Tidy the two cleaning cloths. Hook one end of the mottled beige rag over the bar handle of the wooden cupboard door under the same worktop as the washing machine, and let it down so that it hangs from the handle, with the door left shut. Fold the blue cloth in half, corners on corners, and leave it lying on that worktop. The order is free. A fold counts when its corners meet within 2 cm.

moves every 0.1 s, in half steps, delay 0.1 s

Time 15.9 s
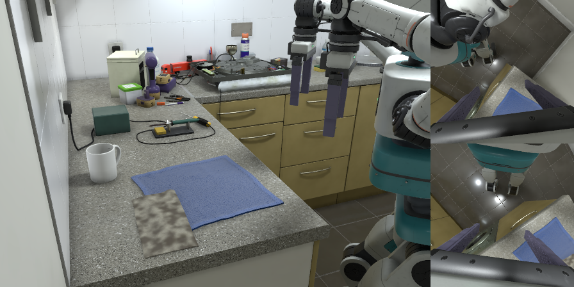C524 R564586535500600499459499409128e610530594 L570580462500600500459500409128e599530396

hold
L497498500
L487494497503498502500
L471486492511494506500
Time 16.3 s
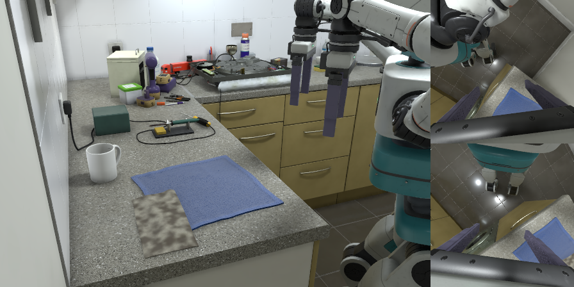C524 R564586535500600499459499409128e610530594 L570580463500600500459500409128e599530396

L453478485517488508500e500532477
L433472478521484512500e503538474
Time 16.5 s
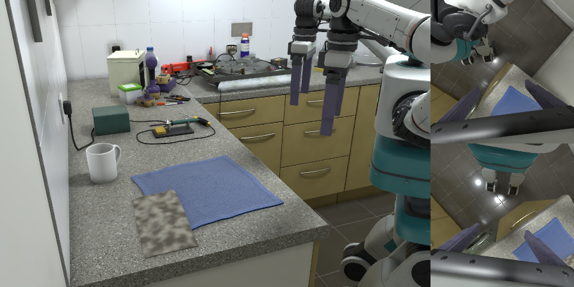C524 R564586535500600499459499409128e610530594 L567578462498600504461503408128e599532394

L417468467526480513500e498550470
L402470450530476514500e491564467
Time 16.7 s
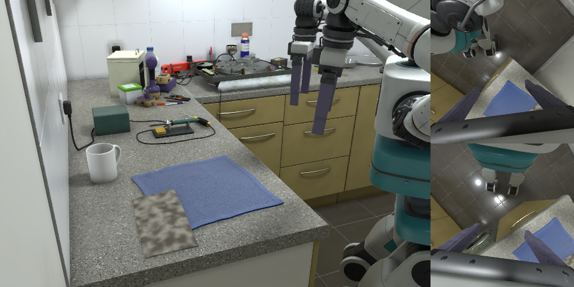C524 R564586535500600499459499409128e610530594 L560575460494599512466509406128e599536391

L390478433530472514500e482576468
L382490421530468511500e474582474
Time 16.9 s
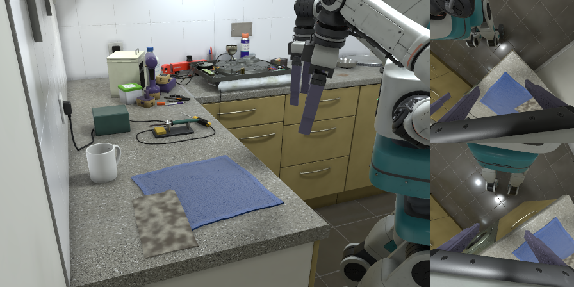C524 R564585535500600499459499409128e610530594 L549572454488597522474518405128e598543388

L376510411529466505500e465586483
L374534407527466501500e452588493
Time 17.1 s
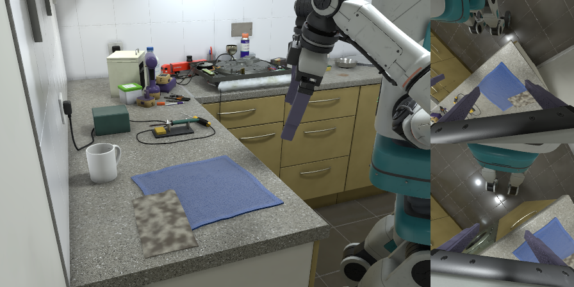C524 R564586535500600499459499409128e610530594 L537571446481593532484529406128e595552385

L375560413521468496500e443586503
L379584427513470490500e434578519
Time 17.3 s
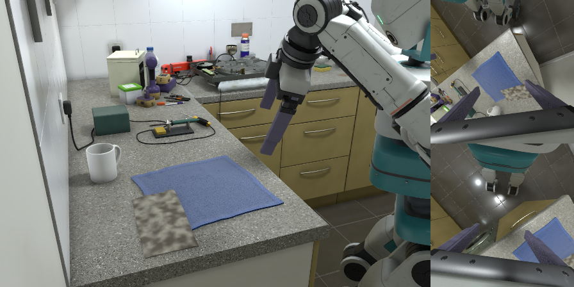C524 R564585535500600499459499409128e610530594 L523574436477589540495540408128e590562384

Re500500500 L384600446507474485500e425568530
L394610466499480482500e418558542
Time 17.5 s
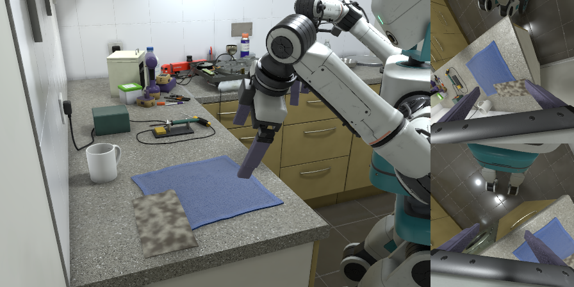C524 R564586535500600499459499409128e610530594 L510582428476587543507546411128e583571386

L404608485491484480500e415540555
L419602499483488479500e420526562
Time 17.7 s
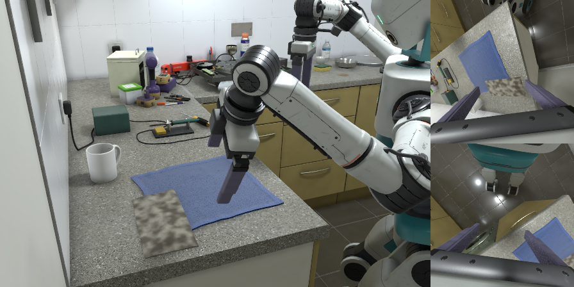C524 R564585535500600499459499409128e610530594 L498594424479588543516546413128e574577390

L433584508479492481500e429508563
L444564512475494483500e433496567
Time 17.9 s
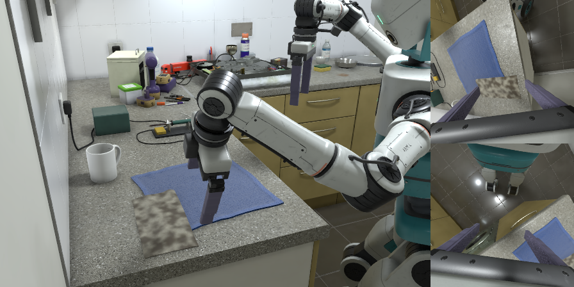C524 R564586535500600499459499409128e610530594 L490605424486592537524540411128e565580397

L454544509470496486500e443486565
L464526507469496488500e453480562
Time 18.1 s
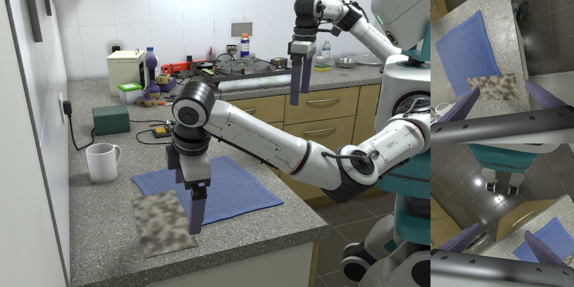C524 R564585535500600499459499409128e610530594 L483613425492595529528531409128e557580405

L470510502471496492500e459478554
L478500498474498494500e471478549
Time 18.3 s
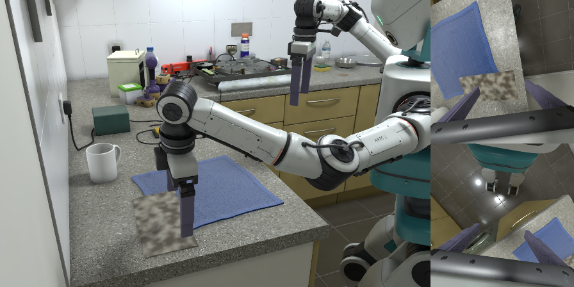C524 R564586535500600499459499409128e610530594 L480616426496598518530518407128e552577412

L485494496478498495500e479480539
L488490496484498498500e488482528
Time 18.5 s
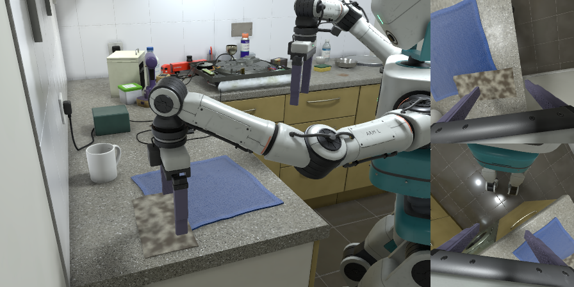C524 R564586535500600499459499409128e610530594 L477616426499600508532508405128e548575418

L493492497490500500500
hold
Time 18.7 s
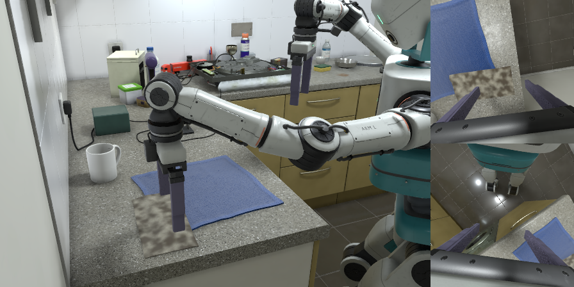C524 R564586535500600499459499409128e610530594 L476615426500600502532502405128e546573421

hold
L495518493500500500460
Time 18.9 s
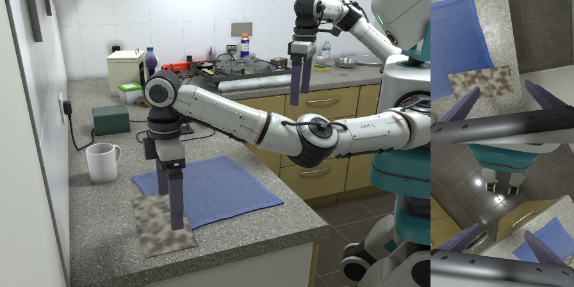C524 R564586535500600499459499409128e610530594 L475614425500600500532500405128e546572422

L490534490500500500460
L487542487500500500460
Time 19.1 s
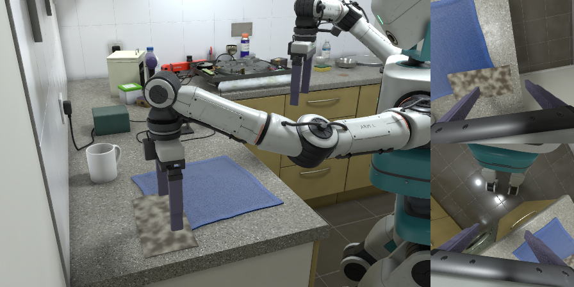C524 R564586535500600499459499409128e610530594 L475616425500600500532500405128e546573422

L487540487
L487540487
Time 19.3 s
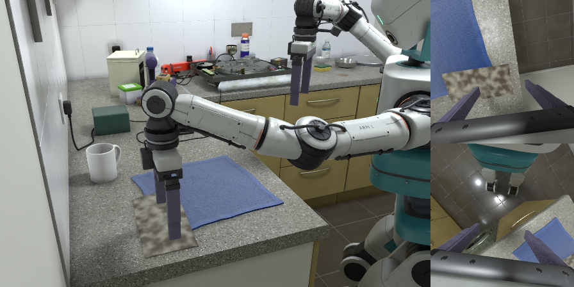C524 R564586535500600499459499409128e610530594 L474620423500600500532500405128e546574423

L486540489499502502460
L488538490499502502460
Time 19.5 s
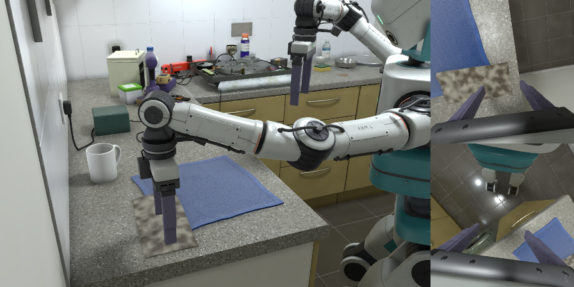C524 R564586535500600499459499409128e610530594 L472625422500600500532500405088e545575424

L490534490500500500460
L495528493500500500460
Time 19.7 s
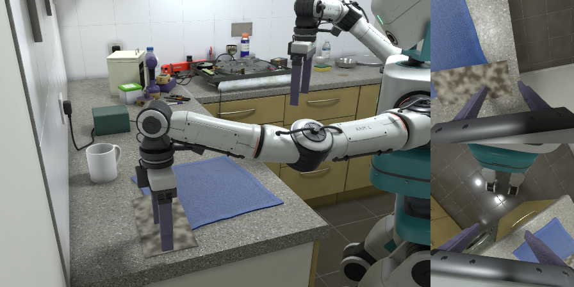C524 R564586535500600499459499409128e610530594 L471628421500600500531500405088e545576425

L497522498500500500460
L498518499500500500481
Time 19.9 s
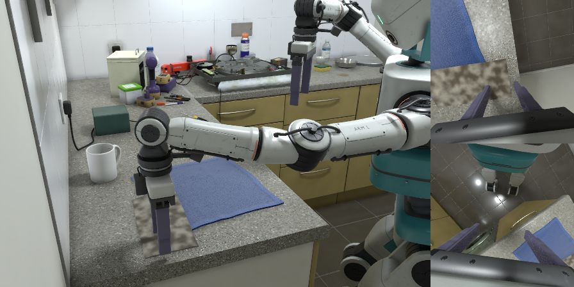C524 R564586535500600499459499409128e610530594 L470632420500600500531500405056e544577426

L499516502500500500490
L498510506
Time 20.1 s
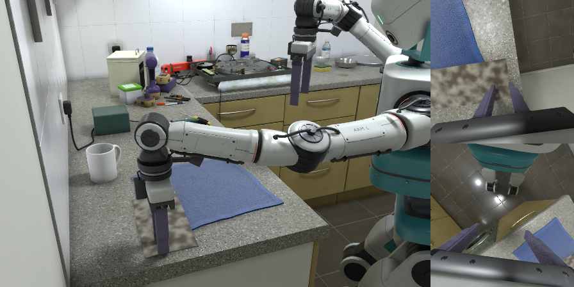C524 R564586535500600499459499409128e610530594 L470634420500600500531500405037e544577426

L497508507500500500490
L495508509
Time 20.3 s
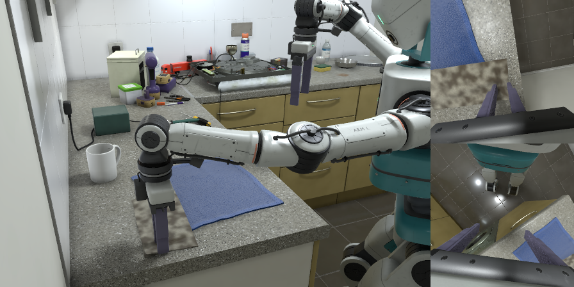C524 R564585535500600499459499409128e610530594 L470635420500600500531500405028e544578426

L495506509500500500491
L496506512
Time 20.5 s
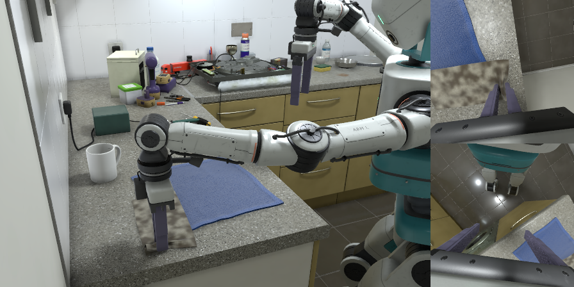C524 R565585535500600499459499409128e610530594 L470635421500600500531500405018e544578427

L496506512500500500495
L497506510
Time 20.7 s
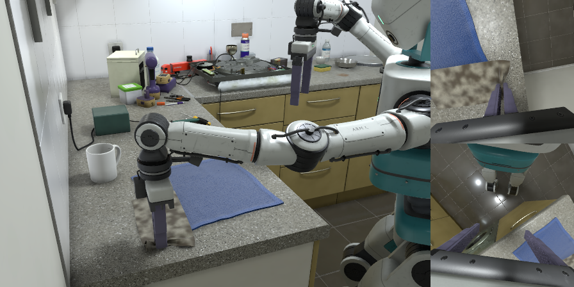C524 R564586535500600499459499409128e610530594 L469635423500600500531500405008e544578428

L495506509
L497506507
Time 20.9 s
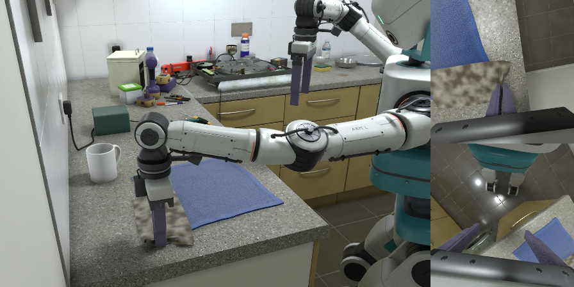C524 R564586535500600499459499409128e610530594 L469635423500600500531500405005e543578428

hold
hold
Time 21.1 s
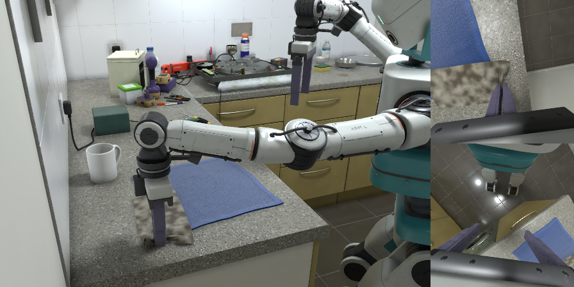C524 R564586535500600499459499409128e610530594 L469635424500600500531500405005e543577429

hold
L506460512500508500500
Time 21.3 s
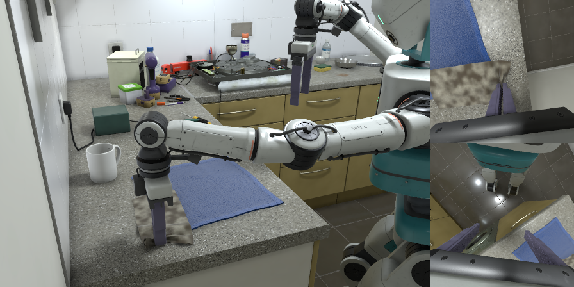C524 R564586535500600499459499409128e610530594 L469635425500600500531500405005e543577429

L510414526500516500500
L515390530500518500500
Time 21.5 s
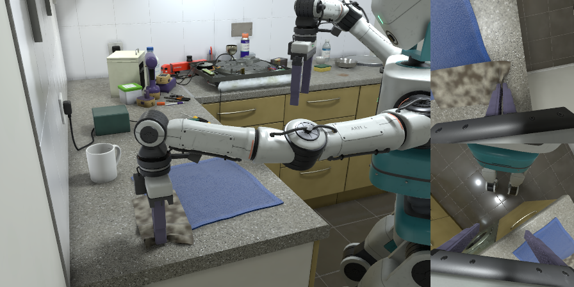C524 R564586535500600499459499409128e610530594 L469634425500600500530500405005e543577428

L515388532501520498500
L513390531500520497500
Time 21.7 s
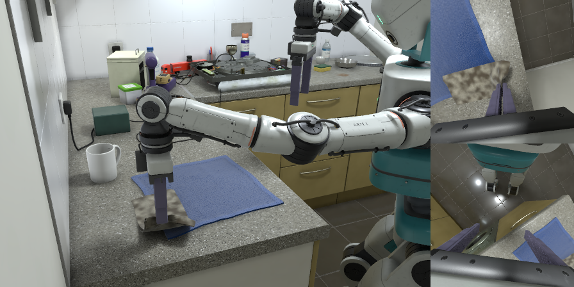C524 R564586535500600499459499409128e610530594 L471620429499600500522500402005e544572428

L513400528498518499500
L509438517
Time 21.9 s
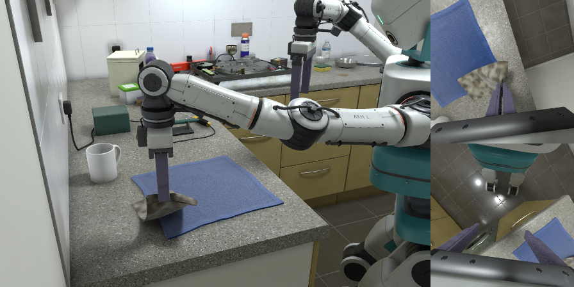C524 R564586535500600499459500409128e610530594 L472608432500600500514500401005e543565432

L503480505
hold
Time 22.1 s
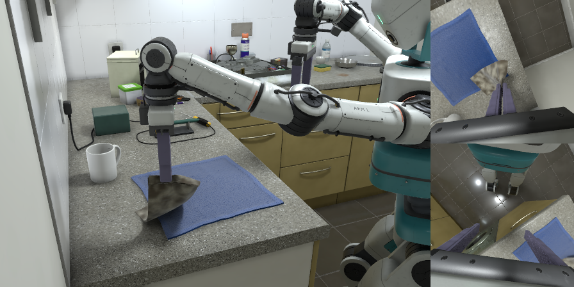C524 R564585535500600499459499409128e610530594 L473600435499600500510500401005e543560435

hold
hold
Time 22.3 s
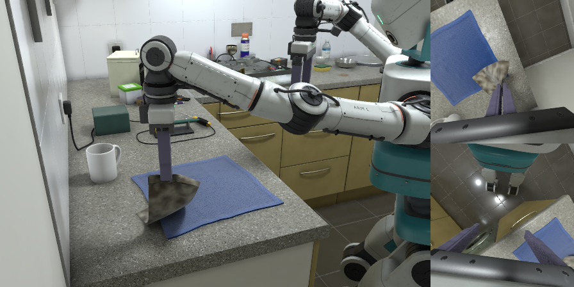C524 R564586535500600499459500409128e610530594 L473600434500600500510500401005e543560435

hold
hold
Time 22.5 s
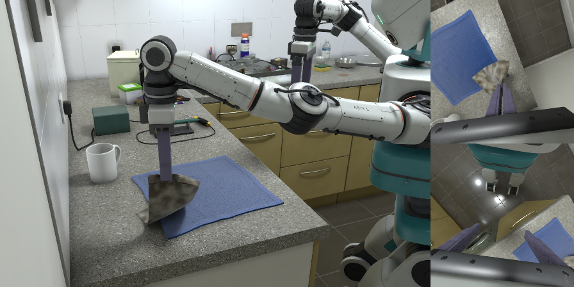C524 R564586535500600499459499409128e610530594 L473600435500600500510500401005e543560435

R498508499500498503489 L503492502500502500500
R497514498501496506500 L505482507500504500500
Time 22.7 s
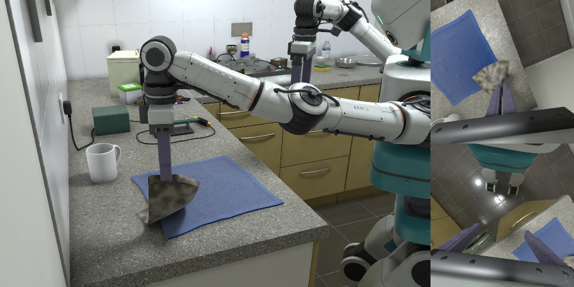C524 R564586535500600499459499409128e610530594 L473600435500600500510500401005e543560435

R497518498501496506500 L504478508500506500500
R496518499501496506500 L504480508500506500500
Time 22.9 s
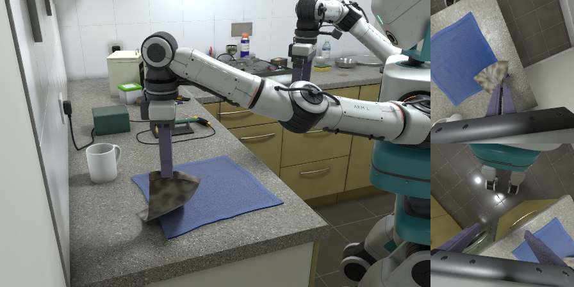C524 R564587535497600500461499408128e610530594 L474597435500600500508500400003e543559435

R494516498499494504500 L504482508500504500500e504476501
R495516496499494504500 L504480511500506500500e510466500
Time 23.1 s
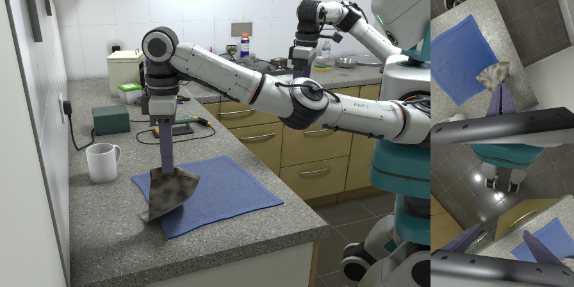C524 R564589535496600500462498408120e610531595 L474596436500600500506500400003e543558436

R497516498499496507500 L504480508e513462500
R497516498499496507500 L506480505500504500500e511472499
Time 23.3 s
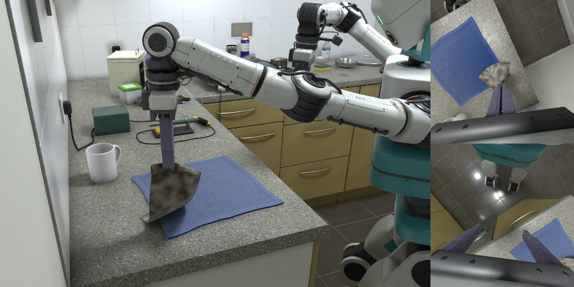C524 R563591534494600499464497407117e610531595 L474593437500600500504500400003e544554436

R495516496501494506500 L507482503e508484496
R494526495501492508489 L511478512500506500500e506488492
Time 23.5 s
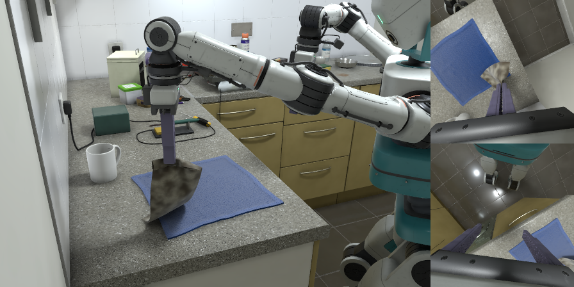C524 R563593534491600499466496406117e610532596 L475591438500600500503500400003e545551436

R488552490502486517500 L526460528501518498500
R483572489501480524479 L545448546500528500500
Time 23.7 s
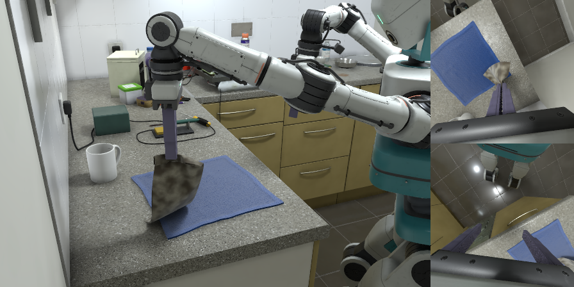C524 R562595533489599499469496405117e610532597 L476589439500600500501500400003e546549435

R483578486499476527500 L562456557500534500500e527482447
R484576485499476527469 L574474562501538498500e532484444
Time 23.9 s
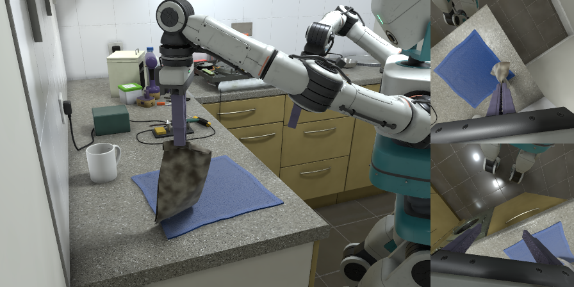C524 R559605532477597498478493403109e609535599 L482582445499600500487499401003e548547432

R487574482502476527500 L586488566502542497500e528492448
R490572477502478527491 L592496571501544498500e525498456
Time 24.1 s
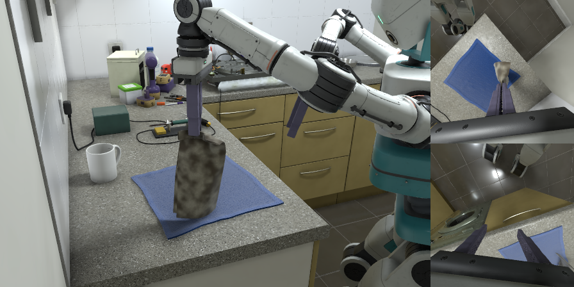C524 R558614530468595496488492401086e609537601 L491580452499600500473499404003e552546425

R495568471500476528500 L595498573500544497500e518498471
R499564469500476528492 L595496573501544496500e511498483
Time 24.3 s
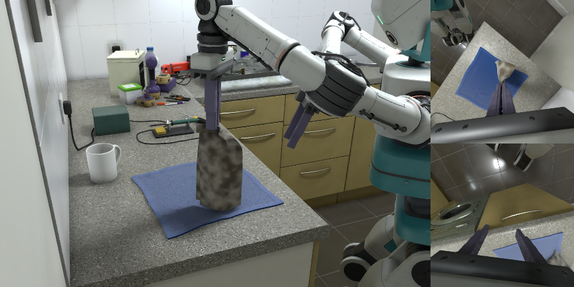C524 R557622527459591494498492400077e607539601 L501580460499600499457499410003e554545420

R505560465500476528500 L594496575502544497500e506496492
R510556459500474528493 L592496574501544498500
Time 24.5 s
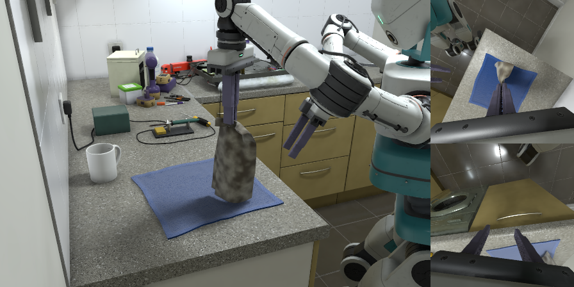C524 R557629524450586490508492401069e605542599 L511579468499600500443499418003e556545418

R513550454500474528500 L594496575501544498500
R517548453499476530493 L592496576501544498500
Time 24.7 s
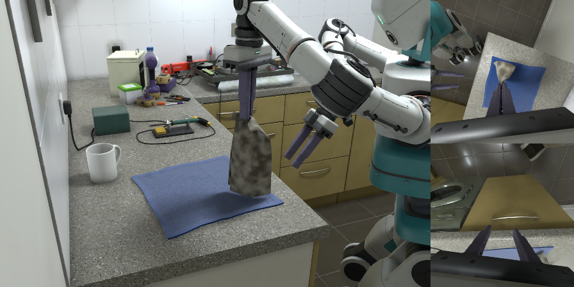C524 R558633520444582486516494401062e602545597 L519579474499600499433499426003e556544418

R519546451499476530500 L589498574501540498500e496480525
R516540454502476527500 L583498572500536497500e495476532
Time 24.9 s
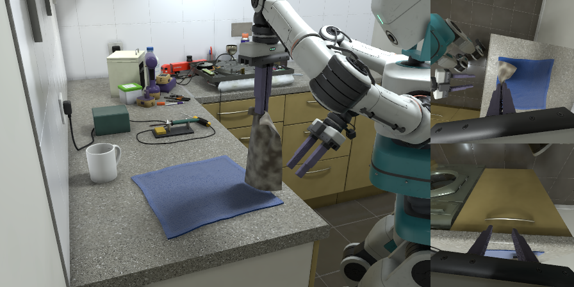C524 R560639515437575481525496403055e598551594 L529578482499600500422499438003e556543419

R510522472500486516500 L572500563501526496500e494480533
L562502557502518497500e494482533
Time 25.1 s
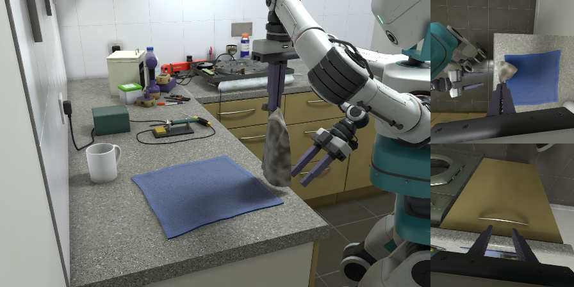C524 R563644509431568474535500406055e595557589 L540578491499600499413499451003e555540423

L557502556503514500500e495482535
R500500500 L556504555501514498500e496482537
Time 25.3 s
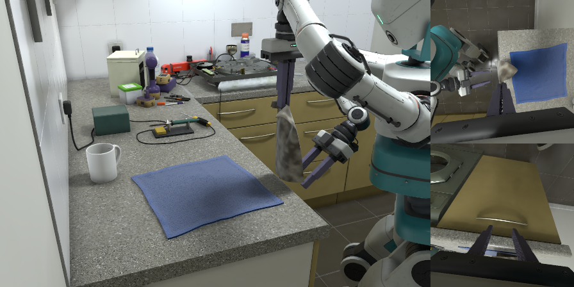C524 R562644509431567474535500407055e594559588 L546579497500600500410500456003e555538426

L551510551501512498500
L543520542501510498500
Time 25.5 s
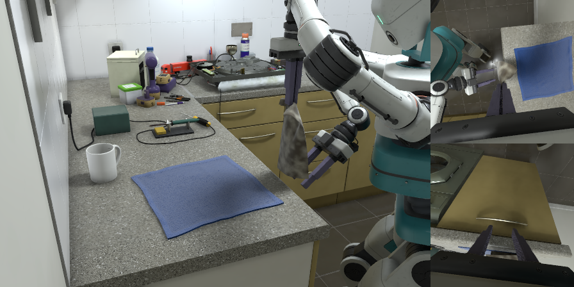C524 R563644509431567474535500406055e594559588 L553579502500600500408500461003e555536430

L527542524500506500500
L510562510
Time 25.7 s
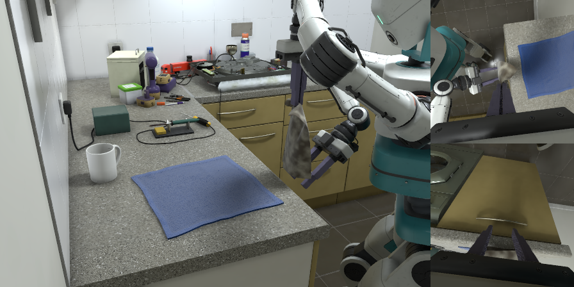C524 R563644509431567474535500406055e594559588 L557582506500600500407500464003e554535434

L499572502501502498500e488526490
L494574498e488526486
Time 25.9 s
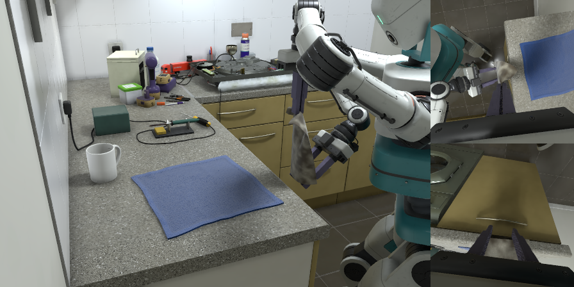C524 R563644509431567474535500406055e594559588 L557590507500600500407500464003e552537434

L490566497
L484558495
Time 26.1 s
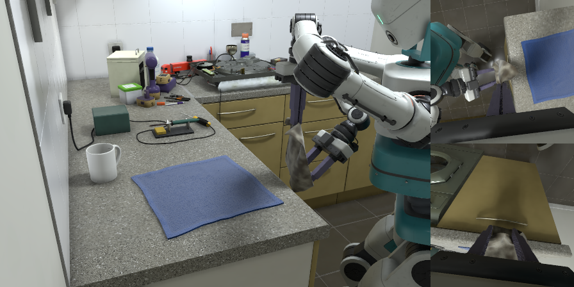C524 R562644509431567474535500406055e594559588 L557598507500600500406500465003e551540433

L481552492
L481544492
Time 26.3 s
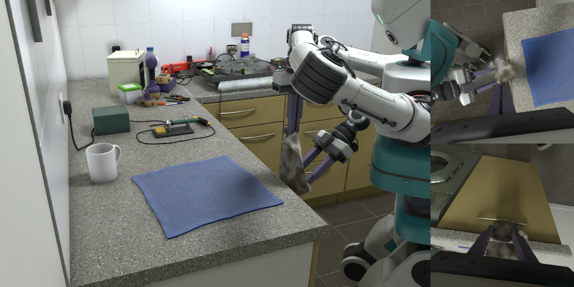C524 R562644509431567474535500406055e594559588 L555602506501600500406500465003e550543432

L488524496
hold
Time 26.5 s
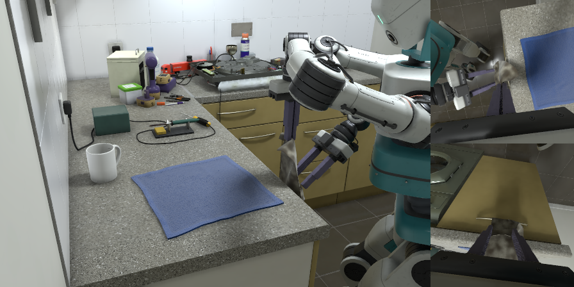C524 R562644509431567474535500406055e594559588 L553608505501600500407501465003e549546431

hold
hold
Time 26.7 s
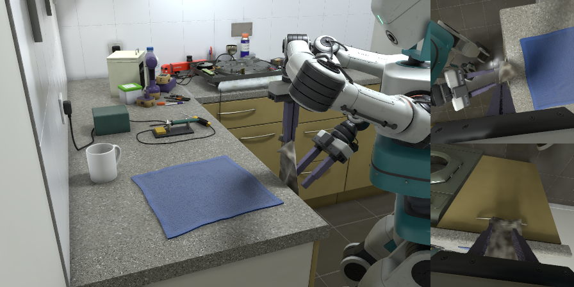C524 R562644509431567474535500406055e594559588 L553608505500600500407500465003e549547430

hold
L500500500
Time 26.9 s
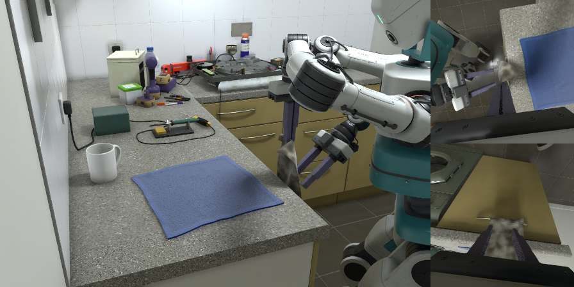C524 R562644509431567474535500406055e594559588 L553608505500600500407500465003e549547430

hold
hold
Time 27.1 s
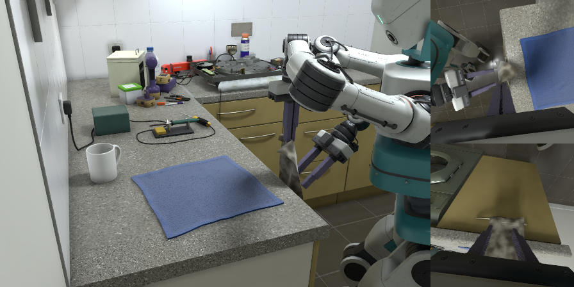C524 R562644509431567474535500406055e594559588 L553608505500600500407500465003e549547430

hold
hold
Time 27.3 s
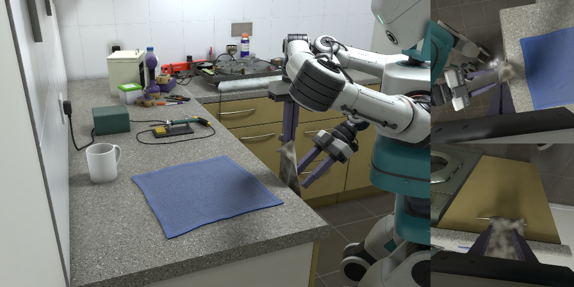C524 R562644509431567474535500406055e594559588 L553608505500600500406500465003e549547430

hold
hold
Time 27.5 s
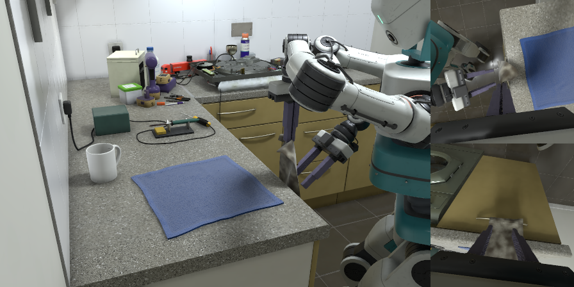C524 R562644509431567474535500406055e594559588 L553608505500600500407500465003e549547430

hold
hold
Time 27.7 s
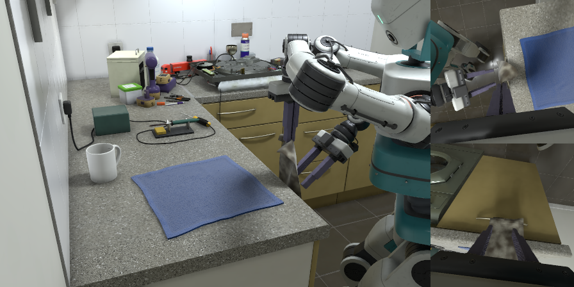C524 R562644509431567474535500406055e594559588 L553608505500600500407500465003e549547430

hold
hold
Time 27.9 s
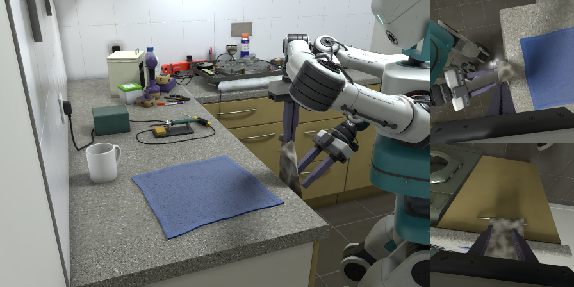C524 R562644509431567474535500406055e594559588 L553608505500600500407500465003e549547430

hold
hold
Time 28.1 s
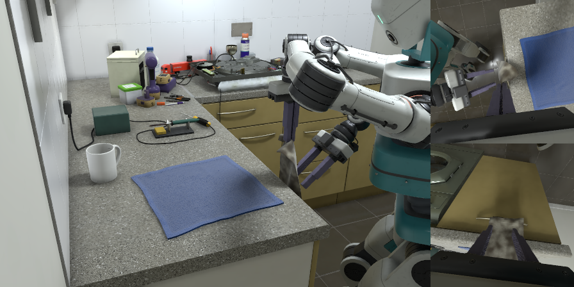C524 R562644509431567474535500406055e594559588 L553608505500600500407500465003e549547430

hold
hold
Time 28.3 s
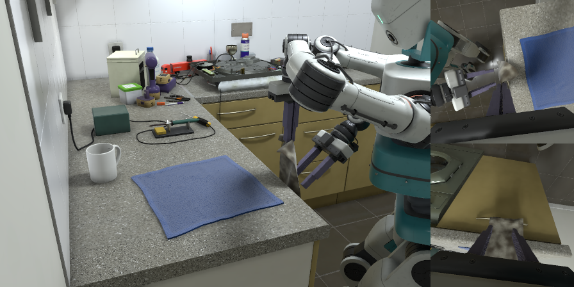C524 R562644509431567474535500406055e594559588 L553608505500600500407500465003e549547430

hold
R498502499 L493502505500504500500
R496506499 L487504513500508500500
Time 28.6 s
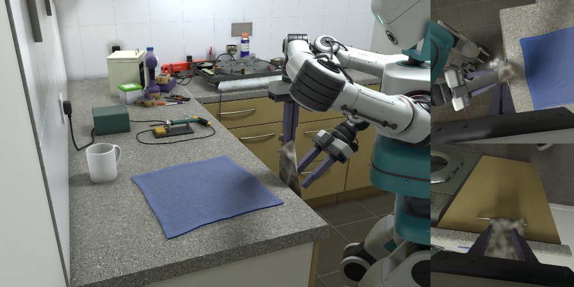C524 R562644509431567474535500406055e594559588 L553608505500600500407500465003e549547430

R490512497 L485504516500510500500
R482516493 L485504516500510500500
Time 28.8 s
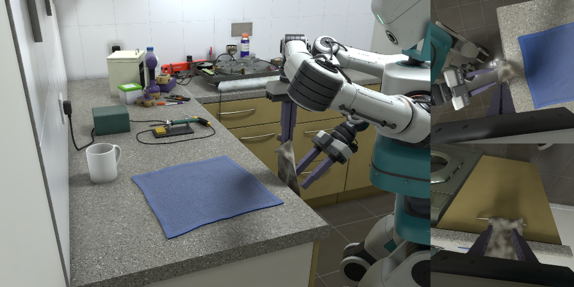C524 R562645509431567474535500406055e594559588 L551609507501600500405500468003e548547432

R472518488 L484504513502510501500
R463516486 L486504512502508501500e500496510
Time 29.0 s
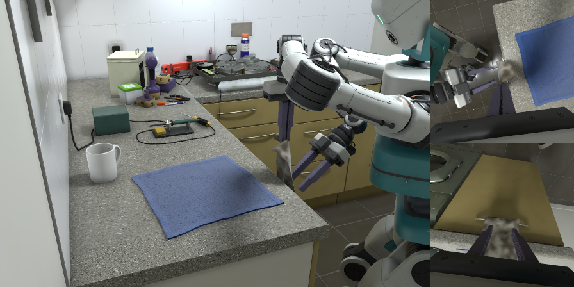C524 R559647508431567474535500406055e593560588 L549609509501600500404501472003e547548434

R460516483
R460516483
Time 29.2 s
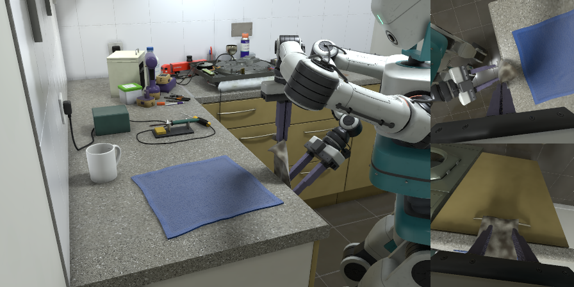C524 R555649506431567474535500406055e593562586 L548610510500600500403500474003e547547434

R461514484 L500500500
R464510487
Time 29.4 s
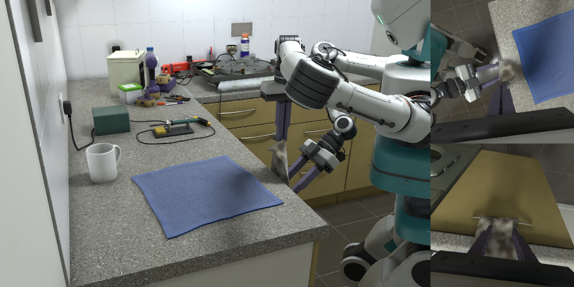C524 R552650505431567474535500406055e592563585 L548610510500600500403500474003e547547435

R472506490
R482504493 L502502501
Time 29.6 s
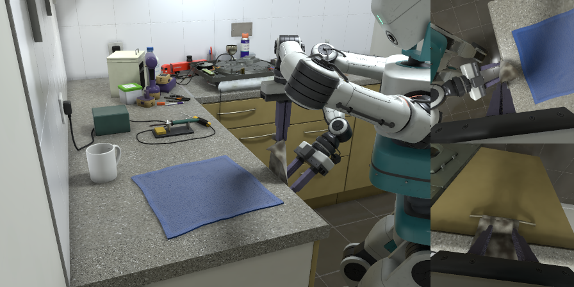C524 R548652503431567474535500406055e591564583 L548610510500600500403500474003e547547435

R493510497 L502510501
R497516500 L500516500
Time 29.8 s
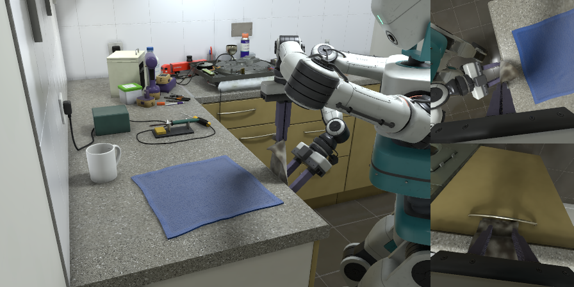C524 R545652502431567474535500406055e591565582 L548610510500600500403500474003e547547435

R497520500 L498520499
R498520499 L500520500
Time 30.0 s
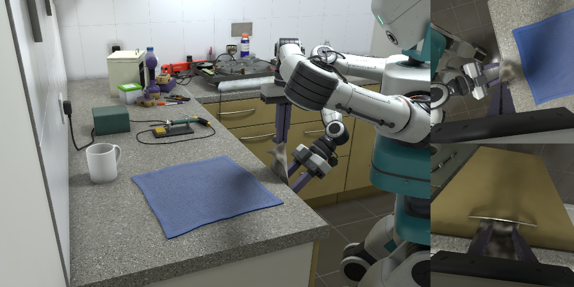C524 R545654502431567474535500406055e591566582 L548611510500600500403500474003e547548435

R498520499e497512490 L500520500
R497518500 L500518500
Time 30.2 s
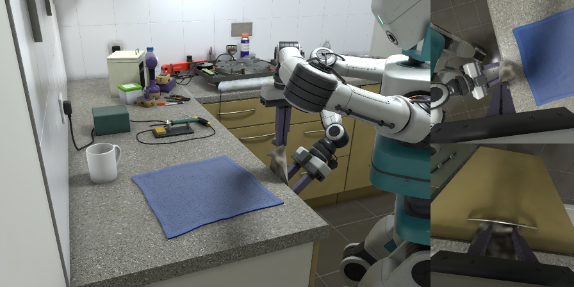C524 R545656502431567474535500406055e591568582 L548614510500600500403500474003e546549435

hold
R498502499 L500502500
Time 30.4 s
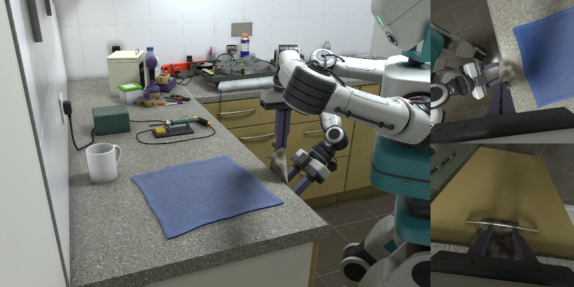C524 R545658502431567474535500406055e590569581 L548616510500600500403500474003e546550435

hold
hold
hold
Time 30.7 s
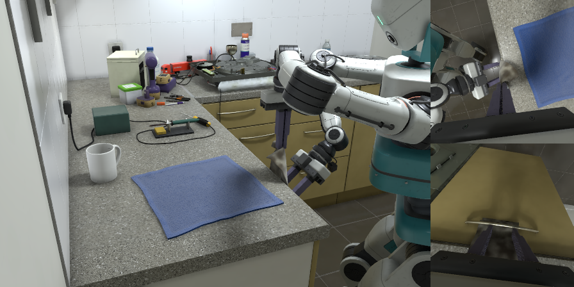C524 R545658502431567474535500406055e590569581 L548616510500600500403500474003e546550435

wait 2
R509494505 L498504499
R525488510 L498510499
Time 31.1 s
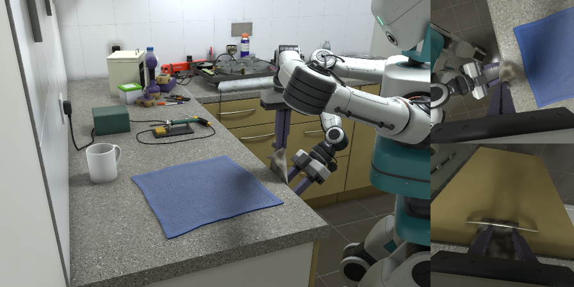C524 R546658502431567474535500406055e590569581 L548616510500600500403500474003e546550435

R542484515 L500518500
R546480526500498500497 L502528501
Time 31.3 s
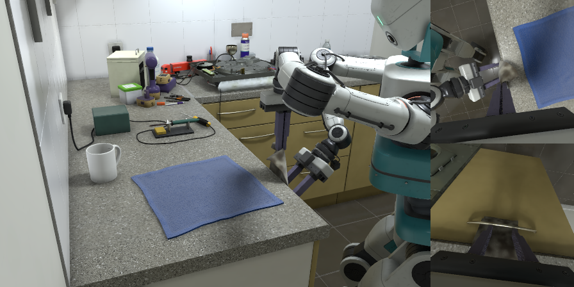C524 R549657504431567474535500406055e591568582 L548618510500600500403500474003e546551434

R523474557502500497500 L502540501
R496468589503500493500 L502550501e493514505
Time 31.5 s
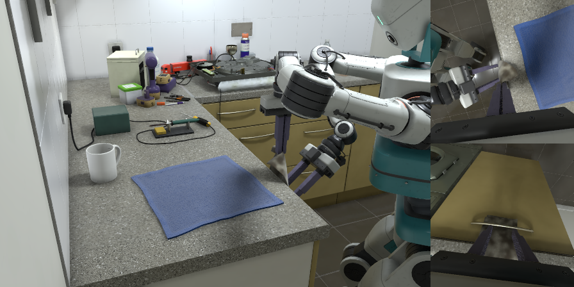C524 R554654507431568473536500407053e592566585 L548621510500600500403500474003e545552435

R482464606504500488500 L504554501e493514505
R482462609504500488500e564432590 L503554502
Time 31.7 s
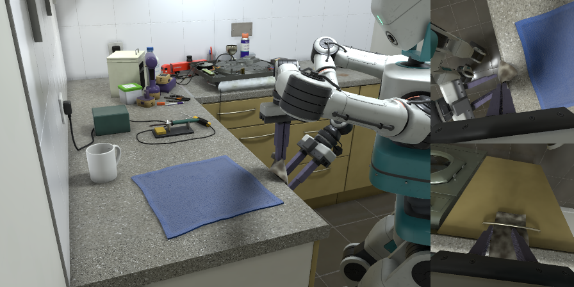C524 R553652515433569474536500407052e595560593 L548625510500600500403500474003e545554435

R482460603504500488500e571452590 L503554500
R477458597504500488495e570448566 L503554500
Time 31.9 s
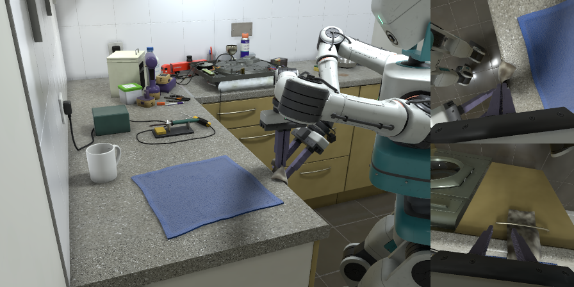C524 R551646530437573475536500407052e602553603 L548633510500600500403500474003e544556435

R469452580505500491500e560432530 L506552502499500502500
R462446567505502491497e550440514 L509550505499498504500
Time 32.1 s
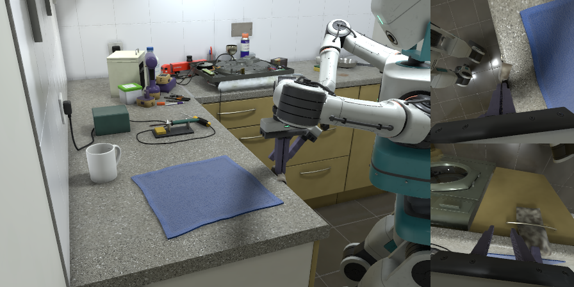C524 R549643538439576476536499407047e610547611 L549637510500600500403500474003e543558436

R455440556505502491500e540460514 L519542508499496507500
R451436548503500493496e530478514 L530536511497494510500
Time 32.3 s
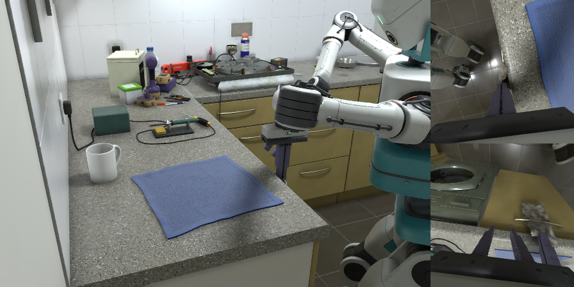C524 R543635547442578478535500406044e616541613 L550644511498600499404498473003e542560438

R451436545503500493500e522484510 L531534512496492512500
R455440543503500493500e515490507 L527538511496492512500
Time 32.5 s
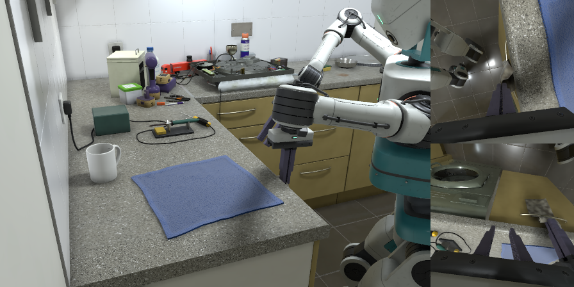C524 R539630551444580478536500407040e620538615 L553647512495600498404495471003e541561442

R473462527 L519544508497494510500
R492488507 L511548506498496509500
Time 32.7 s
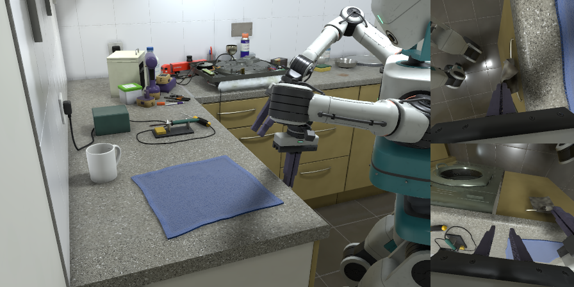C524 R533621556446581479536500407040e621537616 L556652513489599496406489468003e540562447

L506552502499496507500
L504548501498496506537
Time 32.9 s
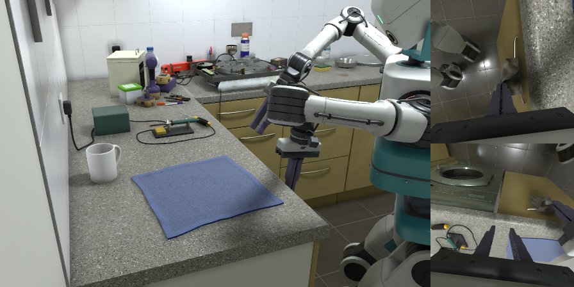C524 R533621557446582479536500407040e622537616 L557658514486599495407485466003e539564451

L504530501499498504500
hold
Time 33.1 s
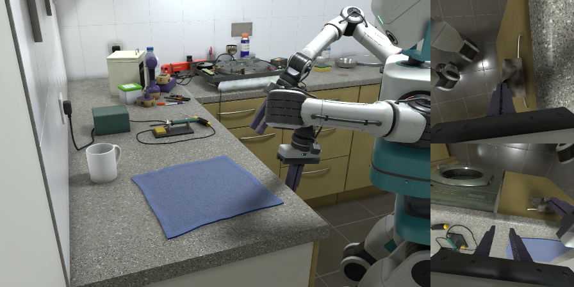C524 R533621557446582479536500407040e622537616 L558663514484599494408483465003e539567454

hold
L500498500500500500500
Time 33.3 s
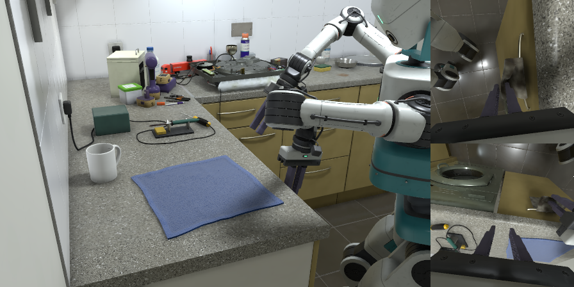C524 R533621557446582479536500407040e622537616 L558663514484599494408483465028e539568455

hold
hold
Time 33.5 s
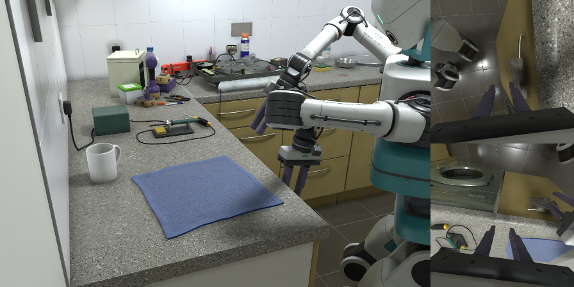C524 R533621557446582479536500407040e622537616 L558663514484599494408483465040e539568455

hold
hold
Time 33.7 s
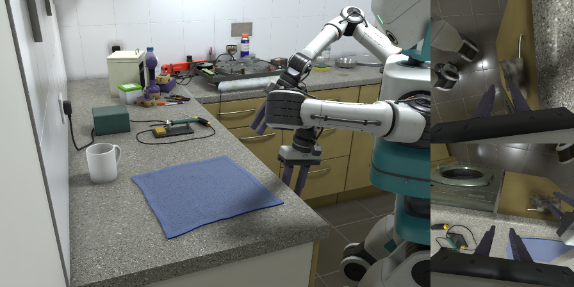C524 R533621557446582479536500407040e622537616 L558663514484599494408483465040e539568455

hold
hold
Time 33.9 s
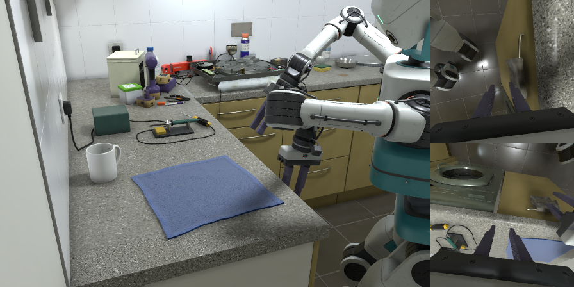C524 R533621557446582479536500407040e622537616 L558663514484599494408483465040e539568455

hold
hold
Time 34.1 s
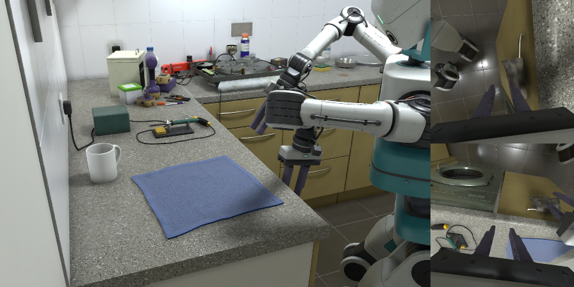C524 R533621557446582479536500407040e622537616 L558663514484599494408483465040e539568455

hold
hold
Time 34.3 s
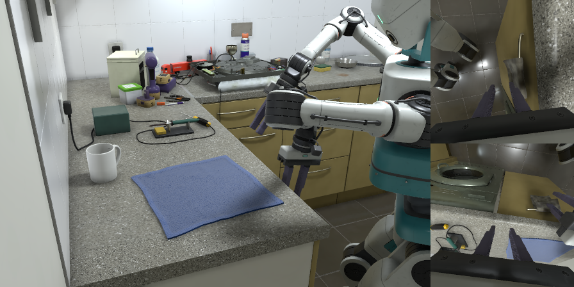C524 R533621557446582479536500407040e622537616 L558663514484599494408483465040e539568455

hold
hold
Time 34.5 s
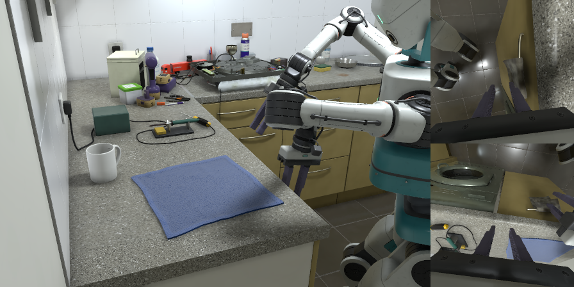C524 R533621557446582479536500407040e622537616 L558663514484599494408483465040e539568455

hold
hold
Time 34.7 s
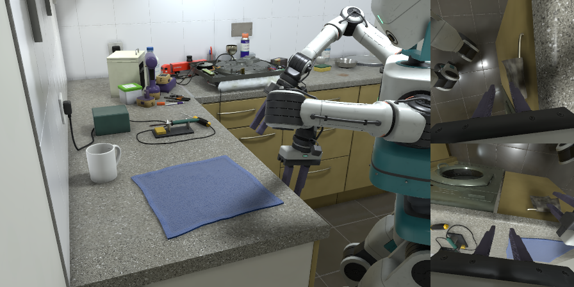C524 R533621557446582479536500407040e622537616 L558663514484599494408483465040e539568455

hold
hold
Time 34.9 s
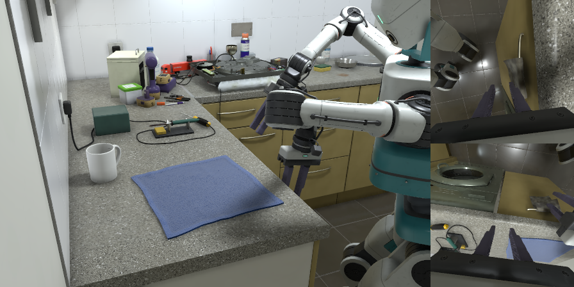C524 R533621557446582479536500407040e622537616 L558663514484599494408483465040e539568455

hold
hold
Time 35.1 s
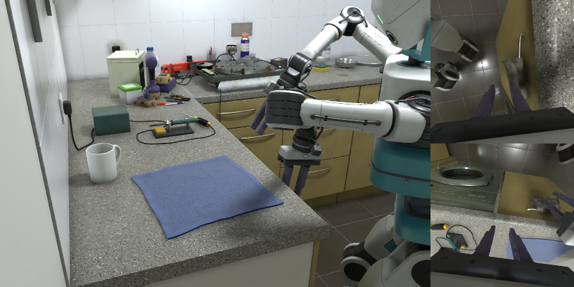C524 R533621557446582479536500407040e622537616 L558663514484599494408483465040e539568455

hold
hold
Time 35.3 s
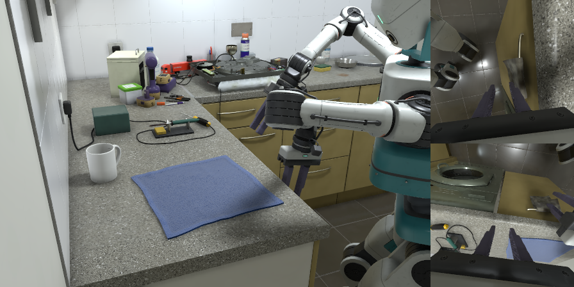C524 R533621557446582479536500407040e622537616 L558663514484599494408483465040e539568455

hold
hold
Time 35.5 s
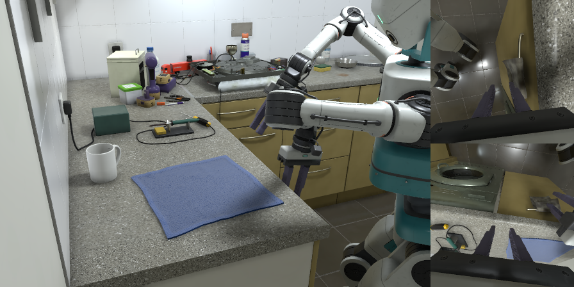C524 R533621557446582479536500407040e622537616 L558663514484599494408483465040e539568455

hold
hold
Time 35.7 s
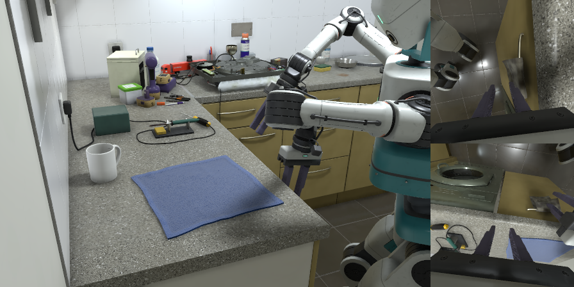C524 R533621557446582479536500407040e622537616 L558663514484599494408483465040e539568455

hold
L502468501
L503434502
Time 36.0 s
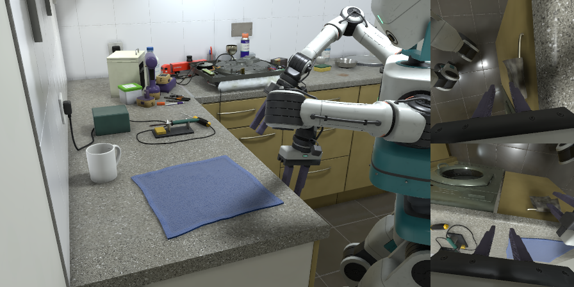C524 R533621557446582479536500407040e622537616 L558663514484599494408483465040e539568455

L500418500
L497416498
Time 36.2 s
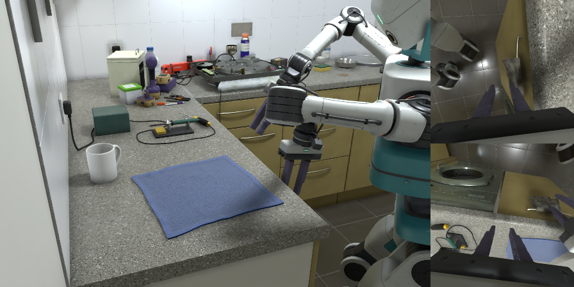C524 R533621557446582479536500407040e622537616 L558656514484599494408483465040e539564454

L493414497
L489410494e517450478
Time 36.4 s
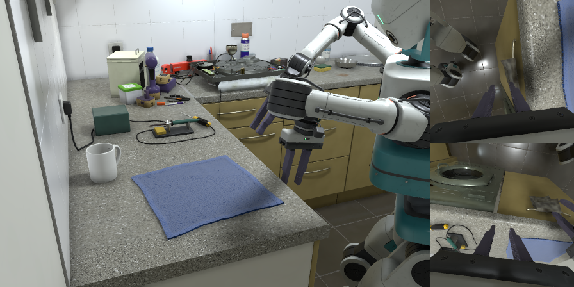C524 R533621557446582479536500407040e622537616 L558647514484598494408483465040e540559451

L487408494
L479414491499496502500
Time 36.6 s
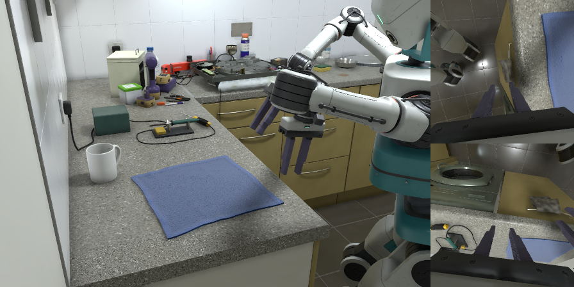C524 R533621556446582479536500407040e622537616 L557637513484599494408483465040e542554449

L446446475503476505500
L408478458508456509500
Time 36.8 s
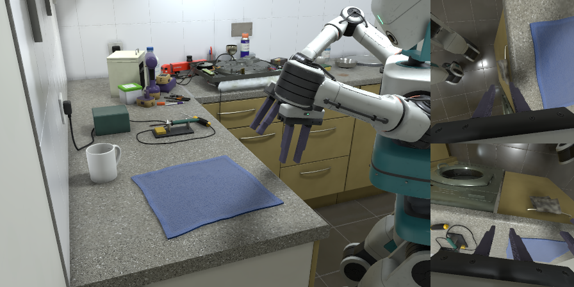C524 R533621557446582479536500407040e622537616 L555627512483598494408482464040e544549445

L390494448511448512500
L390496448512448514500e515510440
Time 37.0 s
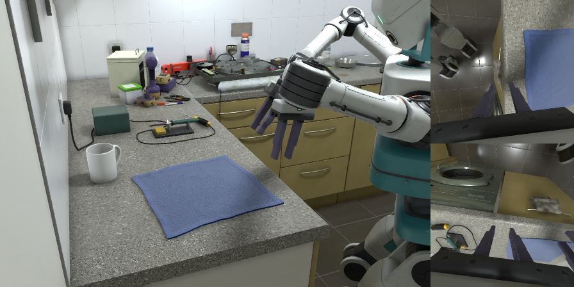C524 R533621557446582479536500407040e622537616 L545624508481598495416481450040e545550438

L392494447512446514500
R498500493 L392492447510446513500
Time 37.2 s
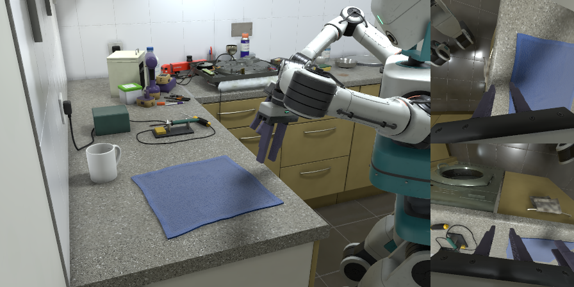C524 R533621557446582479536500407040e622537616 L533624503478597495428480433040e547551431

R485500452499496502500 L390494445510446513500
R472496411498494506500 L390494448512448514500
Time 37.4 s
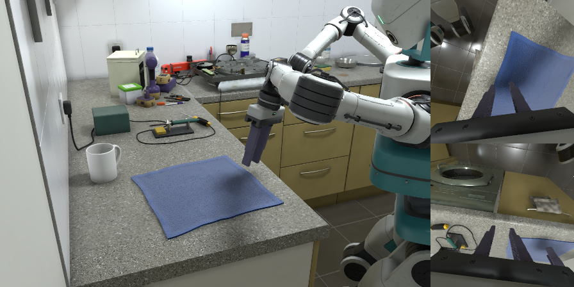C524 R533621556446582479536500407040e621537615 L522623497475597494444481419040e548553426

R466494389497494507500e447490429 L392494447512448514500
R466494386495494509500 L392494447510446516500
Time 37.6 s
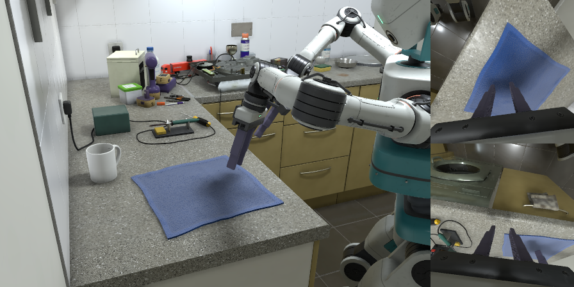C524 R530621547445581478538500407040e616537610 L509622491471596493463482409040e549555423

R466494389495494509500 L392494447510446516500e498504503
R468494390495494509500 L392494447512448514500e494502511
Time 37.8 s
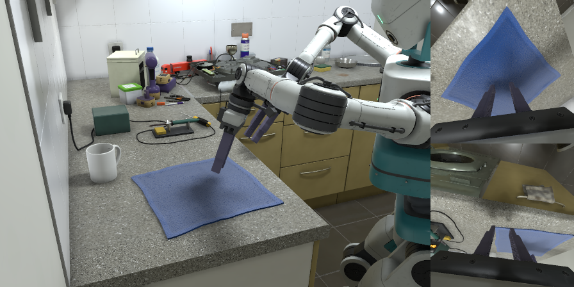C524 R526620534443579475540500408040e610536602 L498622485468594491483485403040e549556422

R466494389495494509500 L392492447512448514500
R466494389495494509500 L392492447512448514500
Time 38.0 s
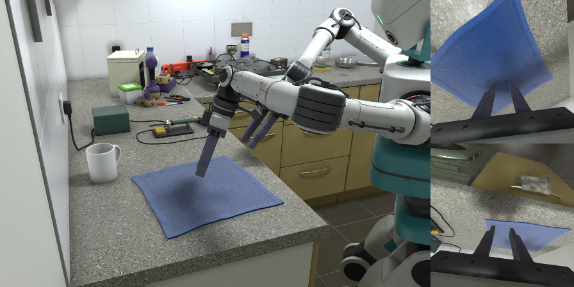C524 R522620522442576473542500409040e605537593 L486621479466593488504488401040e548556423

R466494389495494509500 L392494449512448514500
R470494397497494510500e474518420 L399494453510452513500
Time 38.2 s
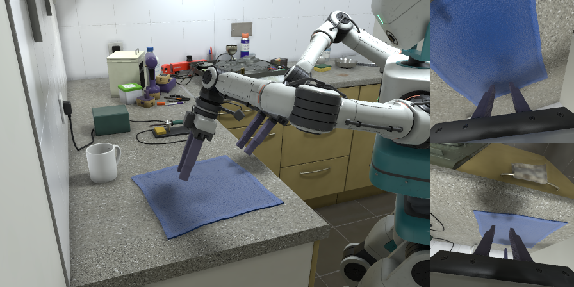C524 R519619510440574470544500410040e601539585 L474620473464592485524493403040e547557426

R482496437 L438496471505470509500
R493498479 L478496493
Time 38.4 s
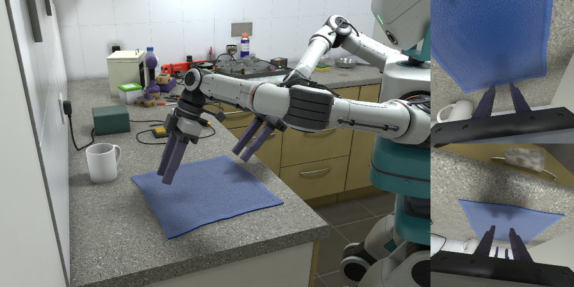C524 R515619498438572468546500411040e597541576 L463620467464591482542498409040e545558431

R499498502
hold
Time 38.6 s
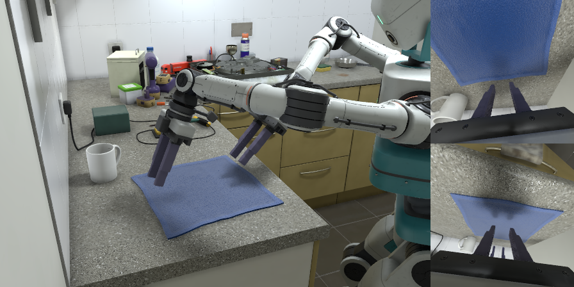C524 R514618495438571468546500411040e597542573 L460619466463591481546500411040e544559433

hold
hold
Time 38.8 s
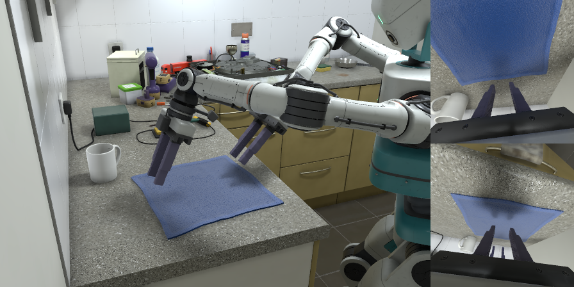C524 R514618495437571468546500411040e597542574 L460619466463591481546500411040e544558432

R500500503 L500500503
hold
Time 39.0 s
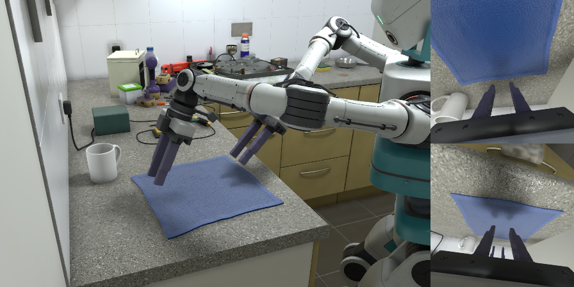C524 R514618495437571468546500411040e597542574 L460619466463591481546500411040e544558432

R499500502
hold
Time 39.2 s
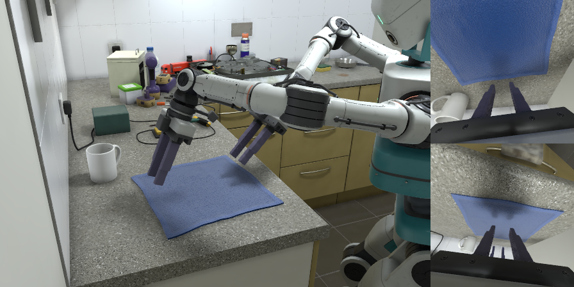C524 R514618496437571468546500411040e597542574 L460619466463591481546500411040e544558433

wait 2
R503526502 L503526502
R505550504 L505548504
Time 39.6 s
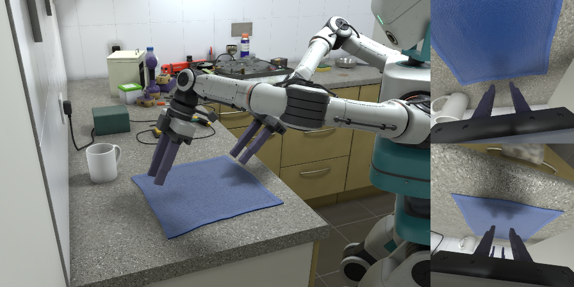C524 R514618496437571468546500411040e597542574 L460619466463591481546500411040e544558433

R504554501e485534506 L503554502
R503542500e484540513 L502544501
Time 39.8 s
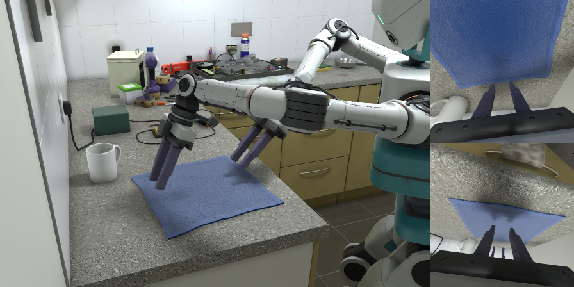C524 R515624496437571468546500411040e596544574 L461624467463591481546500411040e544560432

R502530501499500502500 L502532501
R502522501 L502522501
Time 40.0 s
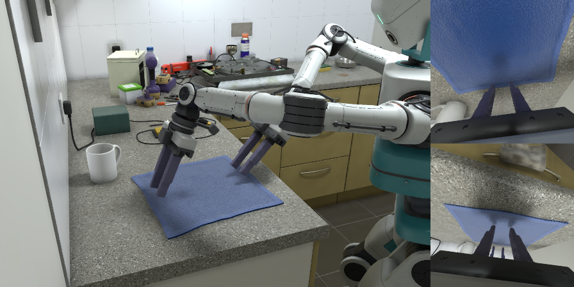C524 R515629496438571468546500411040e594548575 L461629467463591481546500411040e543562432

R500520500 L500520500
R500518500500500500490 L500518500500500500490
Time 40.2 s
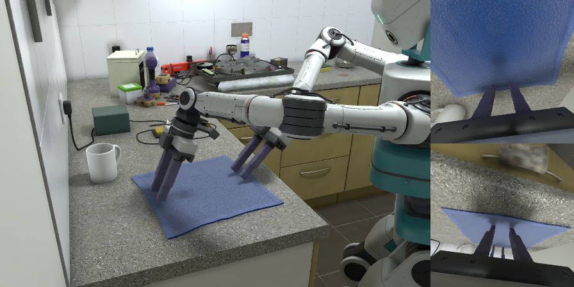C524 R515631496437571467546500411040e593550575 L461632467463591481546500411040e543563432

R498510499 L498510499
R497508500501500498490 L497506498500500500490
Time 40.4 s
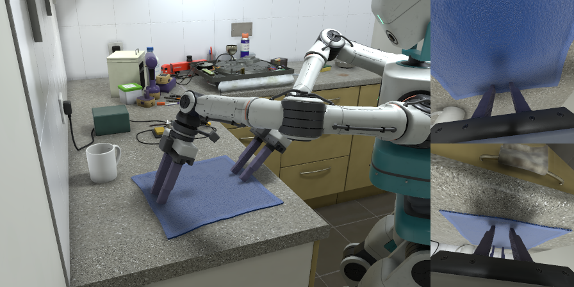C524 R515633496437570467546500411040e593551575 L461634467462591481546500411040e543564432

R494508498 L495506496500500500490
R494508498 L494506498500500500490
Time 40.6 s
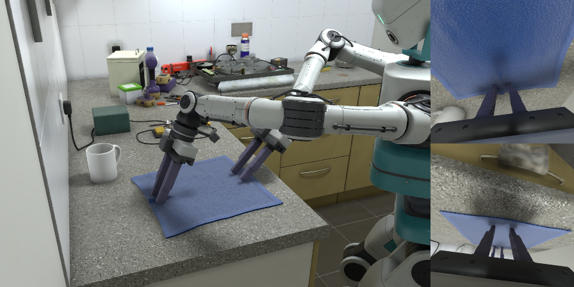C524 R515633496437570467546500411040e593552575 L461634467462590481546500411030e543564432

R497508498501500498490 L493506497500500500490
R495508496501500498490 L494506498501500498490
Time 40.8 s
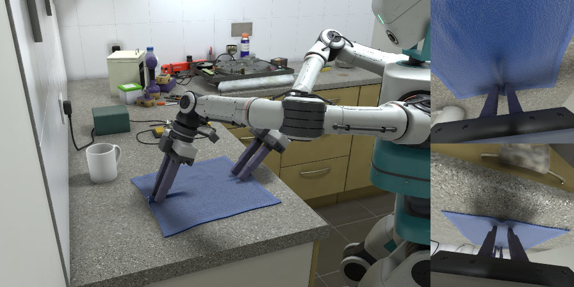C524 R514633496437570467546500411030e593552575 L460634467462590481546500411020e543564432

R494508498500500497490 L495506496500500497494
R494508498498500499490 L494506495498500499495
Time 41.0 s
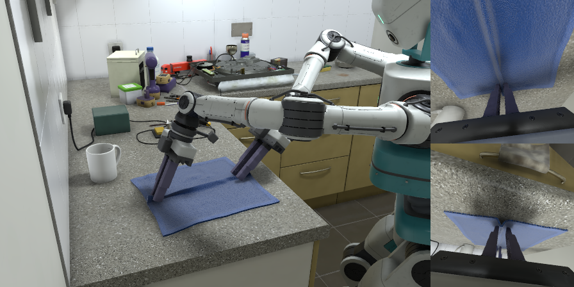C524 R514633495437570467546500411020e593552574 L460634467462591481546501411011e543564432

R496508499500500500495 L494506495
R497508498501500498495e496514502 L494506495
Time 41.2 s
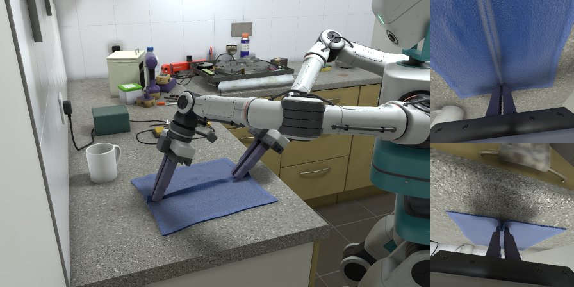C524 R513633495437570467546500411010e593552574 L459634466462591481546500411005e543564433

R497508498e496514502
Re497510500 L497506498500500500490
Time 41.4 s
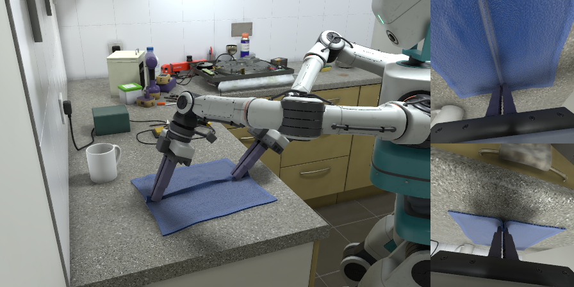C524 R513633495437570467546500411005e592553574 L459634466462591481546500411005e543564433

hold
R500508500501500498490
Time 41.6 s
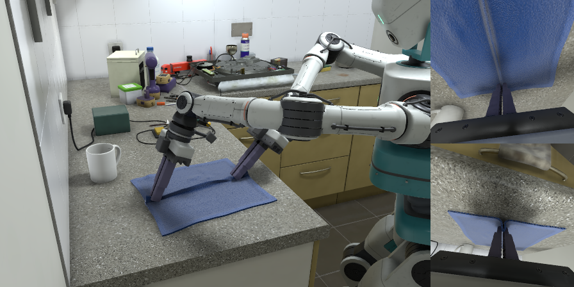C524 R513633495437570467546500411005e592554575 L459634466462591481546500411004e543564433

R500506500
R500498500 L497496498
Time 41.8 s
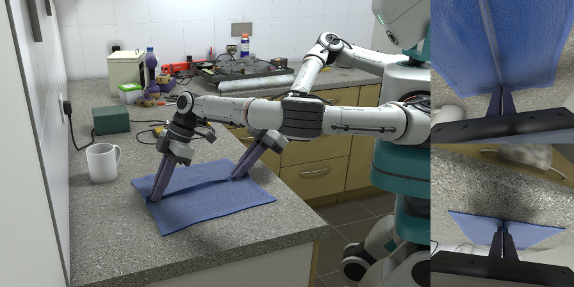C524 R513633495437570467546500411004e592554575 L459634466462591481546500411004e543565433

R500486500 L498484499
R499458504 L498458499
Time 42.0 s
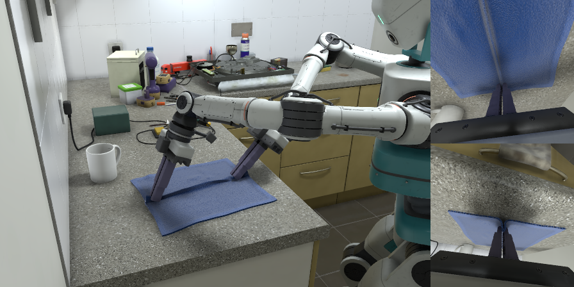C524 R513632495437570467546500411004e592554575 L459633466462591481546500411004e543564433

R499432507500498500500 L499432502500498500500
R496418512500496500500 L499416504500494500500
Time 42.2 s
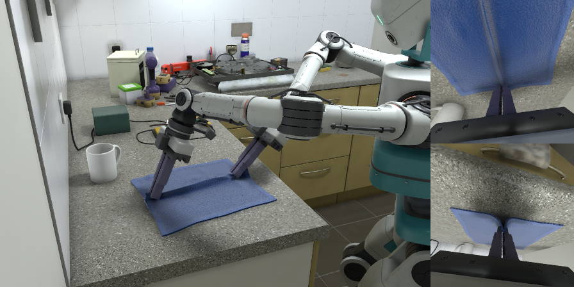C524 R512628495437571467546500411004e593552575 L459630466463591481546500411004e543563433

R493414518500494500500 L499412507500492500500
R490410525500490500500 L498410509500490500500
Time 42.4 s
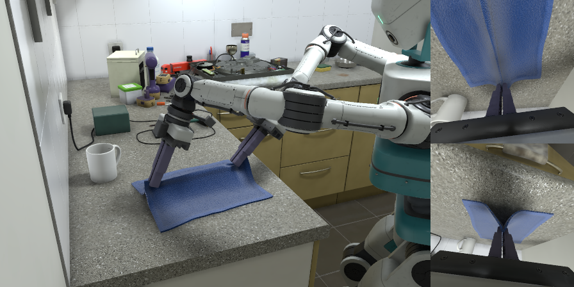C524 R513622496438571466547500412004e595548577 L459623466463591480547500412004e543560434

R487410533500488500500 L498410512499488502500e503456541
R482420539500484500500 L499420517499486502500
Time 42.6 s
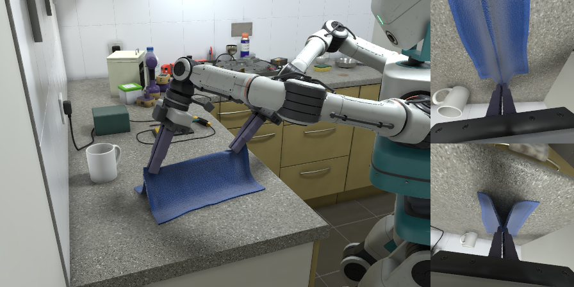C524 R511610499439570464550500414004e597545581 L459611467464591479551500414004e543556437

R479432545500482500500 L499432517499484502500
R479450545500482500500 L498450516500484500500
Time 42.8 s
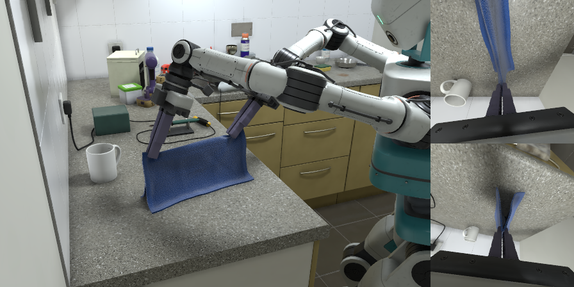C524 R509601503441570461555500417004e598545586 L459601469465591477555500417004e544551443

R482466539500484500500 L499464514500484500500
R488484524 L498482509
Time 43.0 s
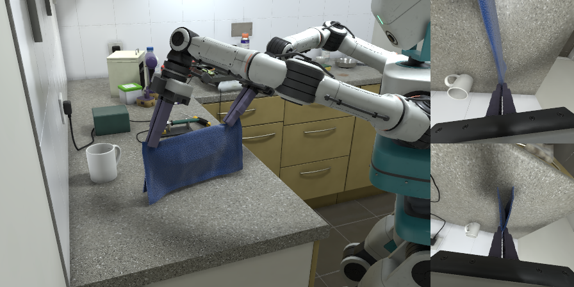C524 R507595508444571457560500420004e598547590 L458595471466591475560500420004e544549449

L499496502
hold
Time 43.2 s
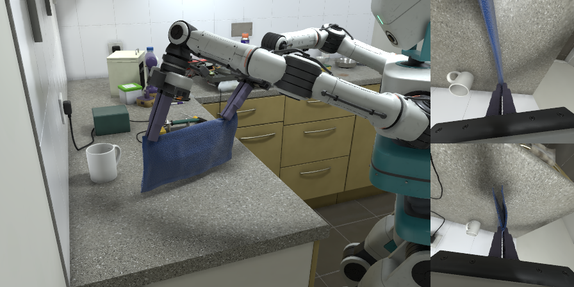C524 R506592511445570455563499423004e598549592 L458593472467591474563500422004e544548453

L500502497500498500500
hold
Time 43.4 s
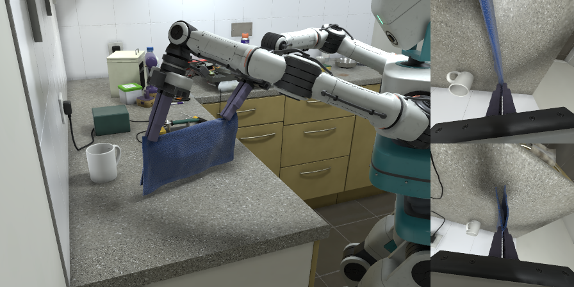C524 R506592511445570455563500422004e598549592 L458593472467591474563500422004e544548452

L499500502
hold
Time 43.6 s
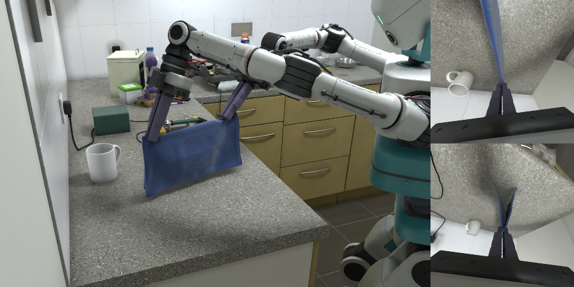C524 R506592511445570455563500422004e598549592 L458593472468591474564500423004e544548453

hold
R502498501
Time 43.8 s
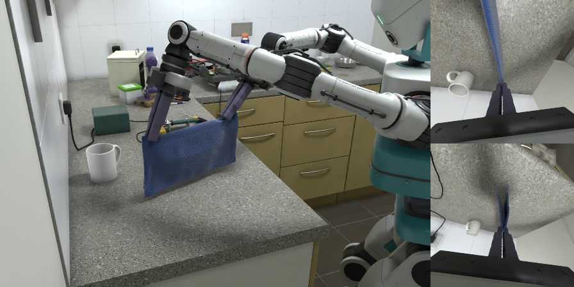C524 R506593511445570455563500422004e598549592 L458593472468591473564500423004e544549453

hold
R500498500 L500500497
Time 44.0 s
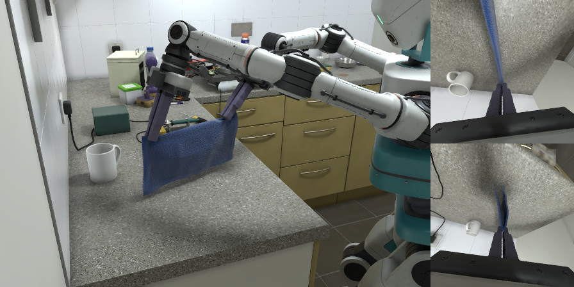C524 R506592511445570455563500422004e598549592 L458593472468591473563500423004e544549453

R501498498 L498500496
hold
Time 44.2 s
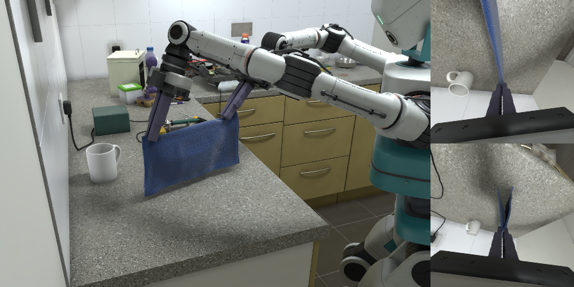C524 R506592511445570455563500422004e598549592 L458593472468591473564500423004e544549453

hold
hold
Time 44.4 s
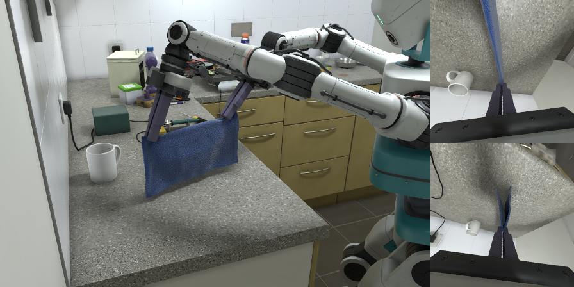C524 R506592511445570455563500422004e598548592 L458593472468591474564500423004e544549453

hold
hold
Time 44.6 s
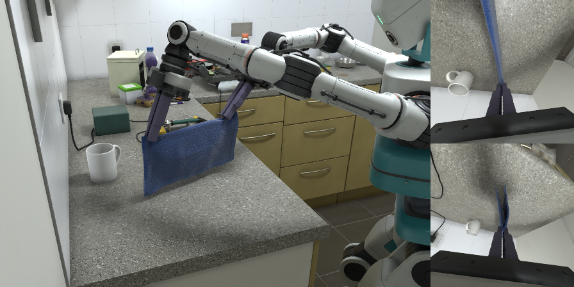C524 R506592511445570455563500422004e598548592 L458593472468591474564500423004e544549453

hold
hold
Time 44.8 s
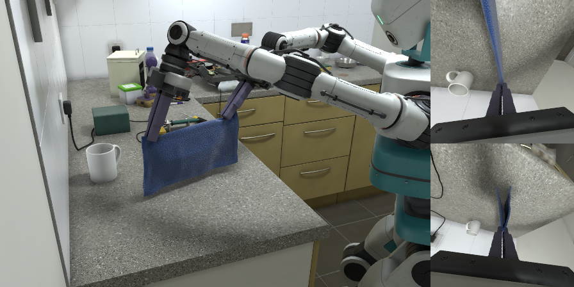C524 R506592511445570455563500422004e598548592 L458593472468591474564500423004e544549453

hold
hold
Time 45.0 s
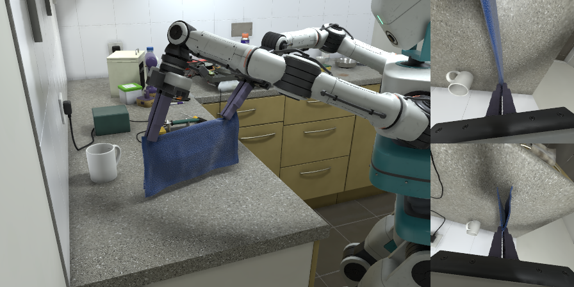C524 R506592511445570455563500422004e598548592 L458593472468591474563500423004e544549453

hold
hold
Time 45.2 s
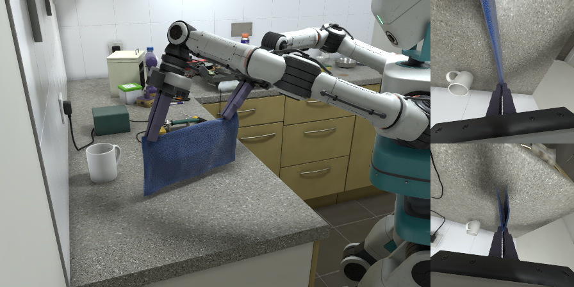C524 R506592511445570455563500422004e598548592 L458593472468591474563500423004e544549453

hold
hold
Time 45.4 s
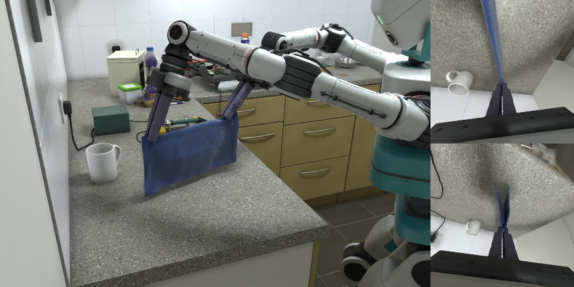C524 R506592511445570455563500422004e598548592 L458593472468591474563500423004e544549453

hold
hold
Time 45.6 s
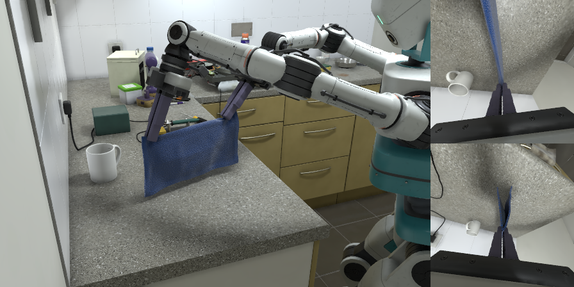C524 R506592511445570455563500422004e598548592 L458593472468591474564500423004e544549453

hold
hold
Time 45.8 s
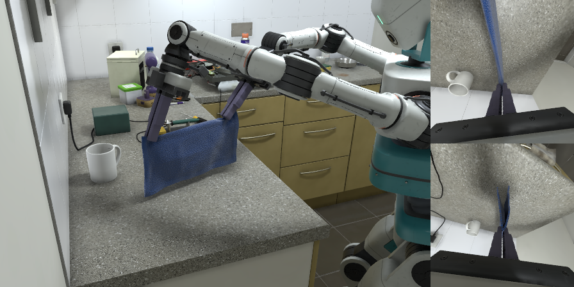C524 R506592511445570455563500422004e598548592 L458593472468591474564500423004e544549453

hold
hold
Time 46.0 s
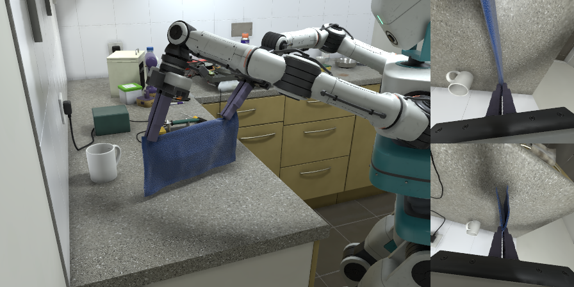C524 R506592511445570455563500422004e598548592 L458593472468591474564500423004e544549453

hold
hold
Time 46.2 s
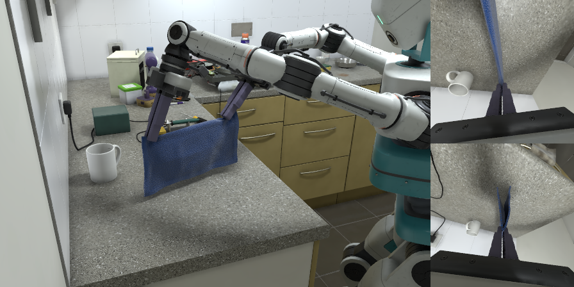C524 R506592511445570455563500422004e598548592 L458593472468591474564500423004e544549453

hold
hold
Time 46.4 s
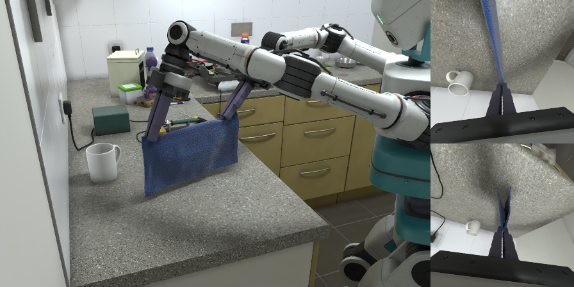C524 R506592511445570455563500422004e598548592 L458593472468591474564500423004e544549453

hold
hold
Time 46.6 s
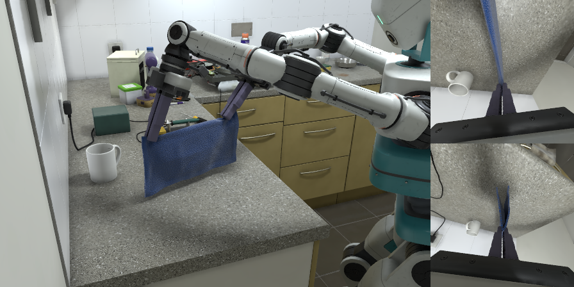C524 R506592511445570455563500422004e598548592 L458593472468591474564500423004e544549453

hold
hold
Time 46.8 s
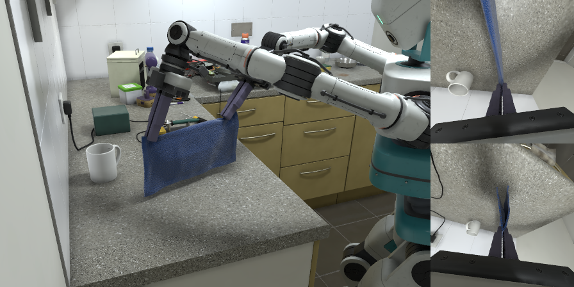C524 R506592511445570455563500422004e598548592 L458593472468591474564500423004e544549453

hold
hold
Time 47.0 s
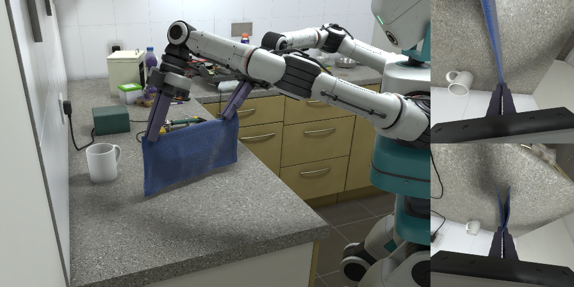C524 R506592511445570455563500422004e598548592 L458593472468591474564500423004e544549453

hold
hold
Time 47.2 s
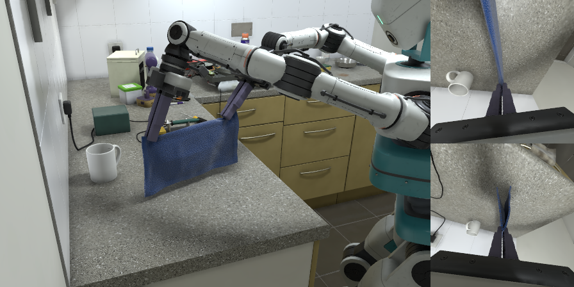C524 R506592511445570455563500422004e598548592 L458593472468591474564500423004e544549453

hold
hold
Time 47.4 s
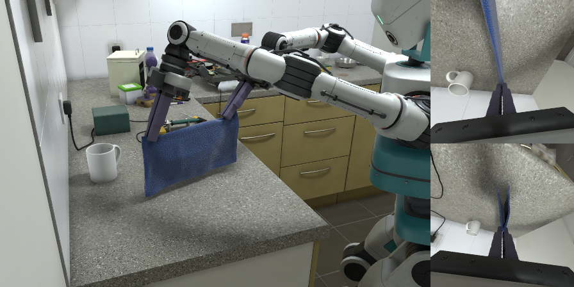C524 R506592511445570455563500422004e598548592 L458593472468591474564500423004e544549453

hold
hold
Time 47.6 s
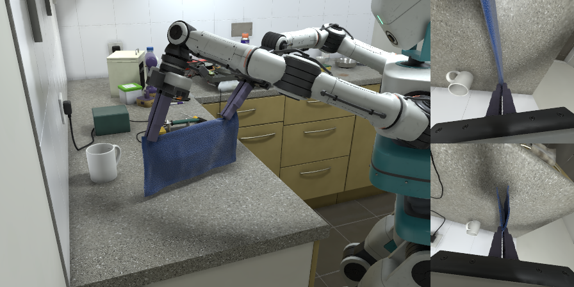C524 R506592511445570455563500422004e598548592 L458593472468591474564500423004e544549453

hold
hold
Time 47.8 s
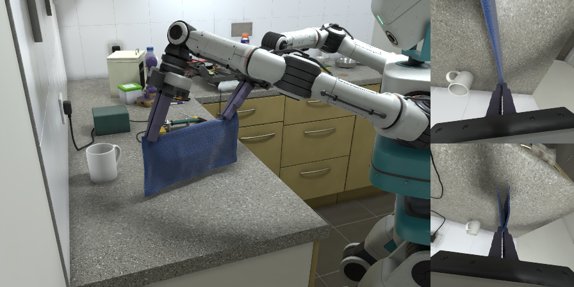C524 R506592511445570455563500422004e598548592 L458593472468591474564500423004e544549453

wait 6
Re495520506
Re488536506
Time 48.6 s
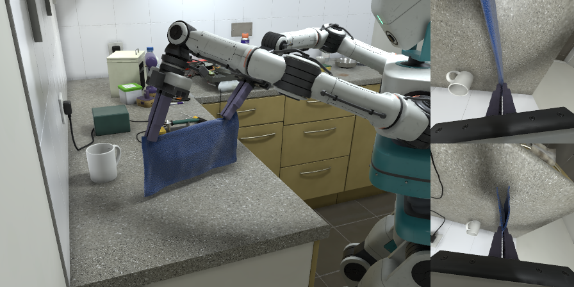C524 R506592511445570455563500422004e598548592 L458593472468591474564500423004e544549453

Re485548506
Re486550504
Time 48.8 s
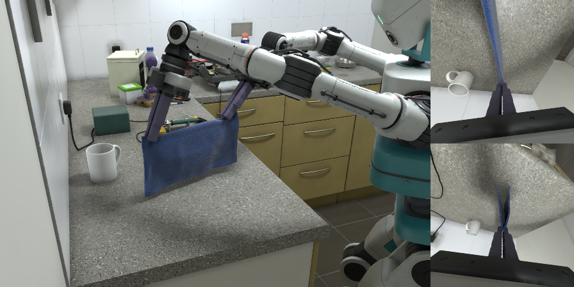C524 R506592511445570455563500423004e597552592 L458593472468591474563500423004e544549453

Re487548500
R506508492e490540497 L505510491
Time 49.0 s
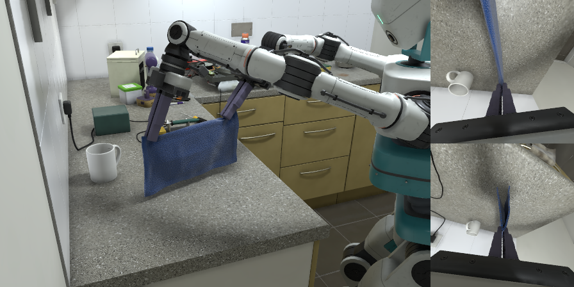C524 R506592511445570455563500422004e596558593 L458593472468591474563500423004e544548453

R515526481 L513526480500500503500
R529534464 L527534466503500505500
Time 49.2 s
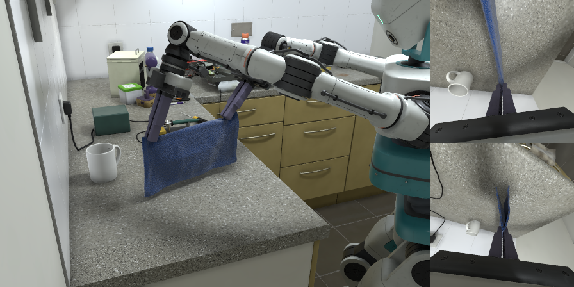C524 R506593511445571455563500422004e595562593 L459594471468591473564500423004e544549452

R542534451 L540532450508500506500
R553530440 L552530439511500506500
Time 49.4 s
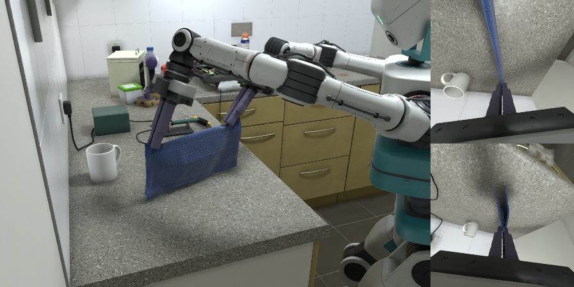C524 R509597507445570455563500422004e594564593 L461598468466590474563502423004e545549442

R559530432 L558530431514500508500
R561534431 L562536426514498511500
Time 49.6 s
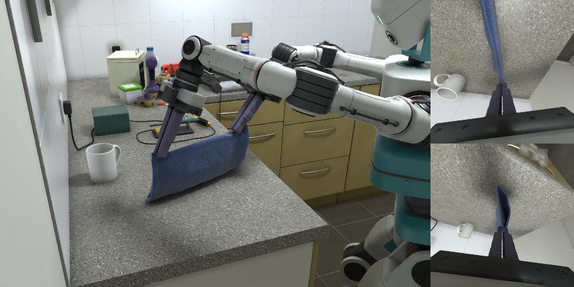C524 R514600501445570455563500422004e594564592 L466601461463590478563506423004e548551428

R559542429 L559544427516498512500
R555552434 L557554433516500512500
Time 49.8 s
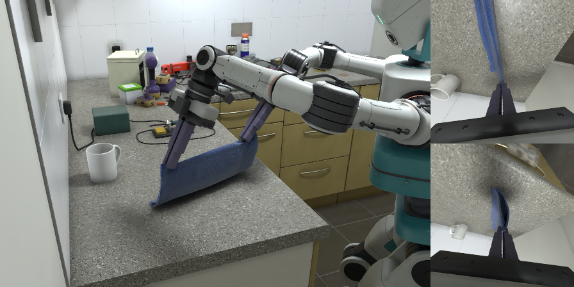C524 R521604493445570455563500422004e593564589 L473605453459590482563513423004e554555414

R552562442 L552562439517500514500
R546564449 L545564447516500512500
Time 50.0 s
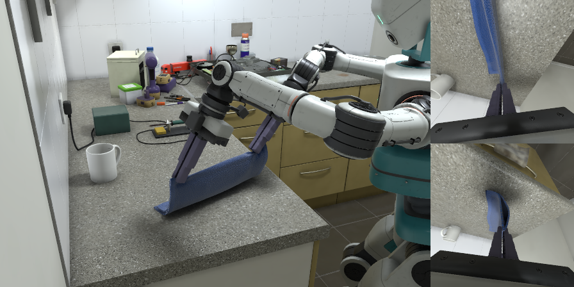C524 R527609485445570455563500422004e592565585 L479611446455588487562521424004e562562402

R539562454 L540562453512500510500
R534554461 L534556461509500507500
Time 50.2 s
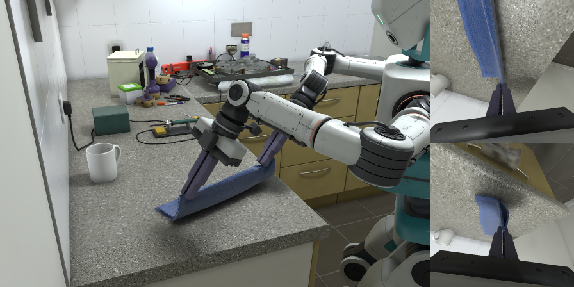C524 R532616480445570455563500422004e591568582 L484617440451587493561528426004e571569393

R528546468 L526546467
R519532479 L517532478503500502500
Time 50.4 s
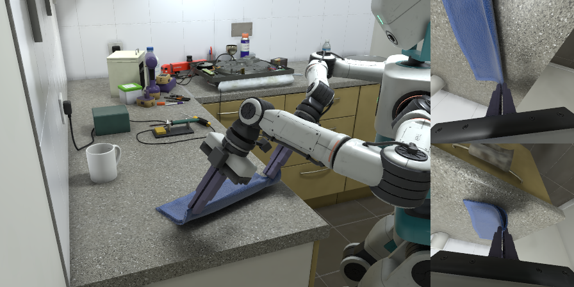C524 R535622475445570455563500422004e590570578 L488624436448585496560533427004e578575388

R509514492 L507514491502500501500
hold
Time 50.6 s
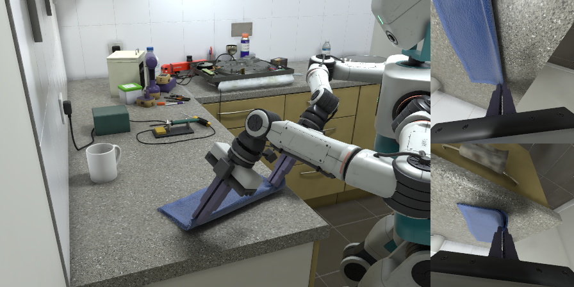C524 R537626472445570455563500422004e589572576 L490627433448585497560534427004e582577386

hold
hold
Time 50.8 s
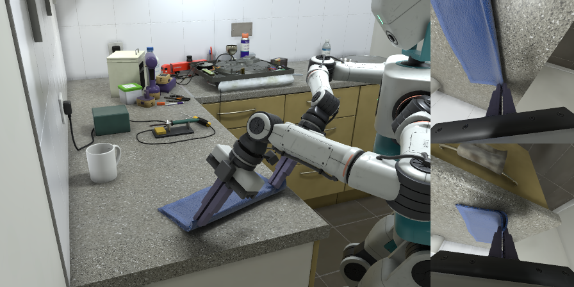C524 R538627472445570455563500422004e589572576 L490628433448585497560534427004e582577386

R500500500500498500536 L498500499500500500536
hold
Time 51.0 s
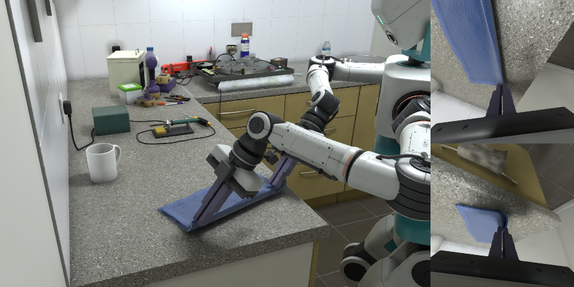C524 R538627472445571455563500422004e589572576 L490628433448585497560534427004e582577386

hold
hold
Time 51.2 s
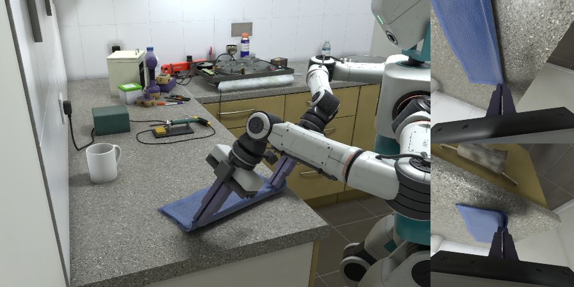C524 R538627472445570455564500423011e589572576 L490628433448585497560534427004e582577386

hold
hold
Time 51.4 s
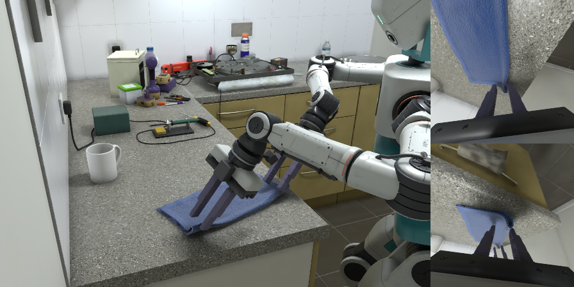C524 R538627472445571455564500423040e589572576 L490628433448585497560534427040e582577386

R499490502 L502492501
R502474501 L502476504
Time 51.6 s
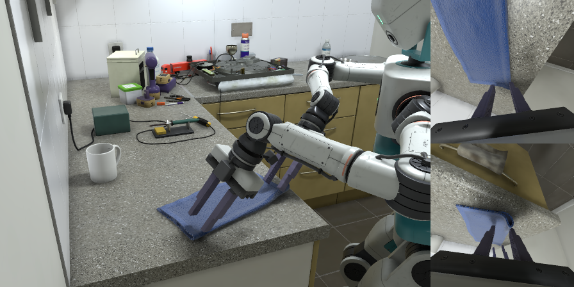C524 R538627472446571455564500423040e589572576 L490628433448585497560534427040e582577386

R509460502 L507458511
R515450504e502480504 L515448520
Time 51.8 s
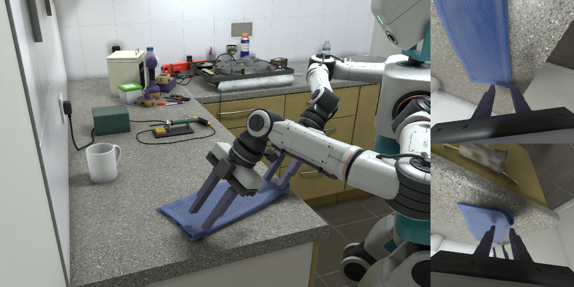C524 R538624472445570455564500423040e589571576 L490625433448585497560534427040e582577386

R523444506 L522444533
R532442508 L531442545
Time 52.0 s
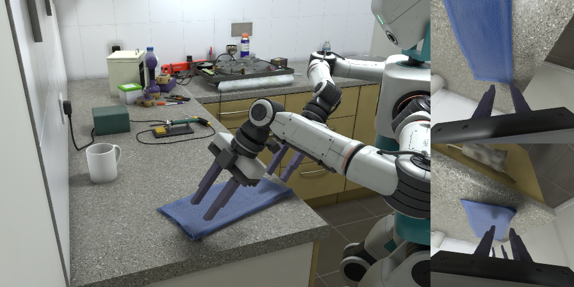C524 R539619473445570455564500423040e590568577 L492620435448585497560534427040e581576386

R535446510 L536446552
R537454509 L536454552
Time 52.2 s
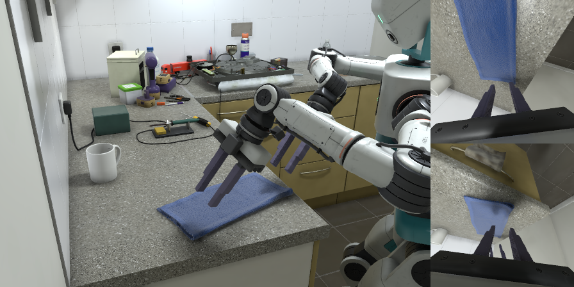C524 R543612474445570455564500423040e590565579 L495613440448585497560534427040e579574387

R528470507 L526470538
R513486503 L512488517
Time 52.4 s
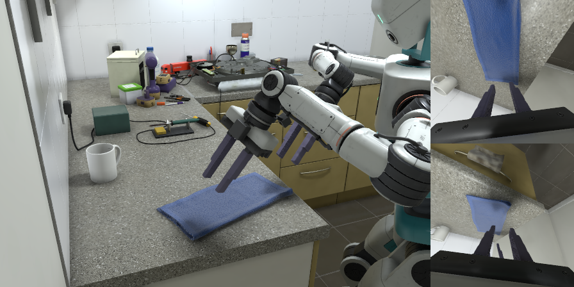C524 R546608474445570455564500423040e591562580 L498609444448585497560534427040e577572389

hold
hold
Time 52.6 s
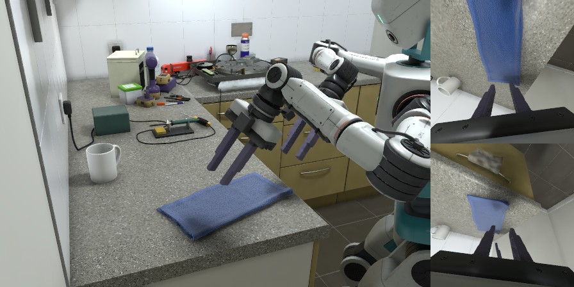C524 R549605475445570455564500423040e591561580 L501606448448585497560534427040e575571390

hold
hold
hold
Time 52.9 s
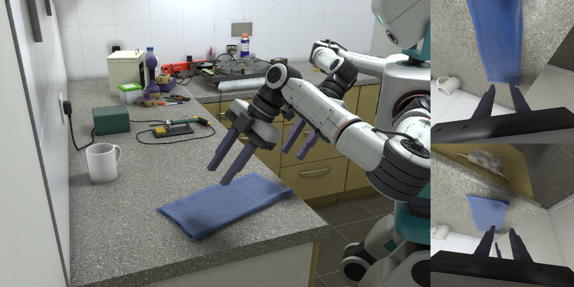C524 R549605475445571455564500423040e591561580 L501607448448585497560534427040e575571390

R498502499
hold
R498502499
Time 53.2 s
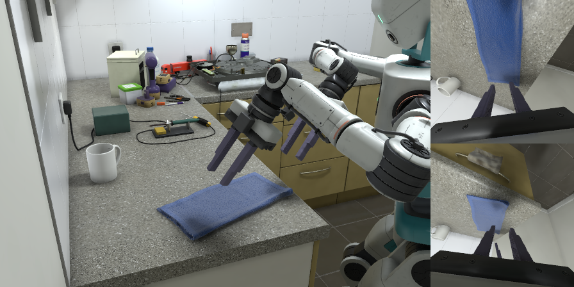C524 R548605475446571455564500423040e591561580 L501607448448585497560534427040e575571390

hold
hold
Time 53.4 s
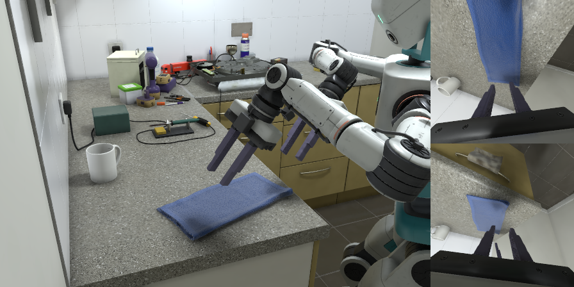C524 R548606475446571455564500423040e591561580 L501607448448585497560534427040e576571390

hold
hold
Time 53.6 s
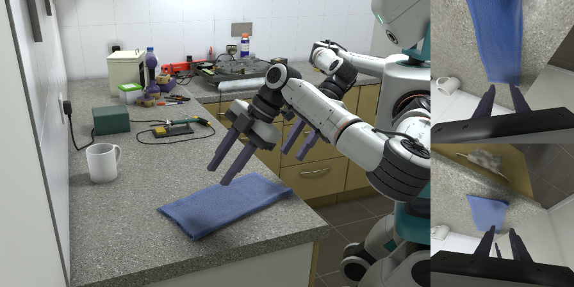C524 R548606475446571455564500423040e591561580 L501607448448585497560534427040e576571390

hold
hold
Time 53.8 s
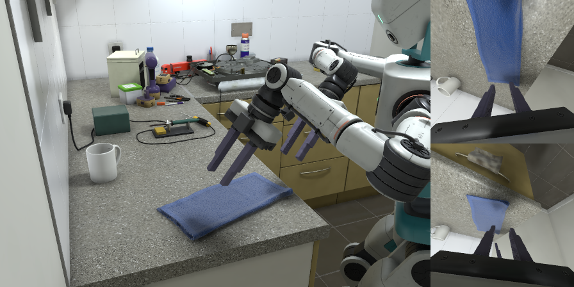C524 R548606475446571455564500423040e591561580 L501607448448585497560534427040e576571390

hold
hold
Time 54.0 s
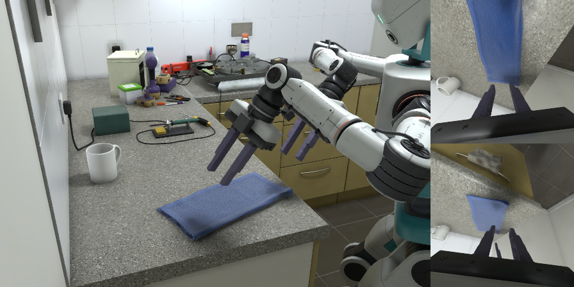C524 R548606475446571455564500423040e591561580 L501607448448585497560534427040e576571390

done
